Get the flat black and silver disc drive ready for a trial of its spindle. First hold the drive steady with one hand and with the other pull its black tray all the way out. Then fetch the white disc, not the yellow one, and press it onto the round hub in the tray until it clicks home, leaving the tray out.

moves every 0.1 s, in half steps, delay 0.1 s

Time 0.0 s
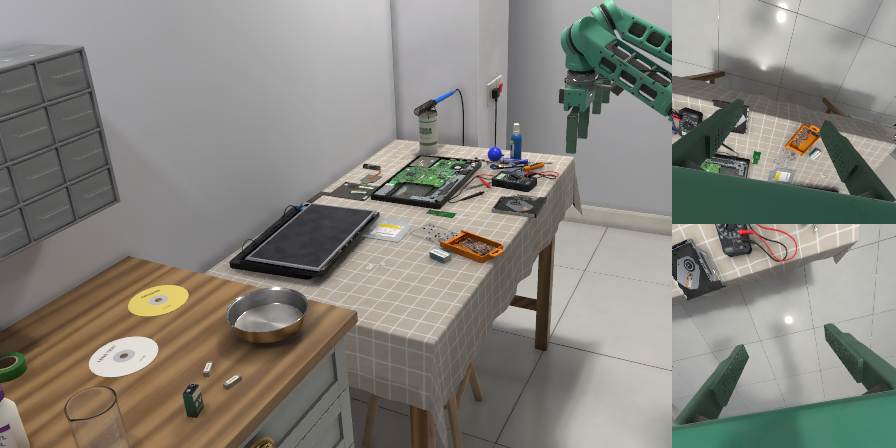C524 R677648742500600500550500587104e751617693 L634643656500600500450500413104e697616595

hold
E510498
E535495
E569490
E597485
E609483
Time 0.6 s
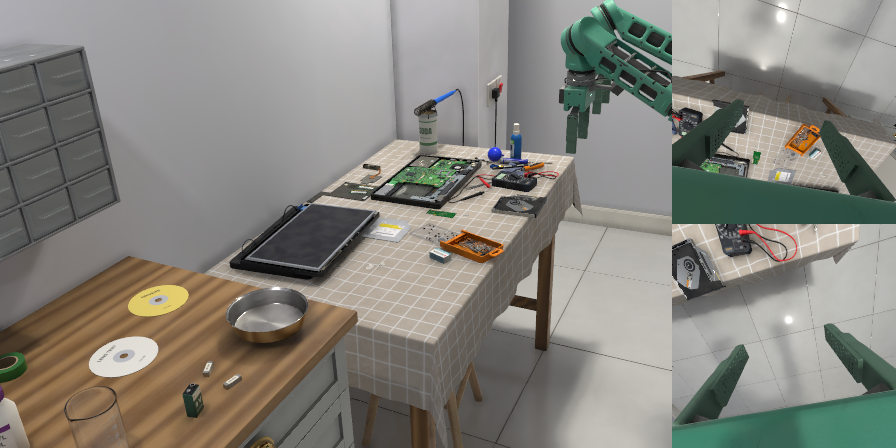C524 R677648742500600500550500587104e751617693 L634643656500600500450500413104e697616595

E599485
E569489
hold
hold
hold
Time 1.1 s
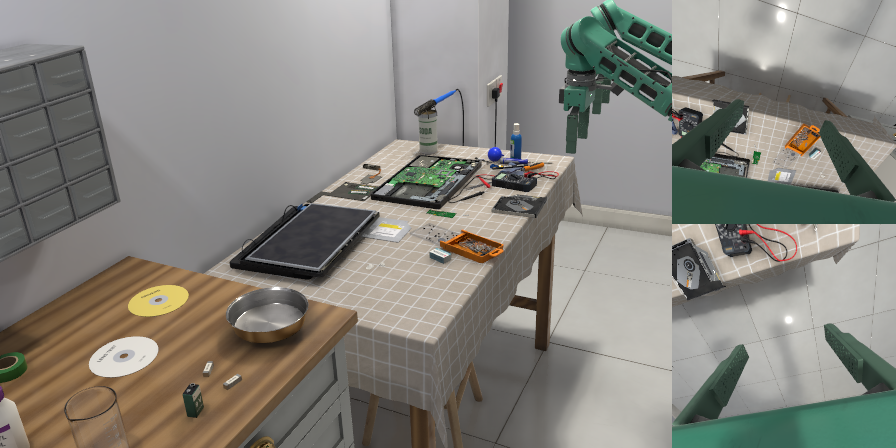C524 R677648742500600500550500587104e751617693 L634643656500600500450500413104e697616595

hold
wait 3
B505500500
B517500500
B533500500
B547500501
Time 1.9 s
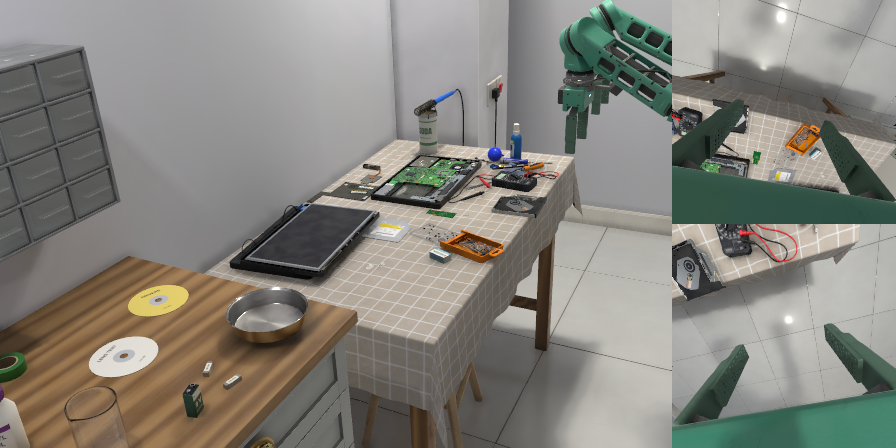C524 R676648742500600500550500587104e749617694 L632644656500600500450500413104e694616596

B556500501
B559500501
B557500500
B550500500
B539500500
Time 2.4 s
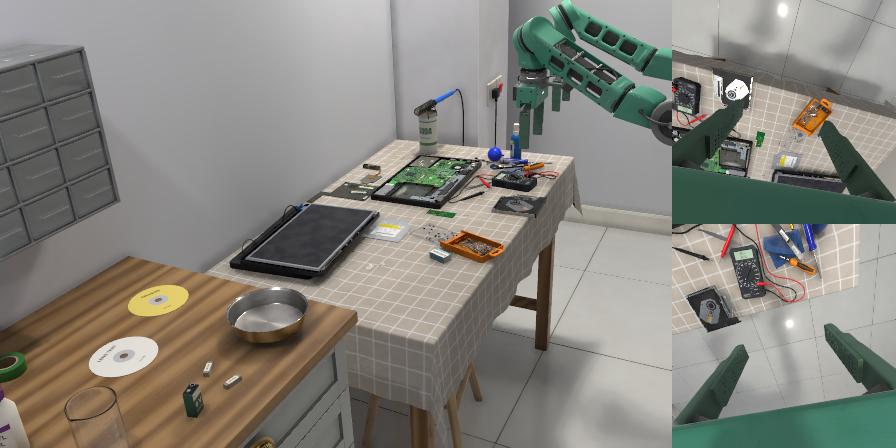C524 R650647757500600500550500587104e725617708 L607643671500600500450500413104e670616610

B524500500
hold
hold
hold
hold
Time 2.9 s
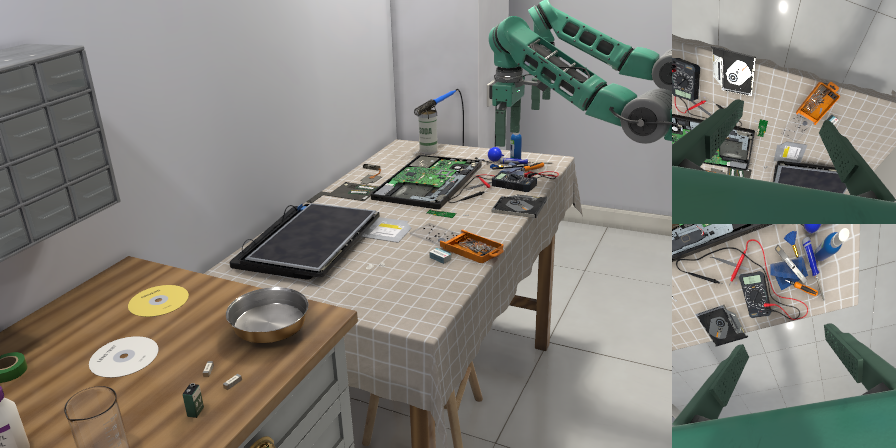C524 R641648762500600500550500587104e715617714 L598643676500600500450500413104e661616616

hold
hold
hold
R495508492500492502460 L504512504500508500460
R489518487498484504460 L509524507500518500460
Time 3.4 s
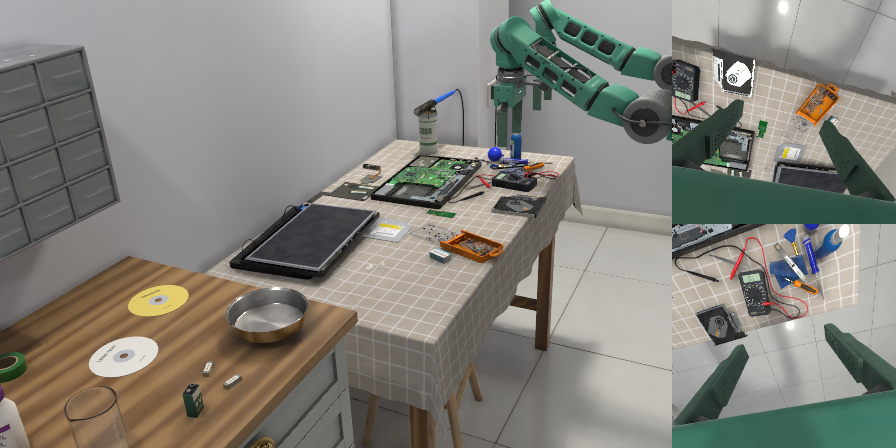C524 R641648762500600500550500587104e715617714 L598643676500600500450500413104e661616616

R484532477498474504460 L517540511500528500460
R482538471498468506500 L521548513500534500500
R478542468498464506460 L523554514500538500500
R478544468498464506460 L523554516500538500460
R476542468499462508460 L521554517500538500460
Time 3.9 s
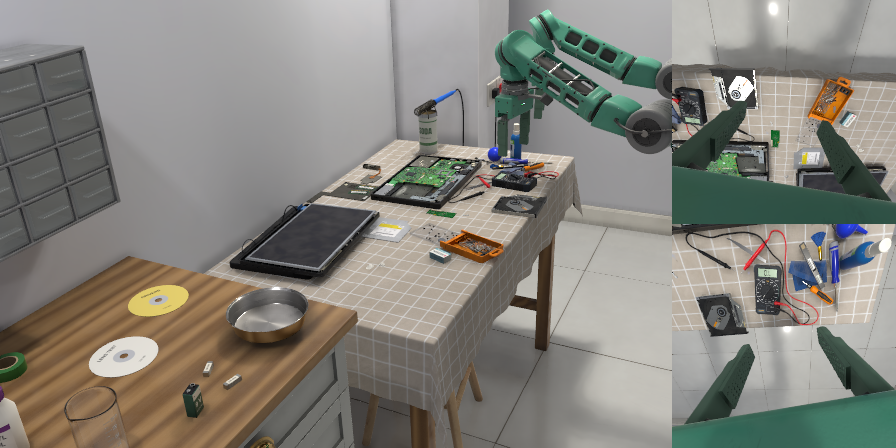C524 R636656756496600498526503597075e716624711 L602654680500600500428500431087e664624615

R478542468497462508500 L521554517500538500460
R478544468497464508500 L523554516500538500460
R480544469498464506500 L521552517500538500460
R478542468499464508500 L521554517502538500460
R478542468499464508500 L521554515502538500468
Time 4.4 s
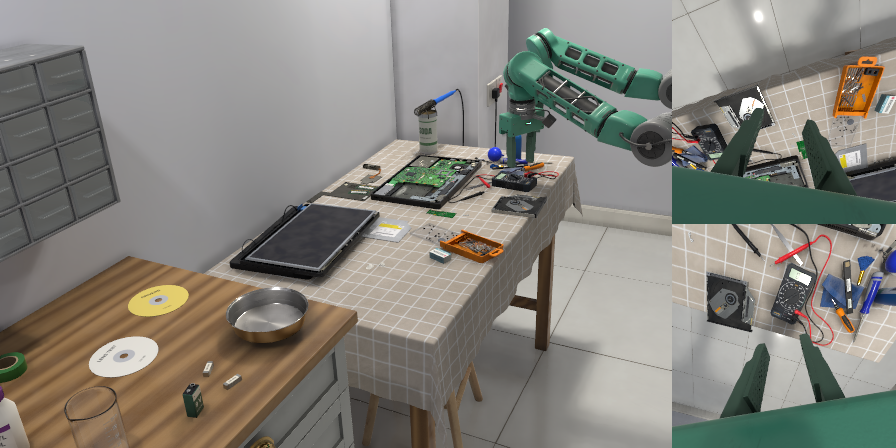C524 R630668747491599494492505600040e717629709 L608668684500600500409500459042e667630614

R479542465497464508500 L523554514500538500500e512514493
R479542465496462506500 L523554516500538500500e512508495
R478542468498462506500 L523554516500538500500
R478544468499464508500 L521554517500538500500
R477542466499464508500e500506494 L521554517500540500500
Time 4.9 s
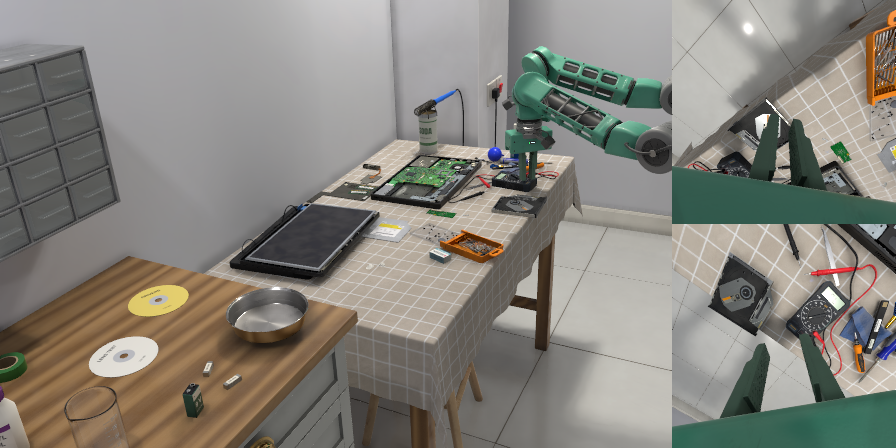C524 R624679739488599488460506591040e717633707 L613682688500600500400500492015e669634613

R480540467499464508500e498502496 L521552517502538500500
R480542467499462508500 L523554516502538500500
R480544467496462506500 L521554517500538500500
R480542467496464506500 L520552521500536500500
R480540469499466508500 L518546527500534500500
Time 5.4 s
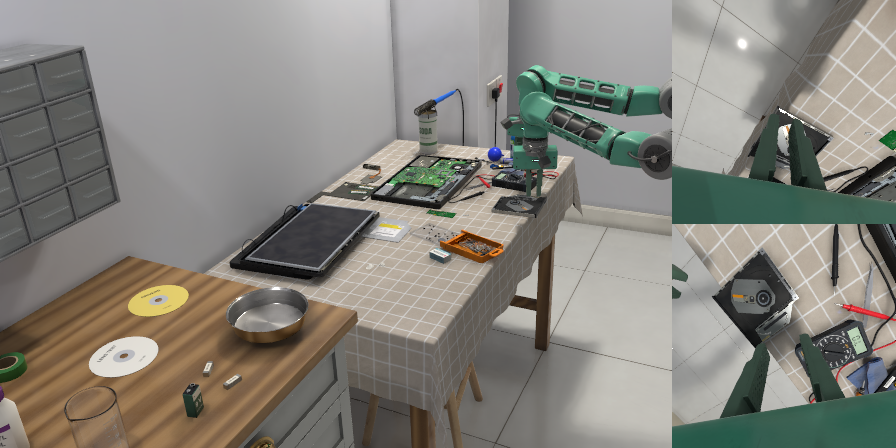C524 R619690730487597482432505573040e715634707 L619696692500600500404500526015e671637614

R482544467499466508500 L518544529502532500500
R486546467498466506500 L516536525502526500500
R484542469498470506500 L509522515500516500500
R486536473498476506500
R491522483498486504500
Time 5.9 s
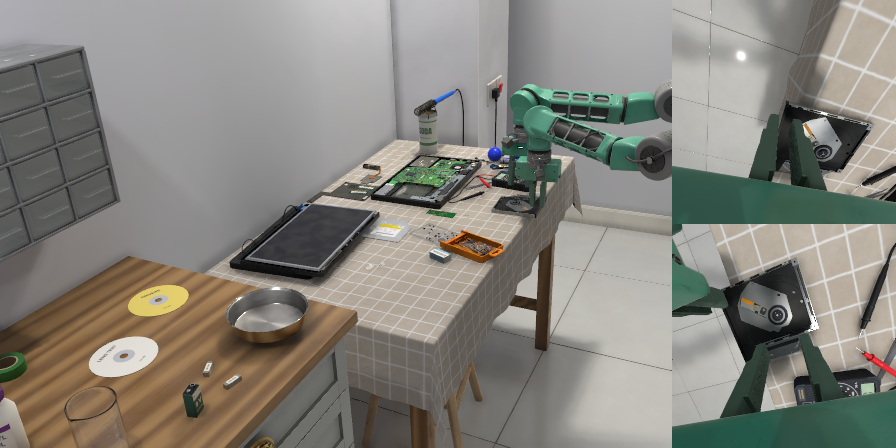C524 R615701722487596477414501550040e712636706 L623705698500600500412500547015e670638616

hold
R500500500500498500500
L500500502
hold
R502506500 L502506500
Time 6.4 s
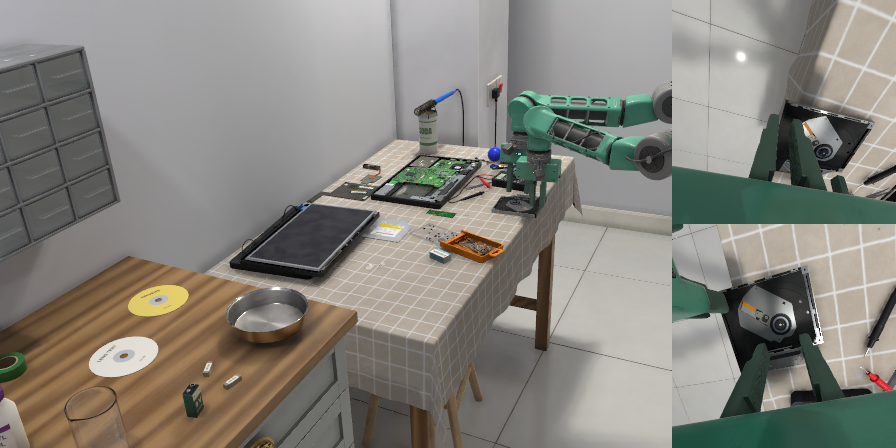C524 R614703721487596476411500546040e712636706 L623705698500600500412500547015e670638616

R502518500 L502514498
R504526498 L502518498500498500500
R502524498500498500500 L502516500
R502520500 L502514502
R504518500 L500514502
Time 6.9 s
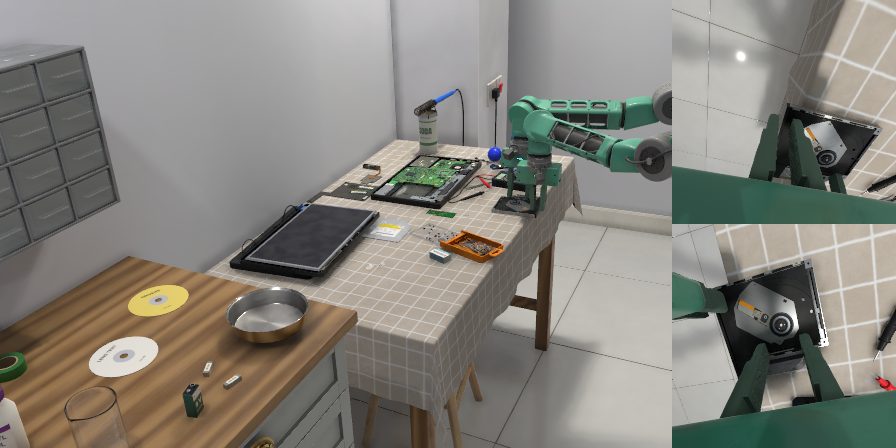C524 R615707720488596475411500546040e712637706 L623708698500600500411500546015e670639616

R508518499 L498510500
hold
hold
L502506498500500500486
hold
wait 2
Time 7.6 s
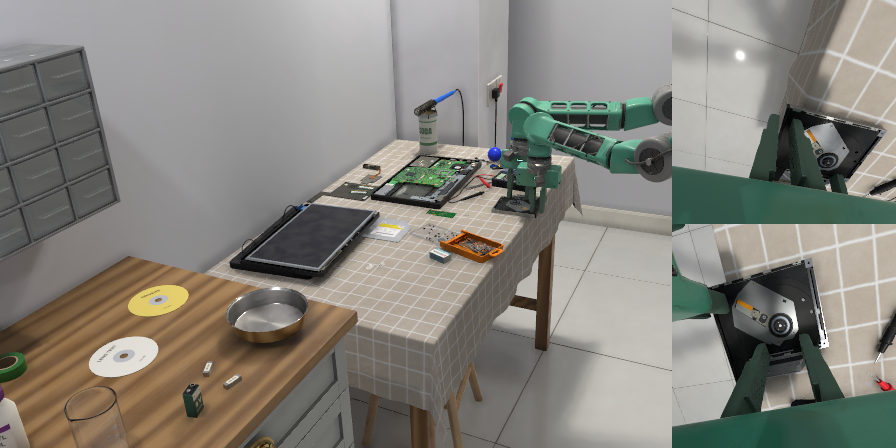C524 R614707720487596475411500545039e712637706 L623709698500600500411500546014e670639616

hold
hold
hold
hold
hold
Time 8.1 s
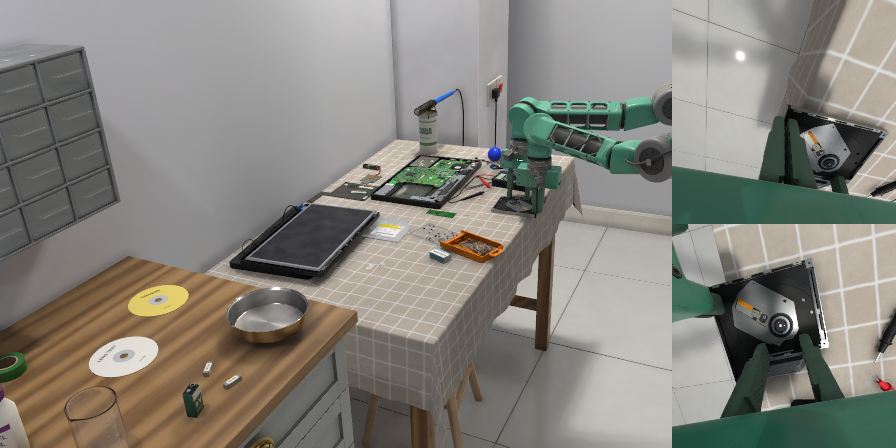C524 R614707720487596475411500546039e712637706 L623710698500600500411500546003e670639616

hold
L502500498
L510500495
L519500491
L533500484
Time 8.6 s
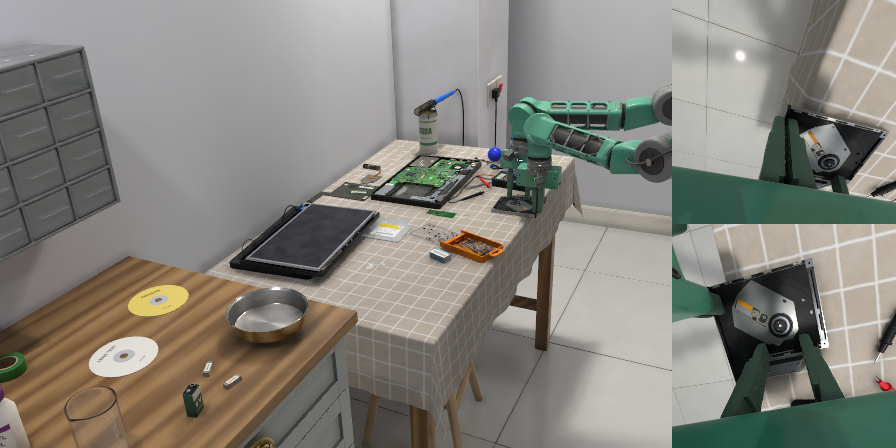C524 R614707720487596475411500545039e712637706 L623710698500600500411500546003e671640616

L543500479
L546500477
L548500476
L544500477
L539500481
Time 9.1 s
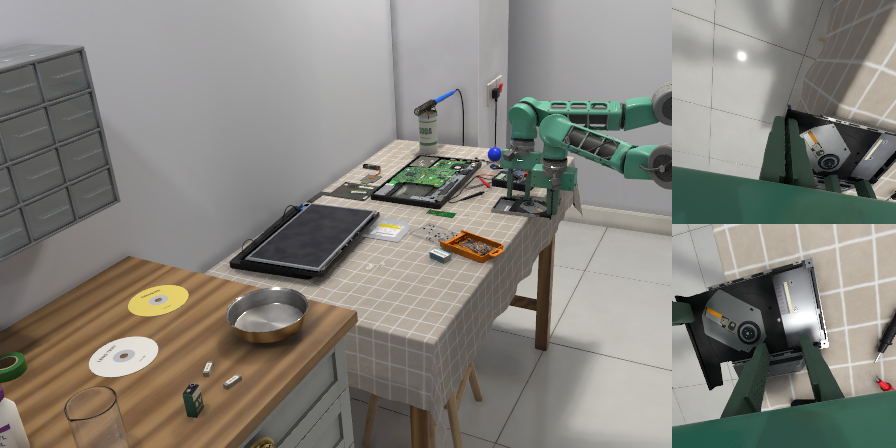C524 R614707720487596475411500545039e712637706 L633710693500600500411500546003e676641608

L525498488
hold
hold
hold
L502500498500500500510
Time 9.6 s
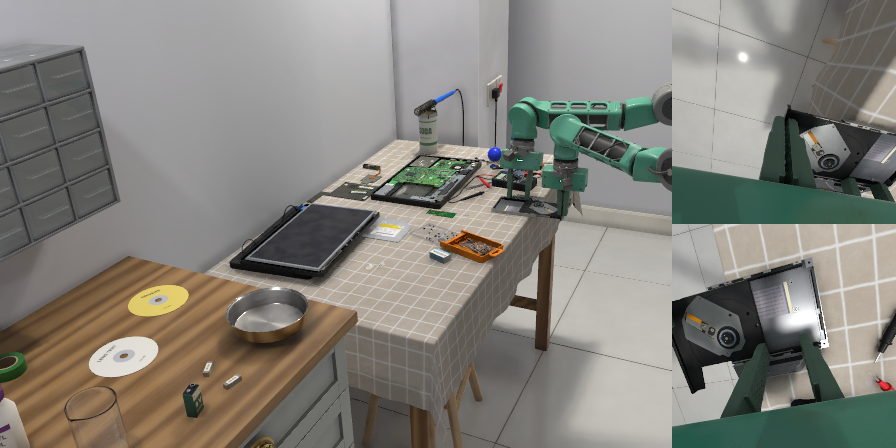C524 R614707721487596475411500545039e712637706 L638710690499600500411500546003e678642604

L502500498500500500506
hold
hold
hold
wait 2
L506502498
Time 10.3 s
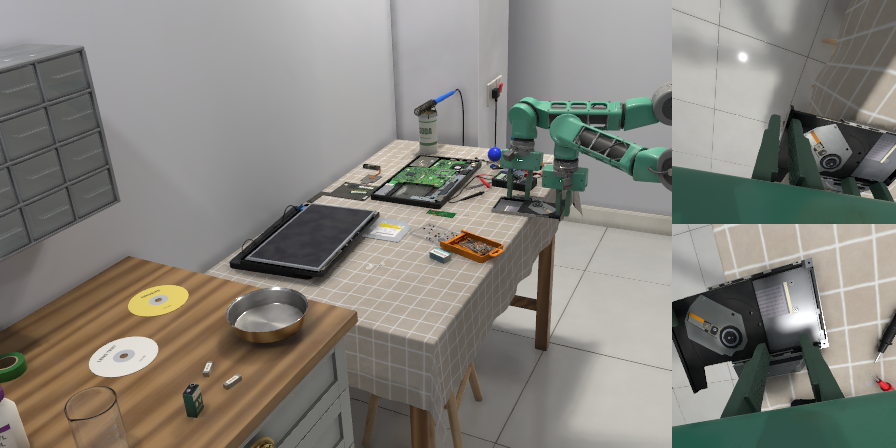C524 R614707721487596475411500545039e712637706 L638709690500600500411500546012e678642604

L508502497
L508498497
L504490498
R506508500 L500472498
R502494500 L493456492500502500540
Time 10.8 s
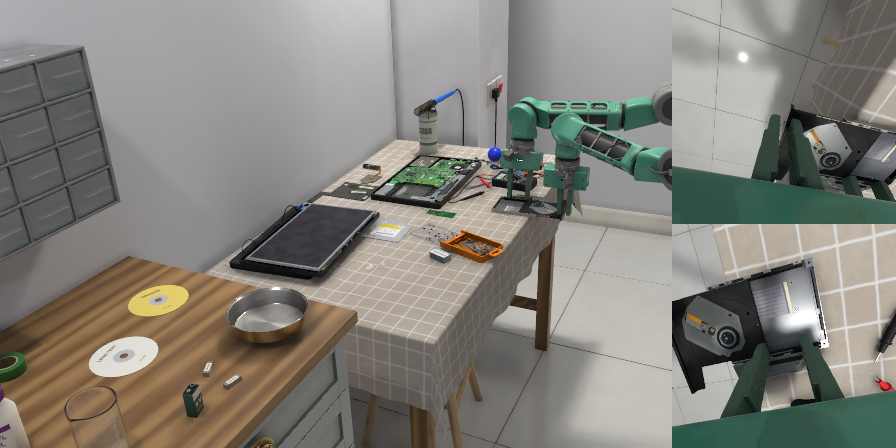C524 R614707721487596475411500545040e712637706 L639707690500600500411500546012e679641604

R500468500e498500500 L472448474496506502540e501478492
R500440502500502500500 L449446454494510506540
R513424511502506500500 L427448437491512509540
R534426522504512496500 L423450431491514509540
R563444540504522494500 L425450431491514509540
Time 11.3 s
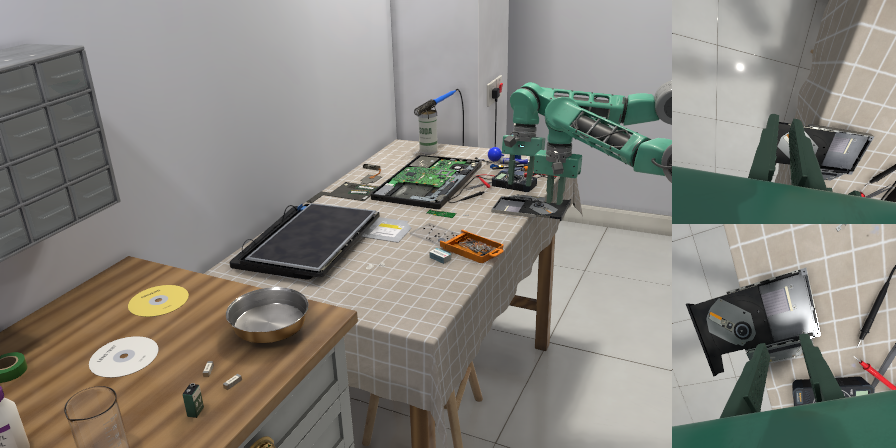C524 R618693723487597477413500549040e715636706 L626693678494600495416498554023e679636600

R584460552505530492500 L421450429489516511536
R596474559507532489500 L421450429489516511500
R597474561507532489500 L421450429489516509500
R597472563507534489500 L417448430489514511500
R599472563507536489500 L419448430489514511500
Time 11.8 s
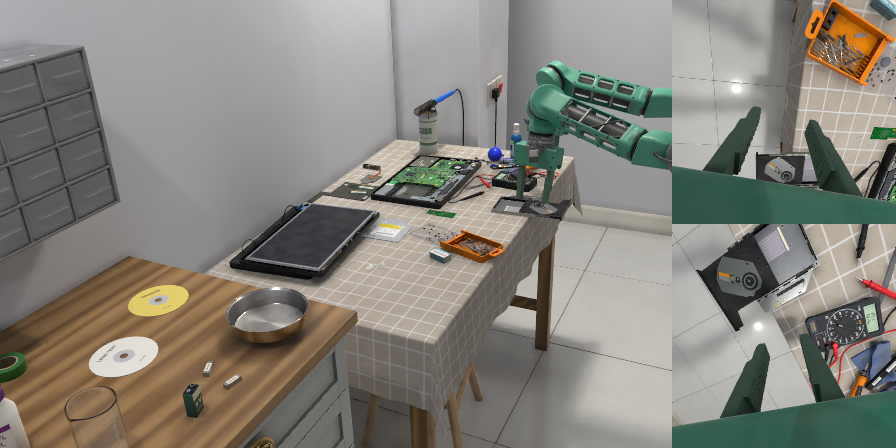C524 R638685736489598485428502569040e727637703 L607681662486598489423496564059e679633599

R599474563507536489500 L421450429489516511500
R601474563507534487500 L419450430491516511500e488502503
R599472563507534487500 L419448430491516511500e484504505
R599472563507534489500 L419448432489514511500
R597472561507534489500 L419446432489514511500
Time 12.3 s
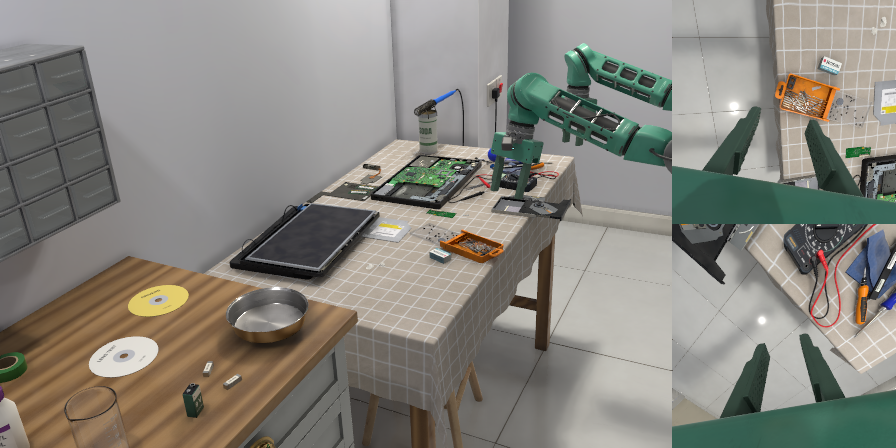C524 R663678752494600494453503588040e739635699 L587668643476596484433496574059e677631599

R592478556507532489500e519480483 L421450431491516511500e472502508
R576480547507526491500e513480487 L419446432491516511500e484510503
R555486534505518492500e505494492 L419448434489514511500e468494506
R529494518e500502498 L419448434489514509500e464486505
R511498507 L419448434491516509500e462486503
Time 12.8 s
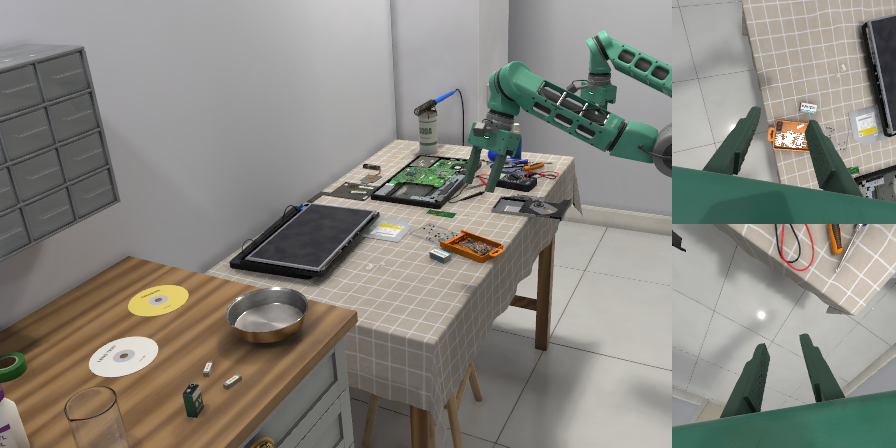C524 R682672763500600500474500596040e743632695 L566655626465592479444497583059e670630601

L423448433491516511500e464486501
R502500500500502500500e500500500 L427450437491514511500e464484499
R500502500 L442462452493510509500
L455472465494508506500
L477486482
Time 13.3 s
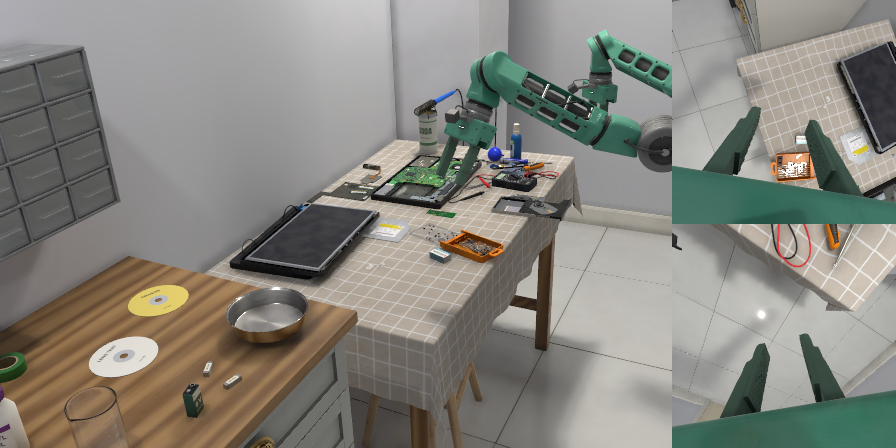C524 R682672764500600500475500597040e743632695 L549643611456587478454500589059e660626601

hold
hold
hold
L500500500
B500502500
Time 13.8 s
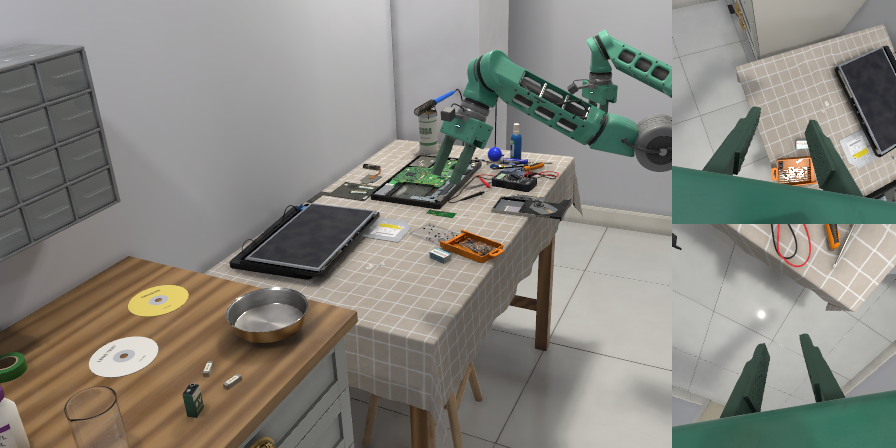C524 R683673764500600500474500597040e743632695 L547642609455587478455500589059e659626601

B502506500
B506513500
B510521500
B513529500
R496500496 B516535499
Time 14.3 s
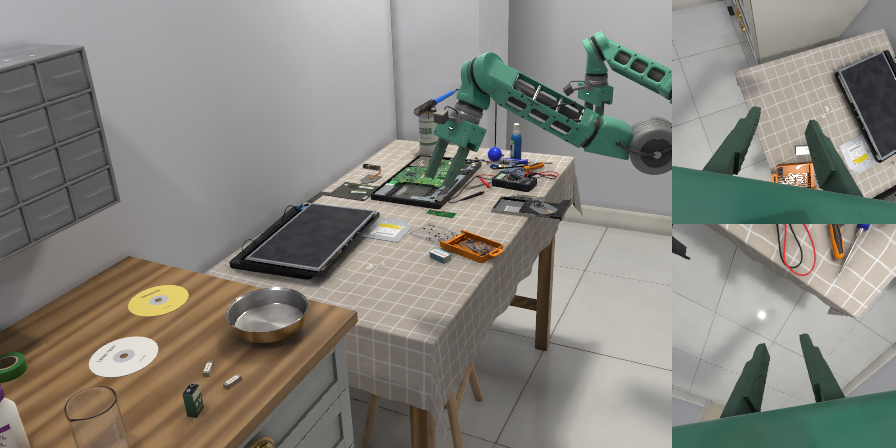C524 R675672759500600500474500597040e736632689 L540642604455587478455500589059e651626596

B519542499
B521548500
B523552500
B525557499
B527560499
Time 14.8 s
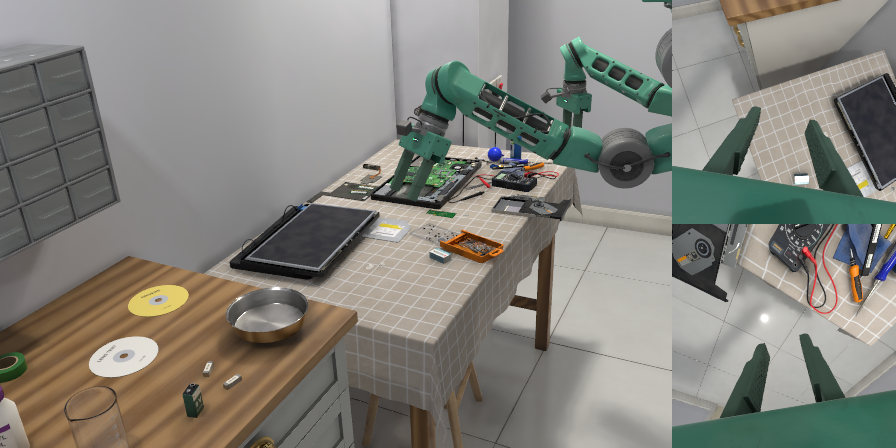C524 R656672744500600500475500597040e719632677 L520642590455587478455500589059e634626583

B529563499
B529564500
B530567500
B530568499
B530567499
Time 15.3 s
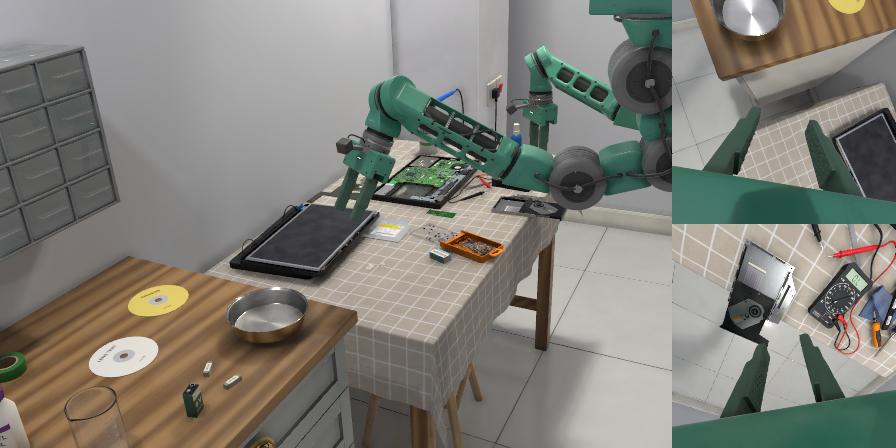C524 R622672720500600500475500597040e683632651 L486642566455587478456500590059e598626557

B530565499
B529564500
B528561500
B526557499
B524553499
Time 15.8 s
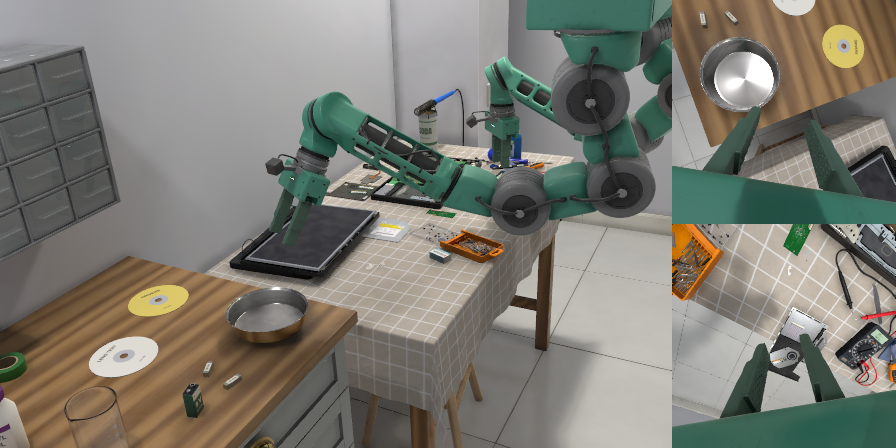C524 R593673699500600500475500597040e653632630 L456642545455587478456500590059e568626536

B521548499
B519543500
B517537500
B514531500
B510524500
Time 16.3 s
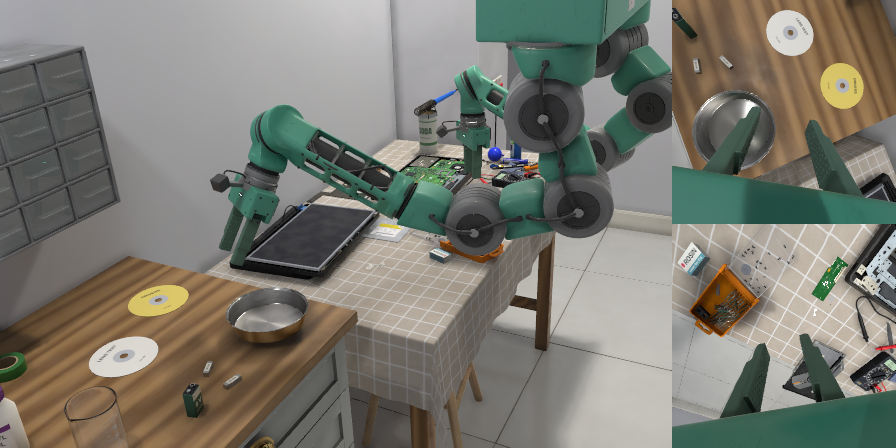C524 R573672685500600500475500597040e634632616 L436642532455587478456500590059e548626523

B507516500
B504509500
hold
hold
hold
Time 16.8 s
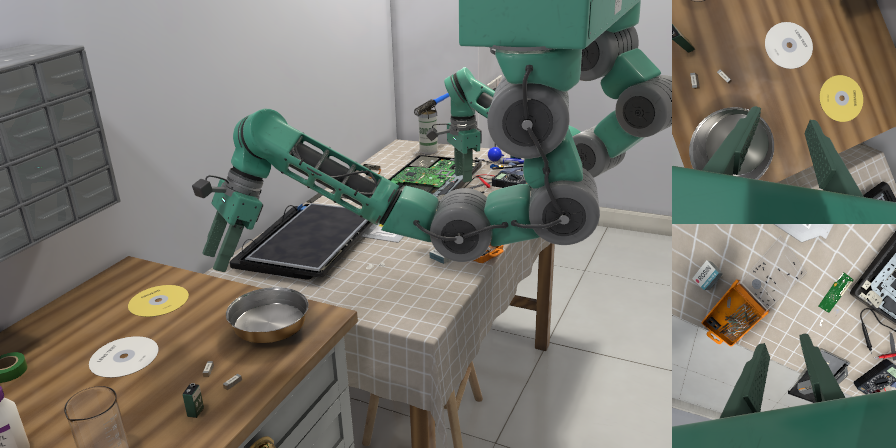C524 R569672682500600500475500597040e630632613 L432642529455587478456500590059e544626520

hold
hold
L481504485
L461512469
L440516451
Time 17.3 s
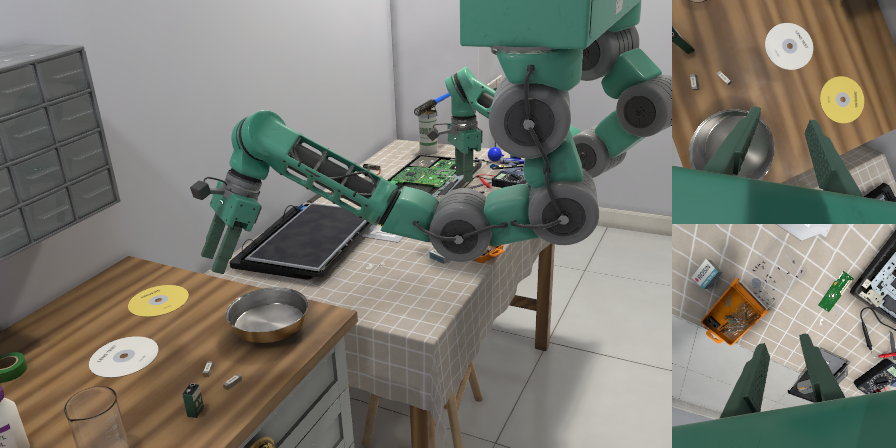C524 R570672682500600500475500597040e630632613 L430643527455587478456500590059e544625520

L425520438
L418522430
L414524429
L414524429
L416524430
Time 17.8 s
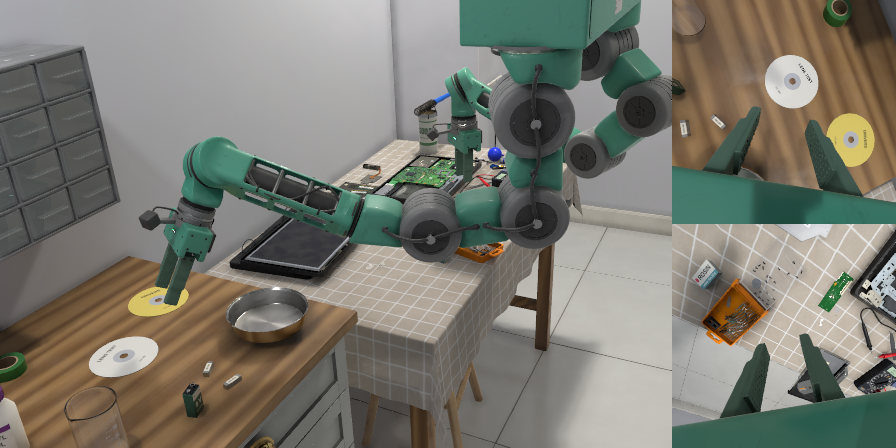C524 R570672682500600500475500597040e630632613 L411648511456587478456500590059e530623517

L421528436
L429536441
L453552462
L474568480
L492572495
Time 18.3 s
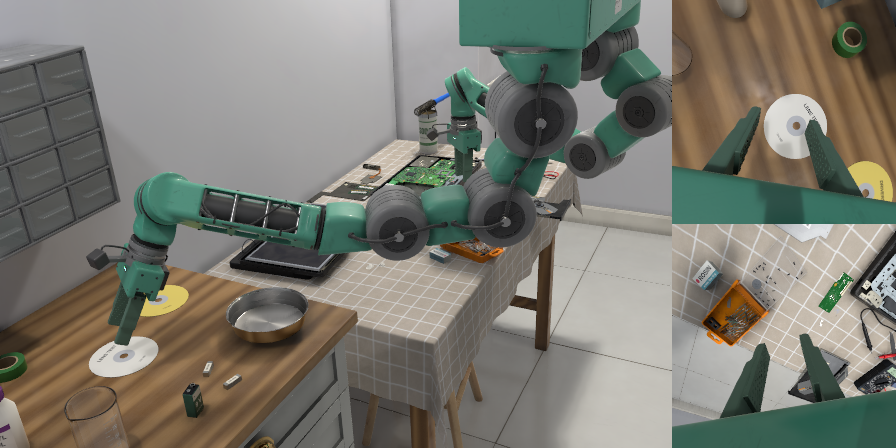C524 R569672682500600500475500597040e630632613 L394660497456587478456500590059e515620512

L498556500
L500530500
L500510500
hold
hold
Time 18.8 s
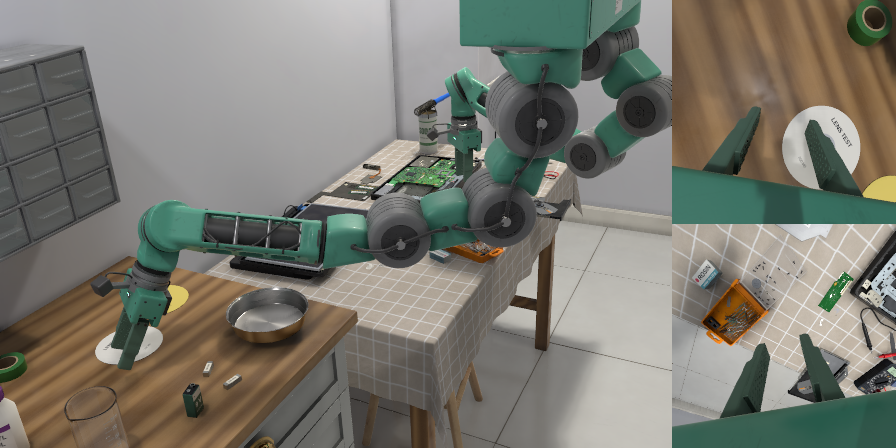C524 R570672682500600500475500597040e630632613 L393668497455587478456500590059e516622512

L500500502
L499500512
L498500526
L498500544
L498500552
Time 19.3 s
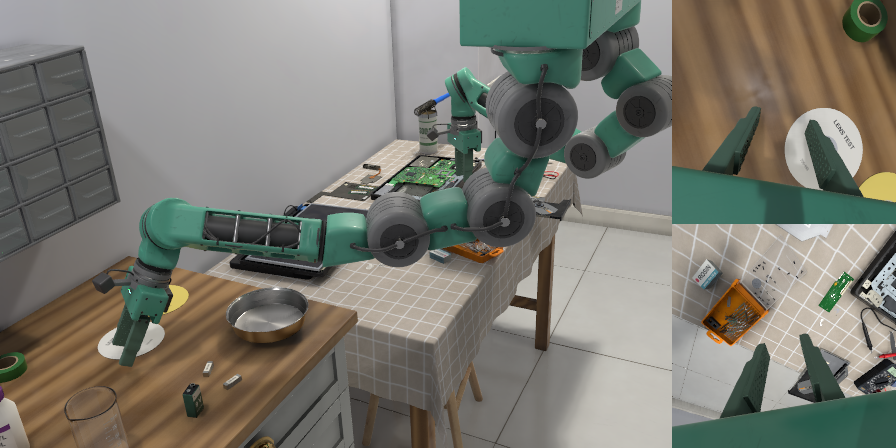C524 R570672682500600500475500597040e630632613 L393668500455587478456500590059e516622513

L500500546
L501500534
L499500518
hold
hold
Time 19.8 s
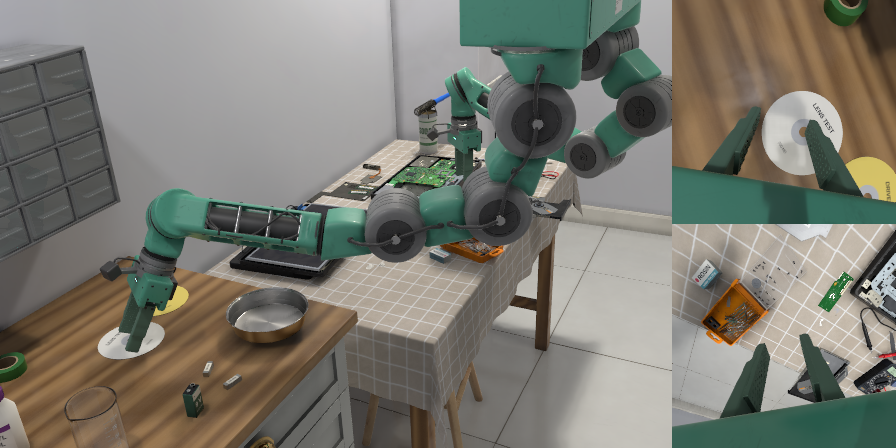C524 R570672682500600500475500597040e630632613 L393668509455587478456500590059e515622517

hold
hold
L502512500500498500500
L502522500
L502526502
L502518502
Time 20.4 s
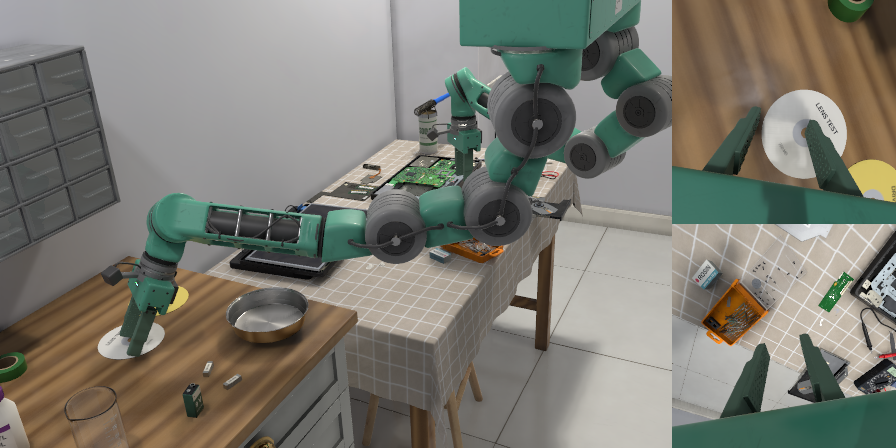C524 R570672682500600500475500597040e630632613 L393671509455587477455500589059e516623517

L500510500
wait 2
L500506500500500500490
L500506500500500500490
L500506500500500500490
hold
L500506500500500500491
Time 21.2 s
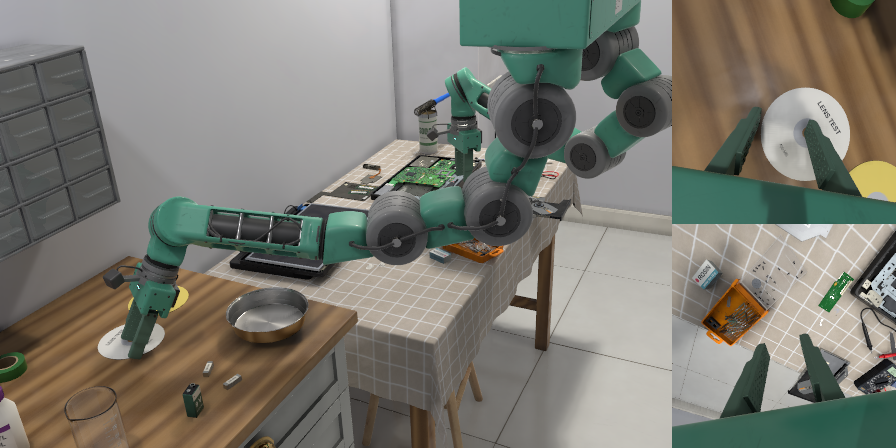C524 R570672682500600500475500597040e630632613 L393672510455586477455500589054e516623517

hold
L502504500
L502504500500500498492
hold
hold
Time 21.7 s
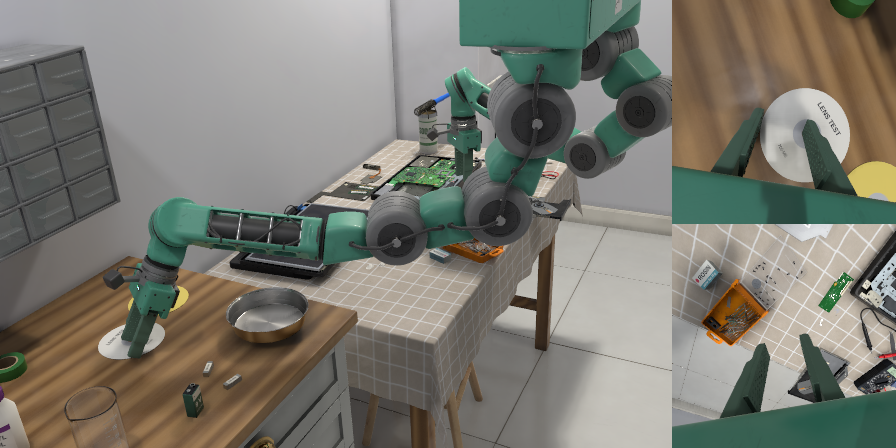C524 R570672682500600500475500597040e630632613 L393672509455587477455500589051e516623517

L502498500500500500500
L500488500e498490500
L500468498
L496444498
L502428502
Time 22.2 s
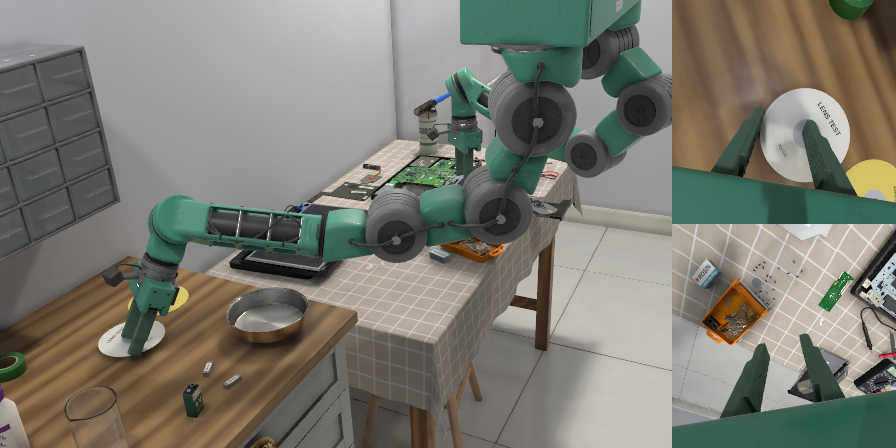C524 R570672682500600500475500597040e630631613 L393669509455587477455500589051e516622517

L507416509
L520420524
L537438541
L553460558
L564478569
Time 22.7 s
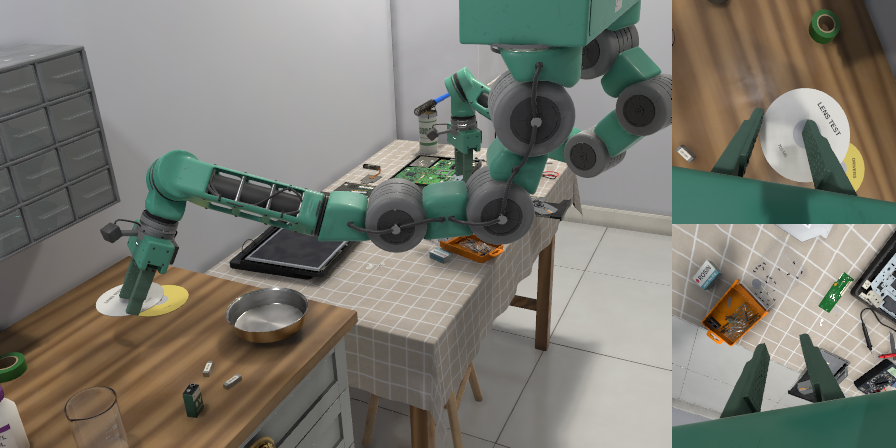C524 R569672682500600500475500597040e630632613 L397651514455586478455500589051e517618518

L560486567
L546492552
L527494532
L511498513
hold
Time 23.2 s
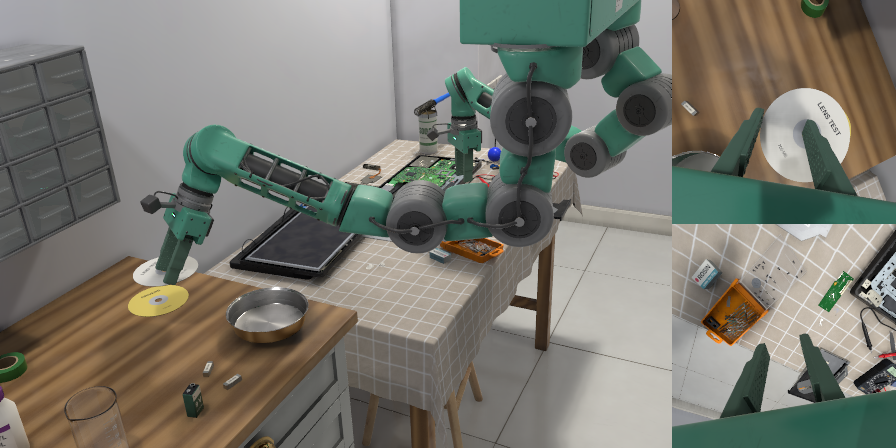C524 R570672682500600500475500597040e630632613 L410647528455586477455500589051e526622522

hold
L500500500
B500499500
B499496500
B496489500
B493481500
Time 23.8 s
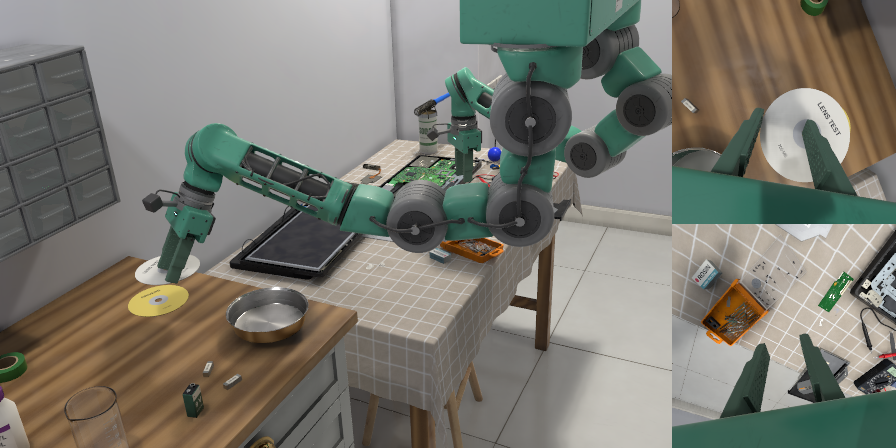C524 R570672682500600500475500597040e630632613 L410647529455587477455500589051e526622523

B491473500
B488466500
B486460500
B484453500
B482448500
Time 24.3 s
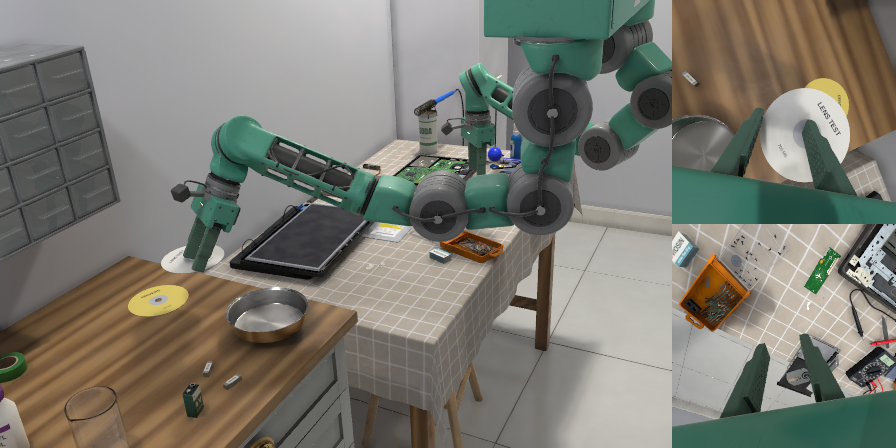C524 R584673694500600500475500597040e646632627 L424647540455587477455500589051e542622537

B480442499
B479439499
B478435500
B477433500
B476431500
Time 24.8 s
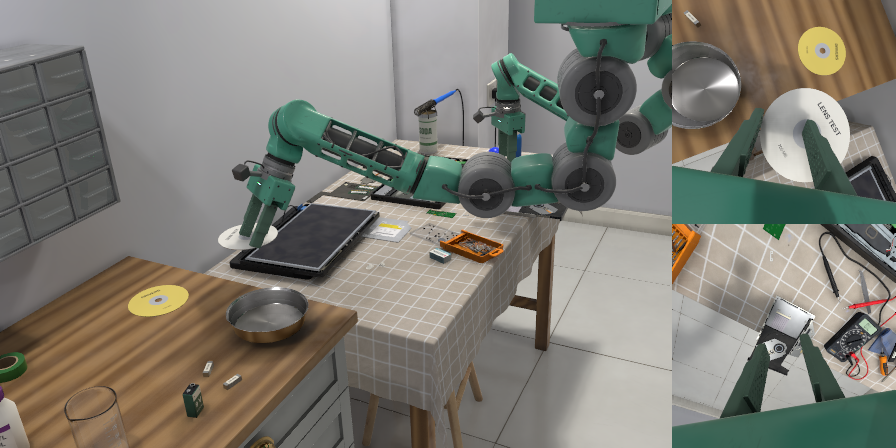C524 R607672714500600500475500597040e667632644 L447647560455587478455500589051e563622554

B476431500
B476432500
B477433500
B478435499
B479437499
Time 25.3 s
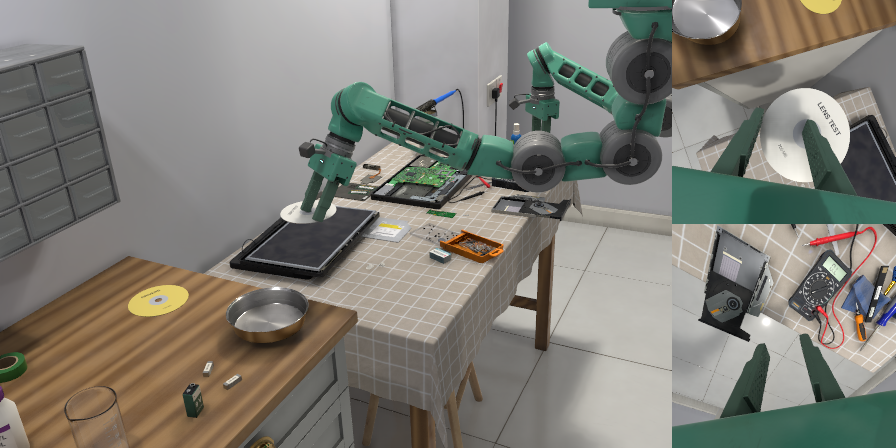C524 R636672739500600500475500597040e696632669 L477647585455587478455500589051e592622579

B479441500
B481447500
B483452500
B486457500
B488463500
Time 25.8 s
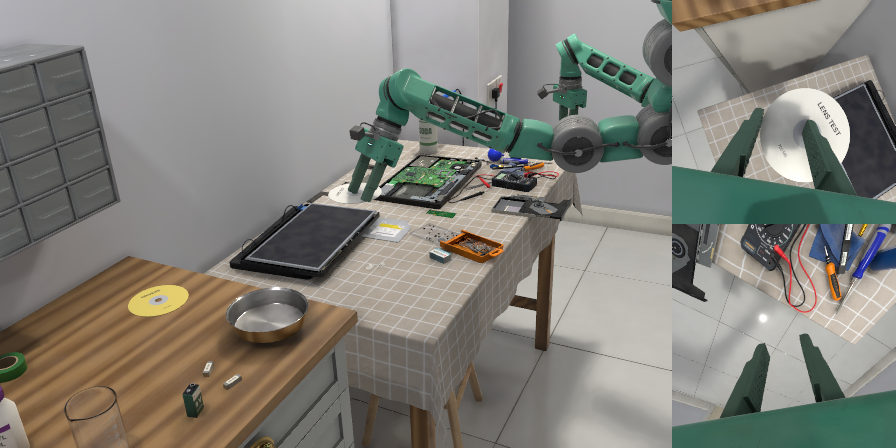C524 R663672761500600500476500597040e724632693 L503647608455587478455500589051e620622603

B490471500
B492478500
B495487500
B498494500
hold
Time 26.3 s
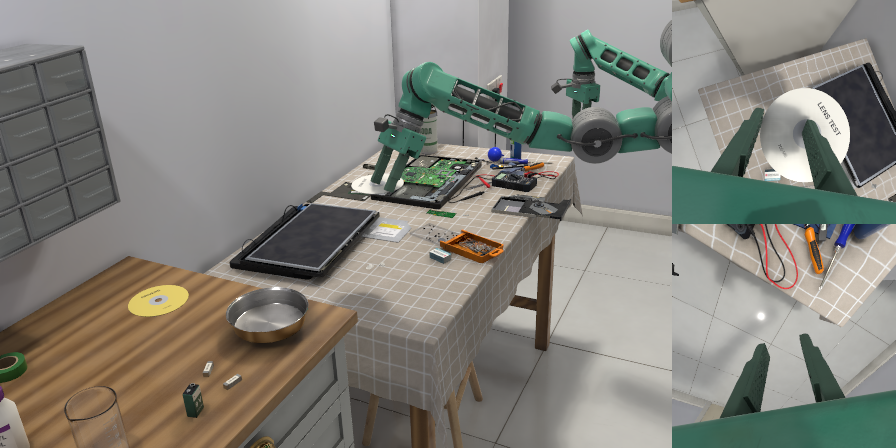C524 R673672770500600500476500597040e733632700 L513647616455587478455500589051e628622610

hold
hold
hold
Re498508502 L519508514e510520503
L540516529e529528506
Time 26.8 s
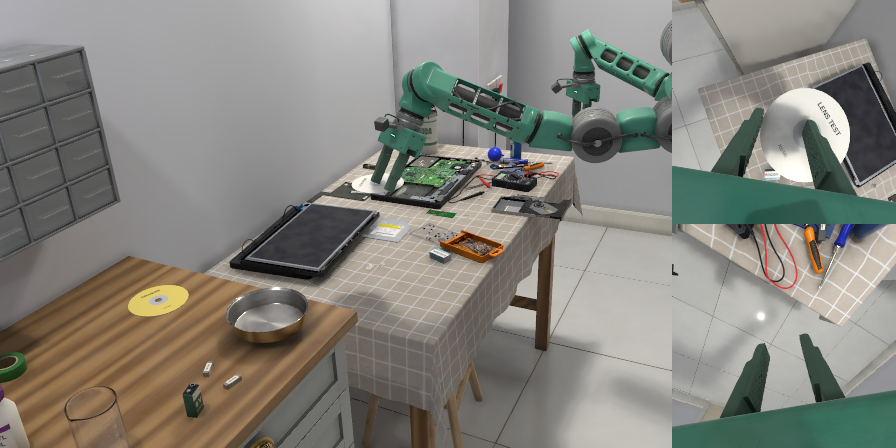C524 R672672769500600500476500597040e732632700 L512647616455587478455500589051e629623610

L566526547e549532506
L579528556e561526505
L585536561e566530503
L587536563e566526501
L590536565
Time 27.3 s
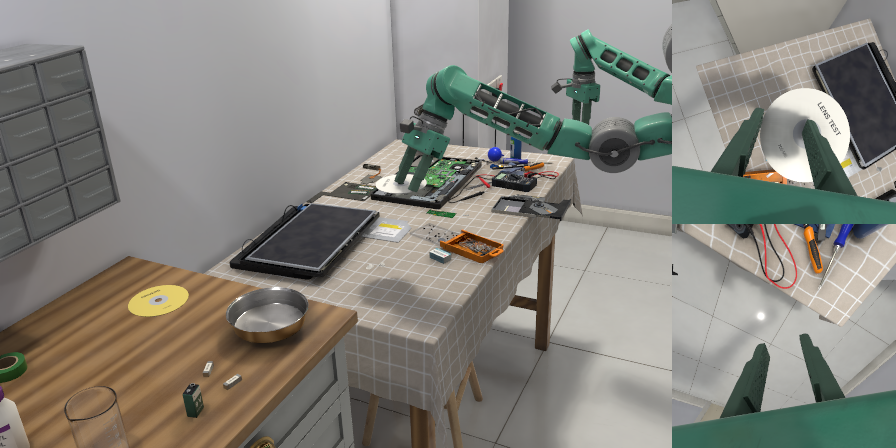C524 R672672770500600500476500597040e732633700 L528653628455586478455500590051e641629611

L587536563
L587538563
L588536565
L590536565
L587536563
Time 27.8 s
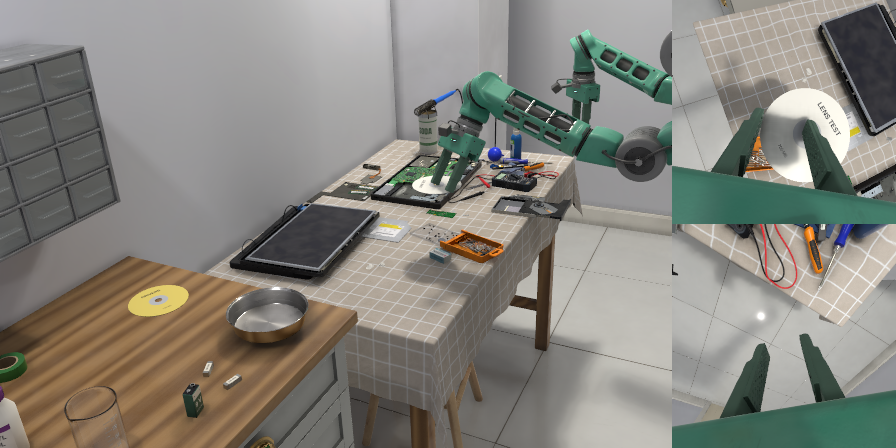C524 R672672769500600500476500597040e732632700 L554663646455586478455500590051e658636609

L587538563
L587536563
L587536563
L590536565
L590536565
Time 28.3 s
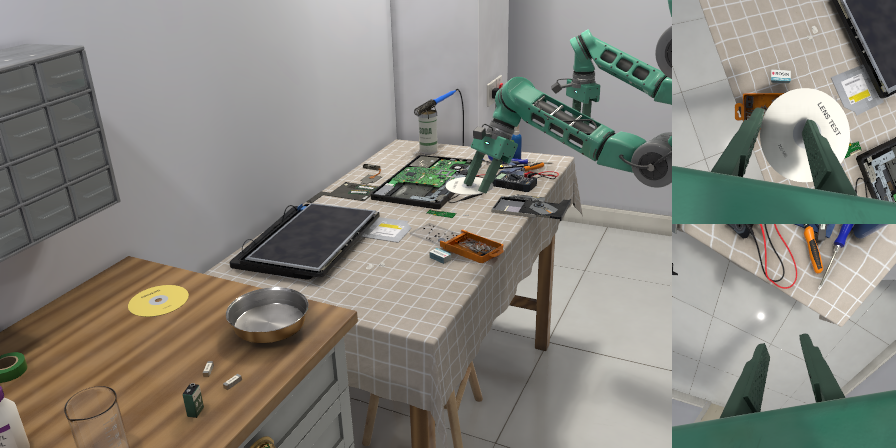C524 R672672769500600500476500597040e732633700 L576672662455586477455500589051e666638607

L587534563e510500499
L587536563e506500503
L587536563e503502510
L590538565e501506516
L588534565e502504522
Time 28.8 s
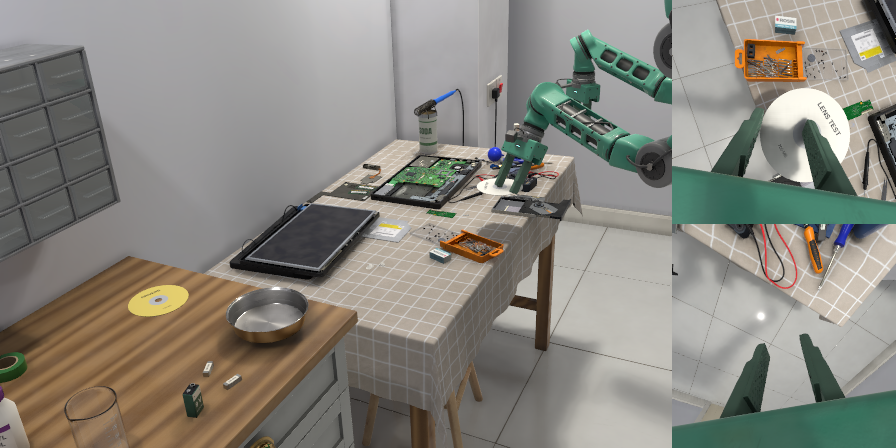C524 R672673769500600500476500597040e732632700 L597680677455586477455500589051e667639607

L585534563e500502528
L585536563
L579536558
L568536549
L547540534
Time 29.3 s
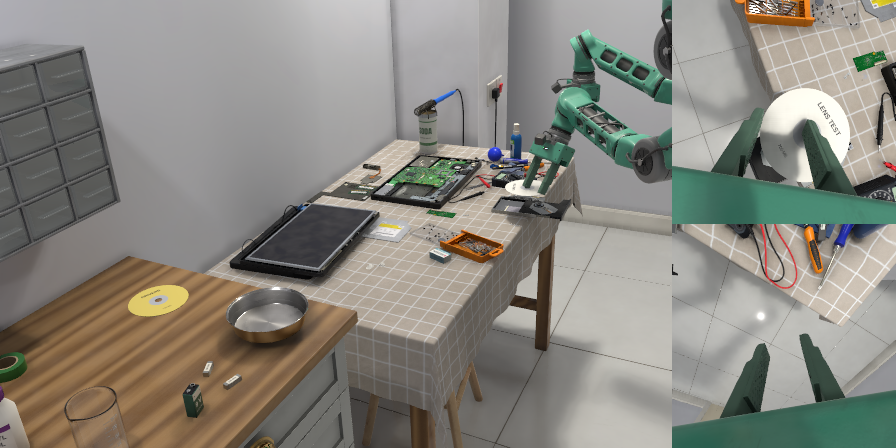C524 R672672770500600500476500597040e732633700 L621690694455586477455500589051e668640617

L530542522
L519544512
L515542509
L506526505
L502508504
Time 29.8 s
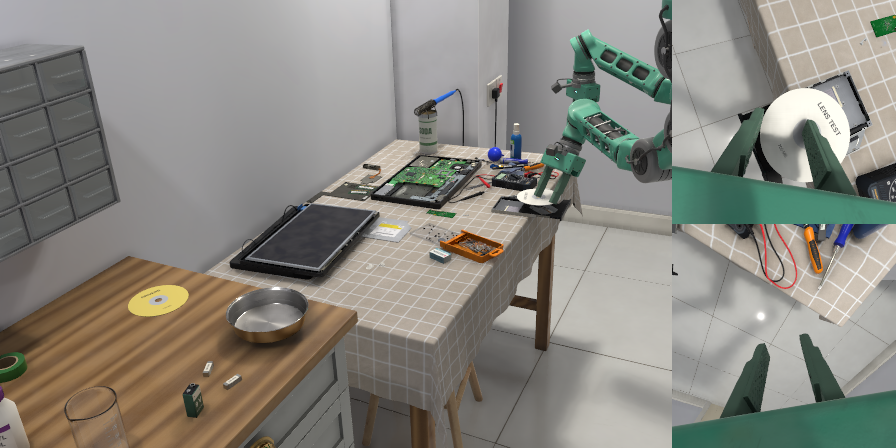C524 R672672769500600500476500597040e732633700 L627701699455586477455500589051e668642619

hold
hold
hold
hold
L498508500
L498518500
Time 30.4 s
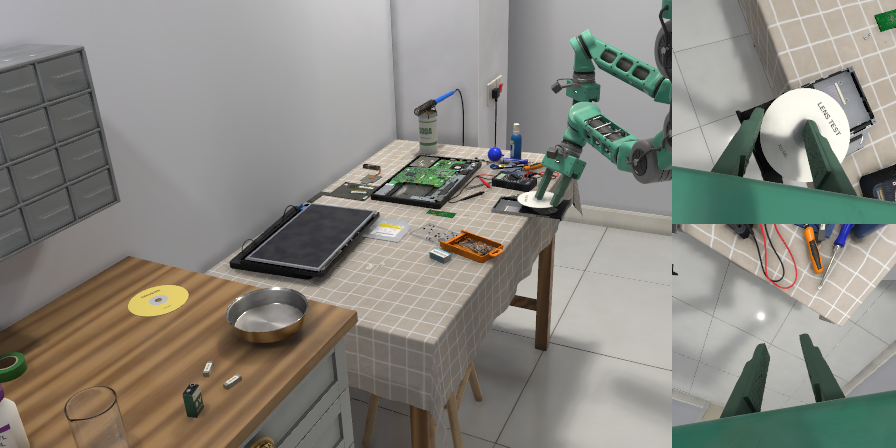C524 R672672769500600500476500597040e732633700 L627701699455587478455500589051e668642619

L498520500
L500514500
hold
hold
L500500500
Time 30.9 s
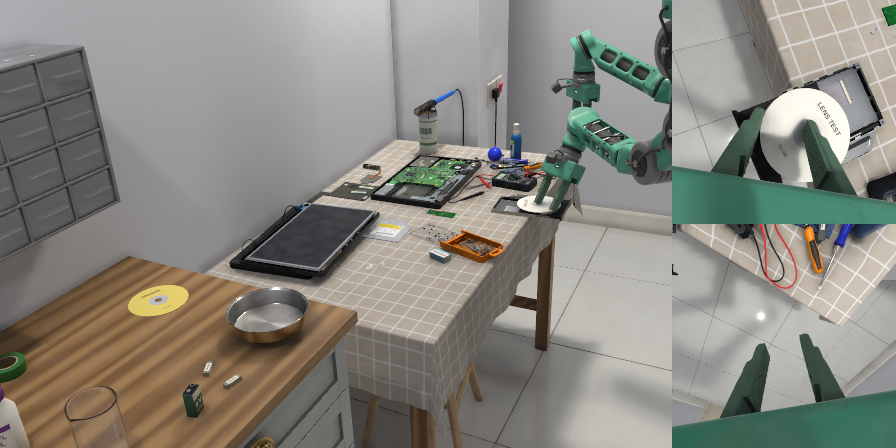C524 R672672769500600500476500597040e732633700 L627705699455587478455500589051e668643620

hold
hold
L500500500500500500510
L500500500500500500505
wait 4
L500498500
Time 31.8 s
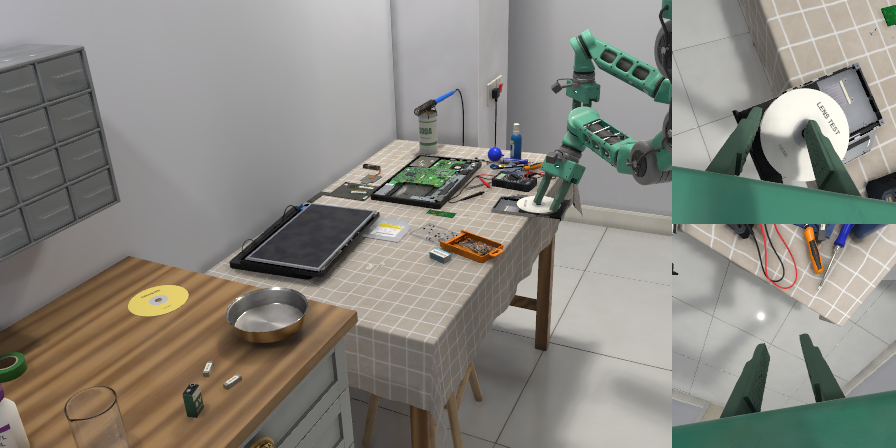C524 R672672769500600500476500597040e732633700 L627705699455587478455500589056e668643620

L500490500502500498500
L498488504503500494466
L499494510507500487500
L497504514510500479500
L497506518514500473500
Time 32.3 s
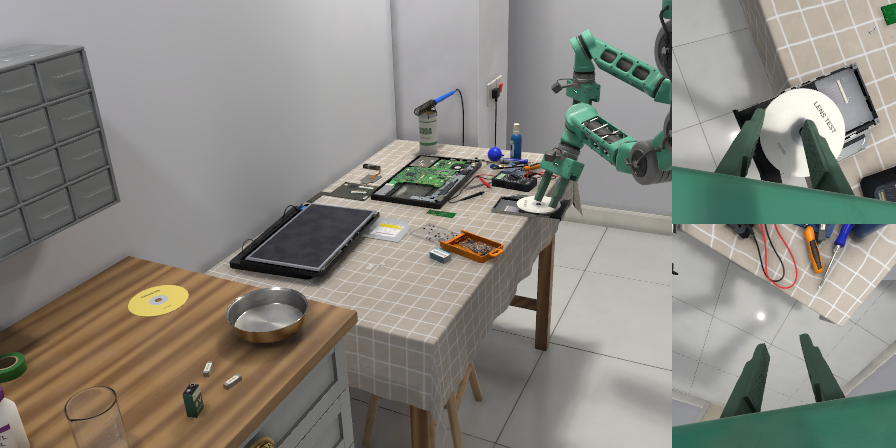C524 R672672769500600500476500597040e732633700 L627703700459589480455500589043e668643619

L496506520515500469500
L498506522515500467500
L498506522515500469500
L498504522516500471500
L497502518514500475500
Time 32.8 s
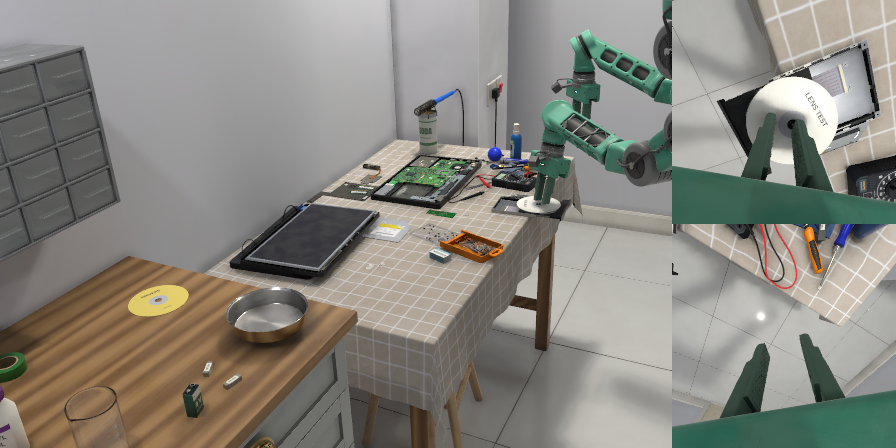C524 R672672770500600500476500597040e732633700 L626705705484598492455500589022e665643620

L499502514510500479500
L501506508507500485500
L500508504
L500510502
L500512500
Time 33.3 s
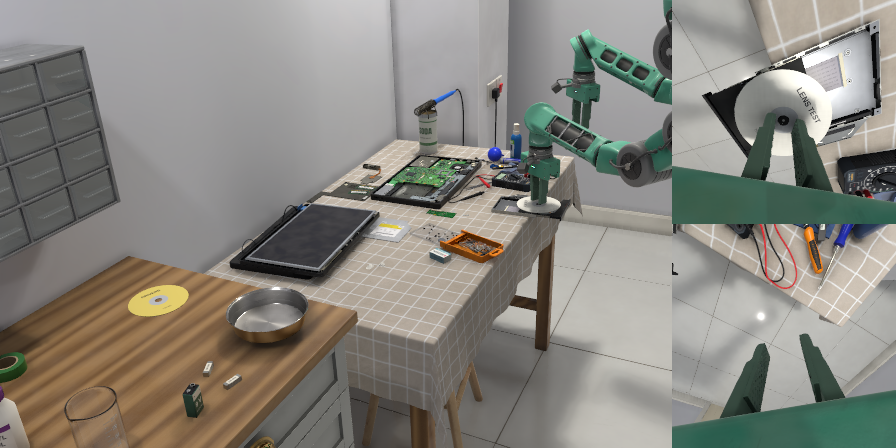C524 R672672769500600500476500597040e732633700 L626706708500600500455500589022e662644621

L500512500
hold
hold
hold
L504506496
L503512494
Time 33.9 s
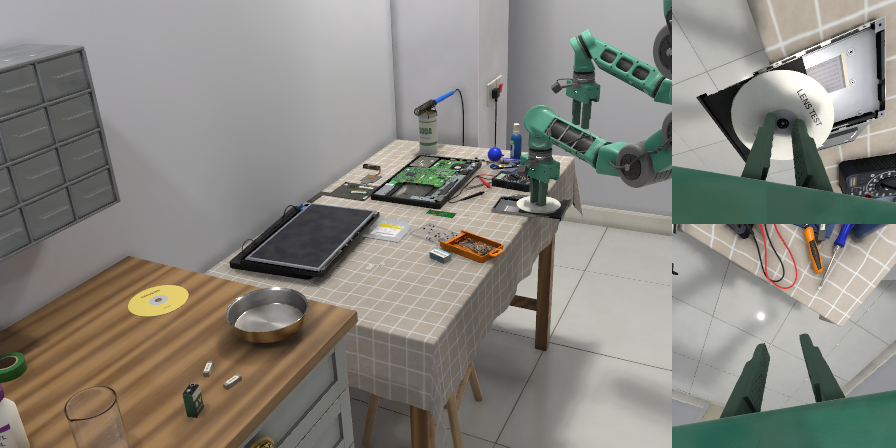C524 R672672769500600500476500597040e732633700 L626708708500600500455500589022e662644621

L505516492
L507522487
L509526485
L511530483
L510536481
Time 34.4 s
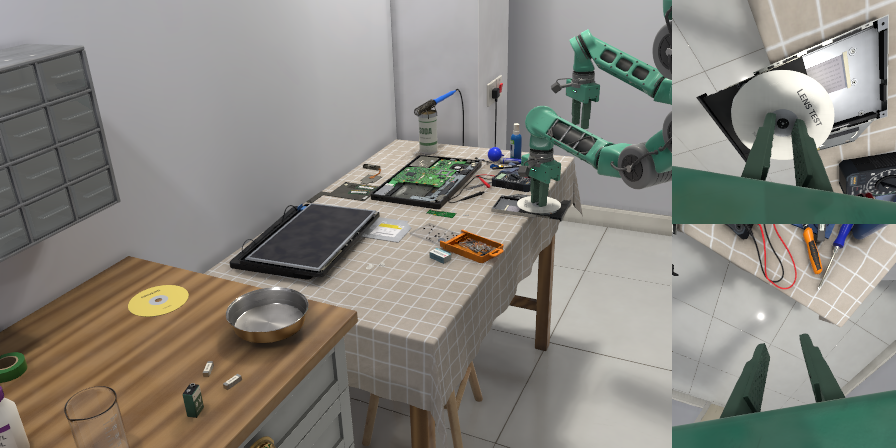C524 R672672770500600500476500597040e732633700 L626708708499600502455498589022e663645619

L510538479
L510538479
hold
hold
L509530483
L507520487
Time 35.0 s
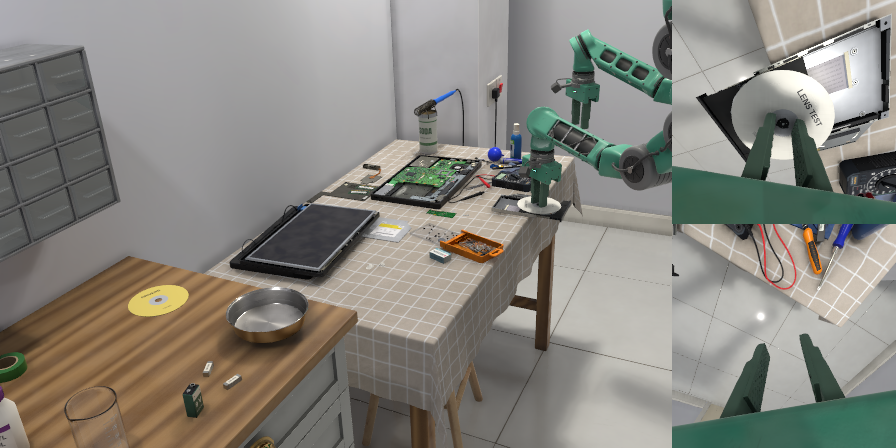C524 R672672770500600500476500597040e732633700 L626708708498600502455497589022e663645619

L505512492
L504506496
L504502498
L504496498
L502486498
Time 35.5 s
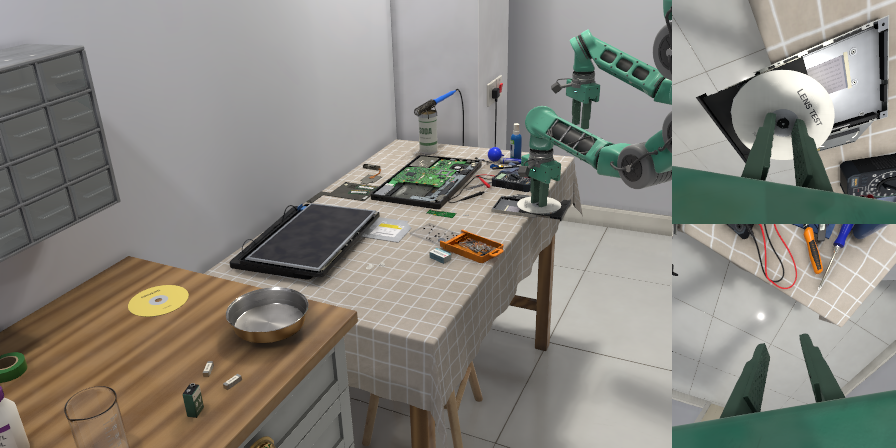C524 R672672769500600500476500597040e732633700 L627708708500600500455500589022e663644620

L500470498500500500540
L496442494500500500540
L493416489500500500540
L491400485500500500540
L491400483500500500540
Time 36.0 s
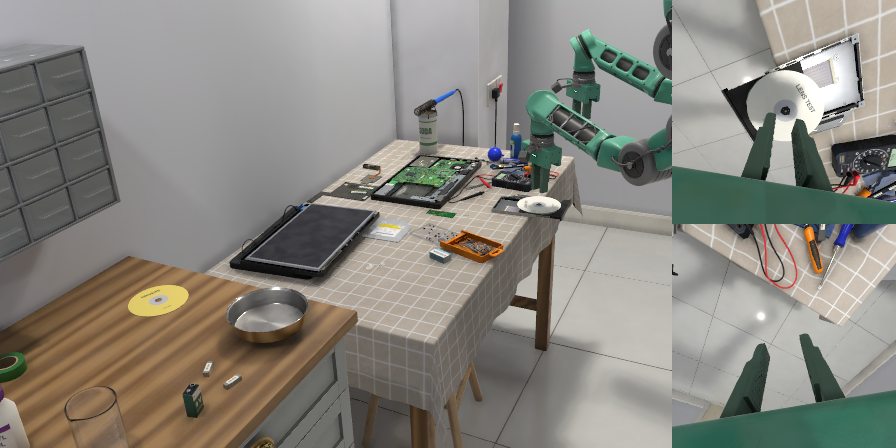C524 R672672769500600500476500597040e732633700 L626692706500600501455499589026e663641619

L493414485500500500540
L495438488498500498540
Re500502500 L498468494498500498537e498478502
hold
hold
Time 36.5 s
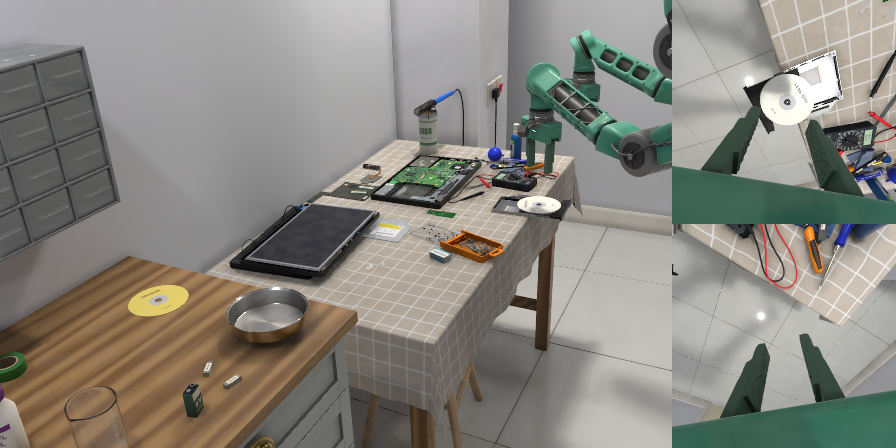C524 R672672769500600500476500597040e732633700 L624678703500600500455500589065e662637619

hold
hold
hold
hold
hold
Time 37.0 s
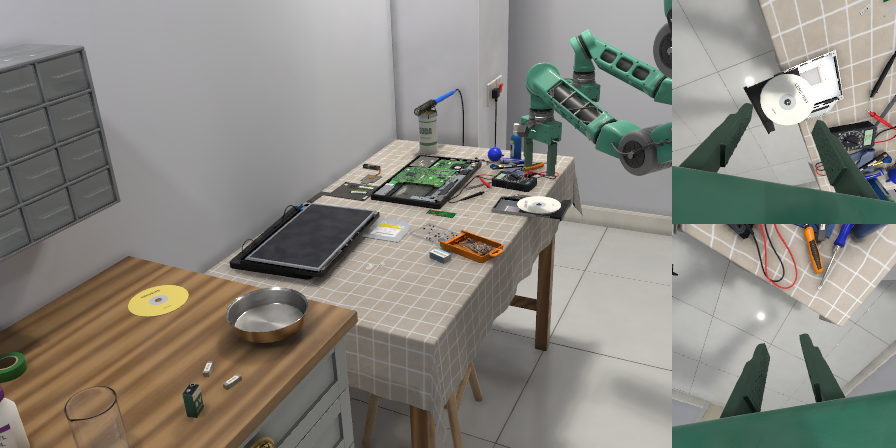C524 R672672769500600500476500597040e732633700 L624678703500600500455500589079e662636619

hold
hold
hold
hold
hold
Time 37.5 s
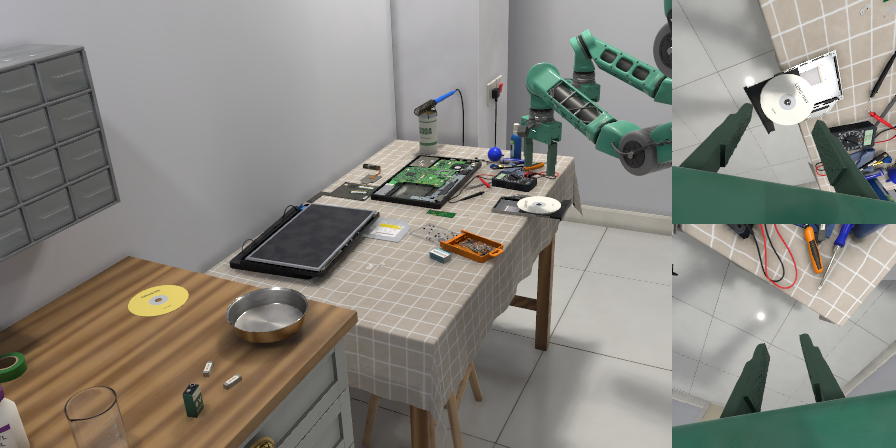C524 R672672769500600500476500597040e732633700 L624678703500600500455500589079e662636619

done
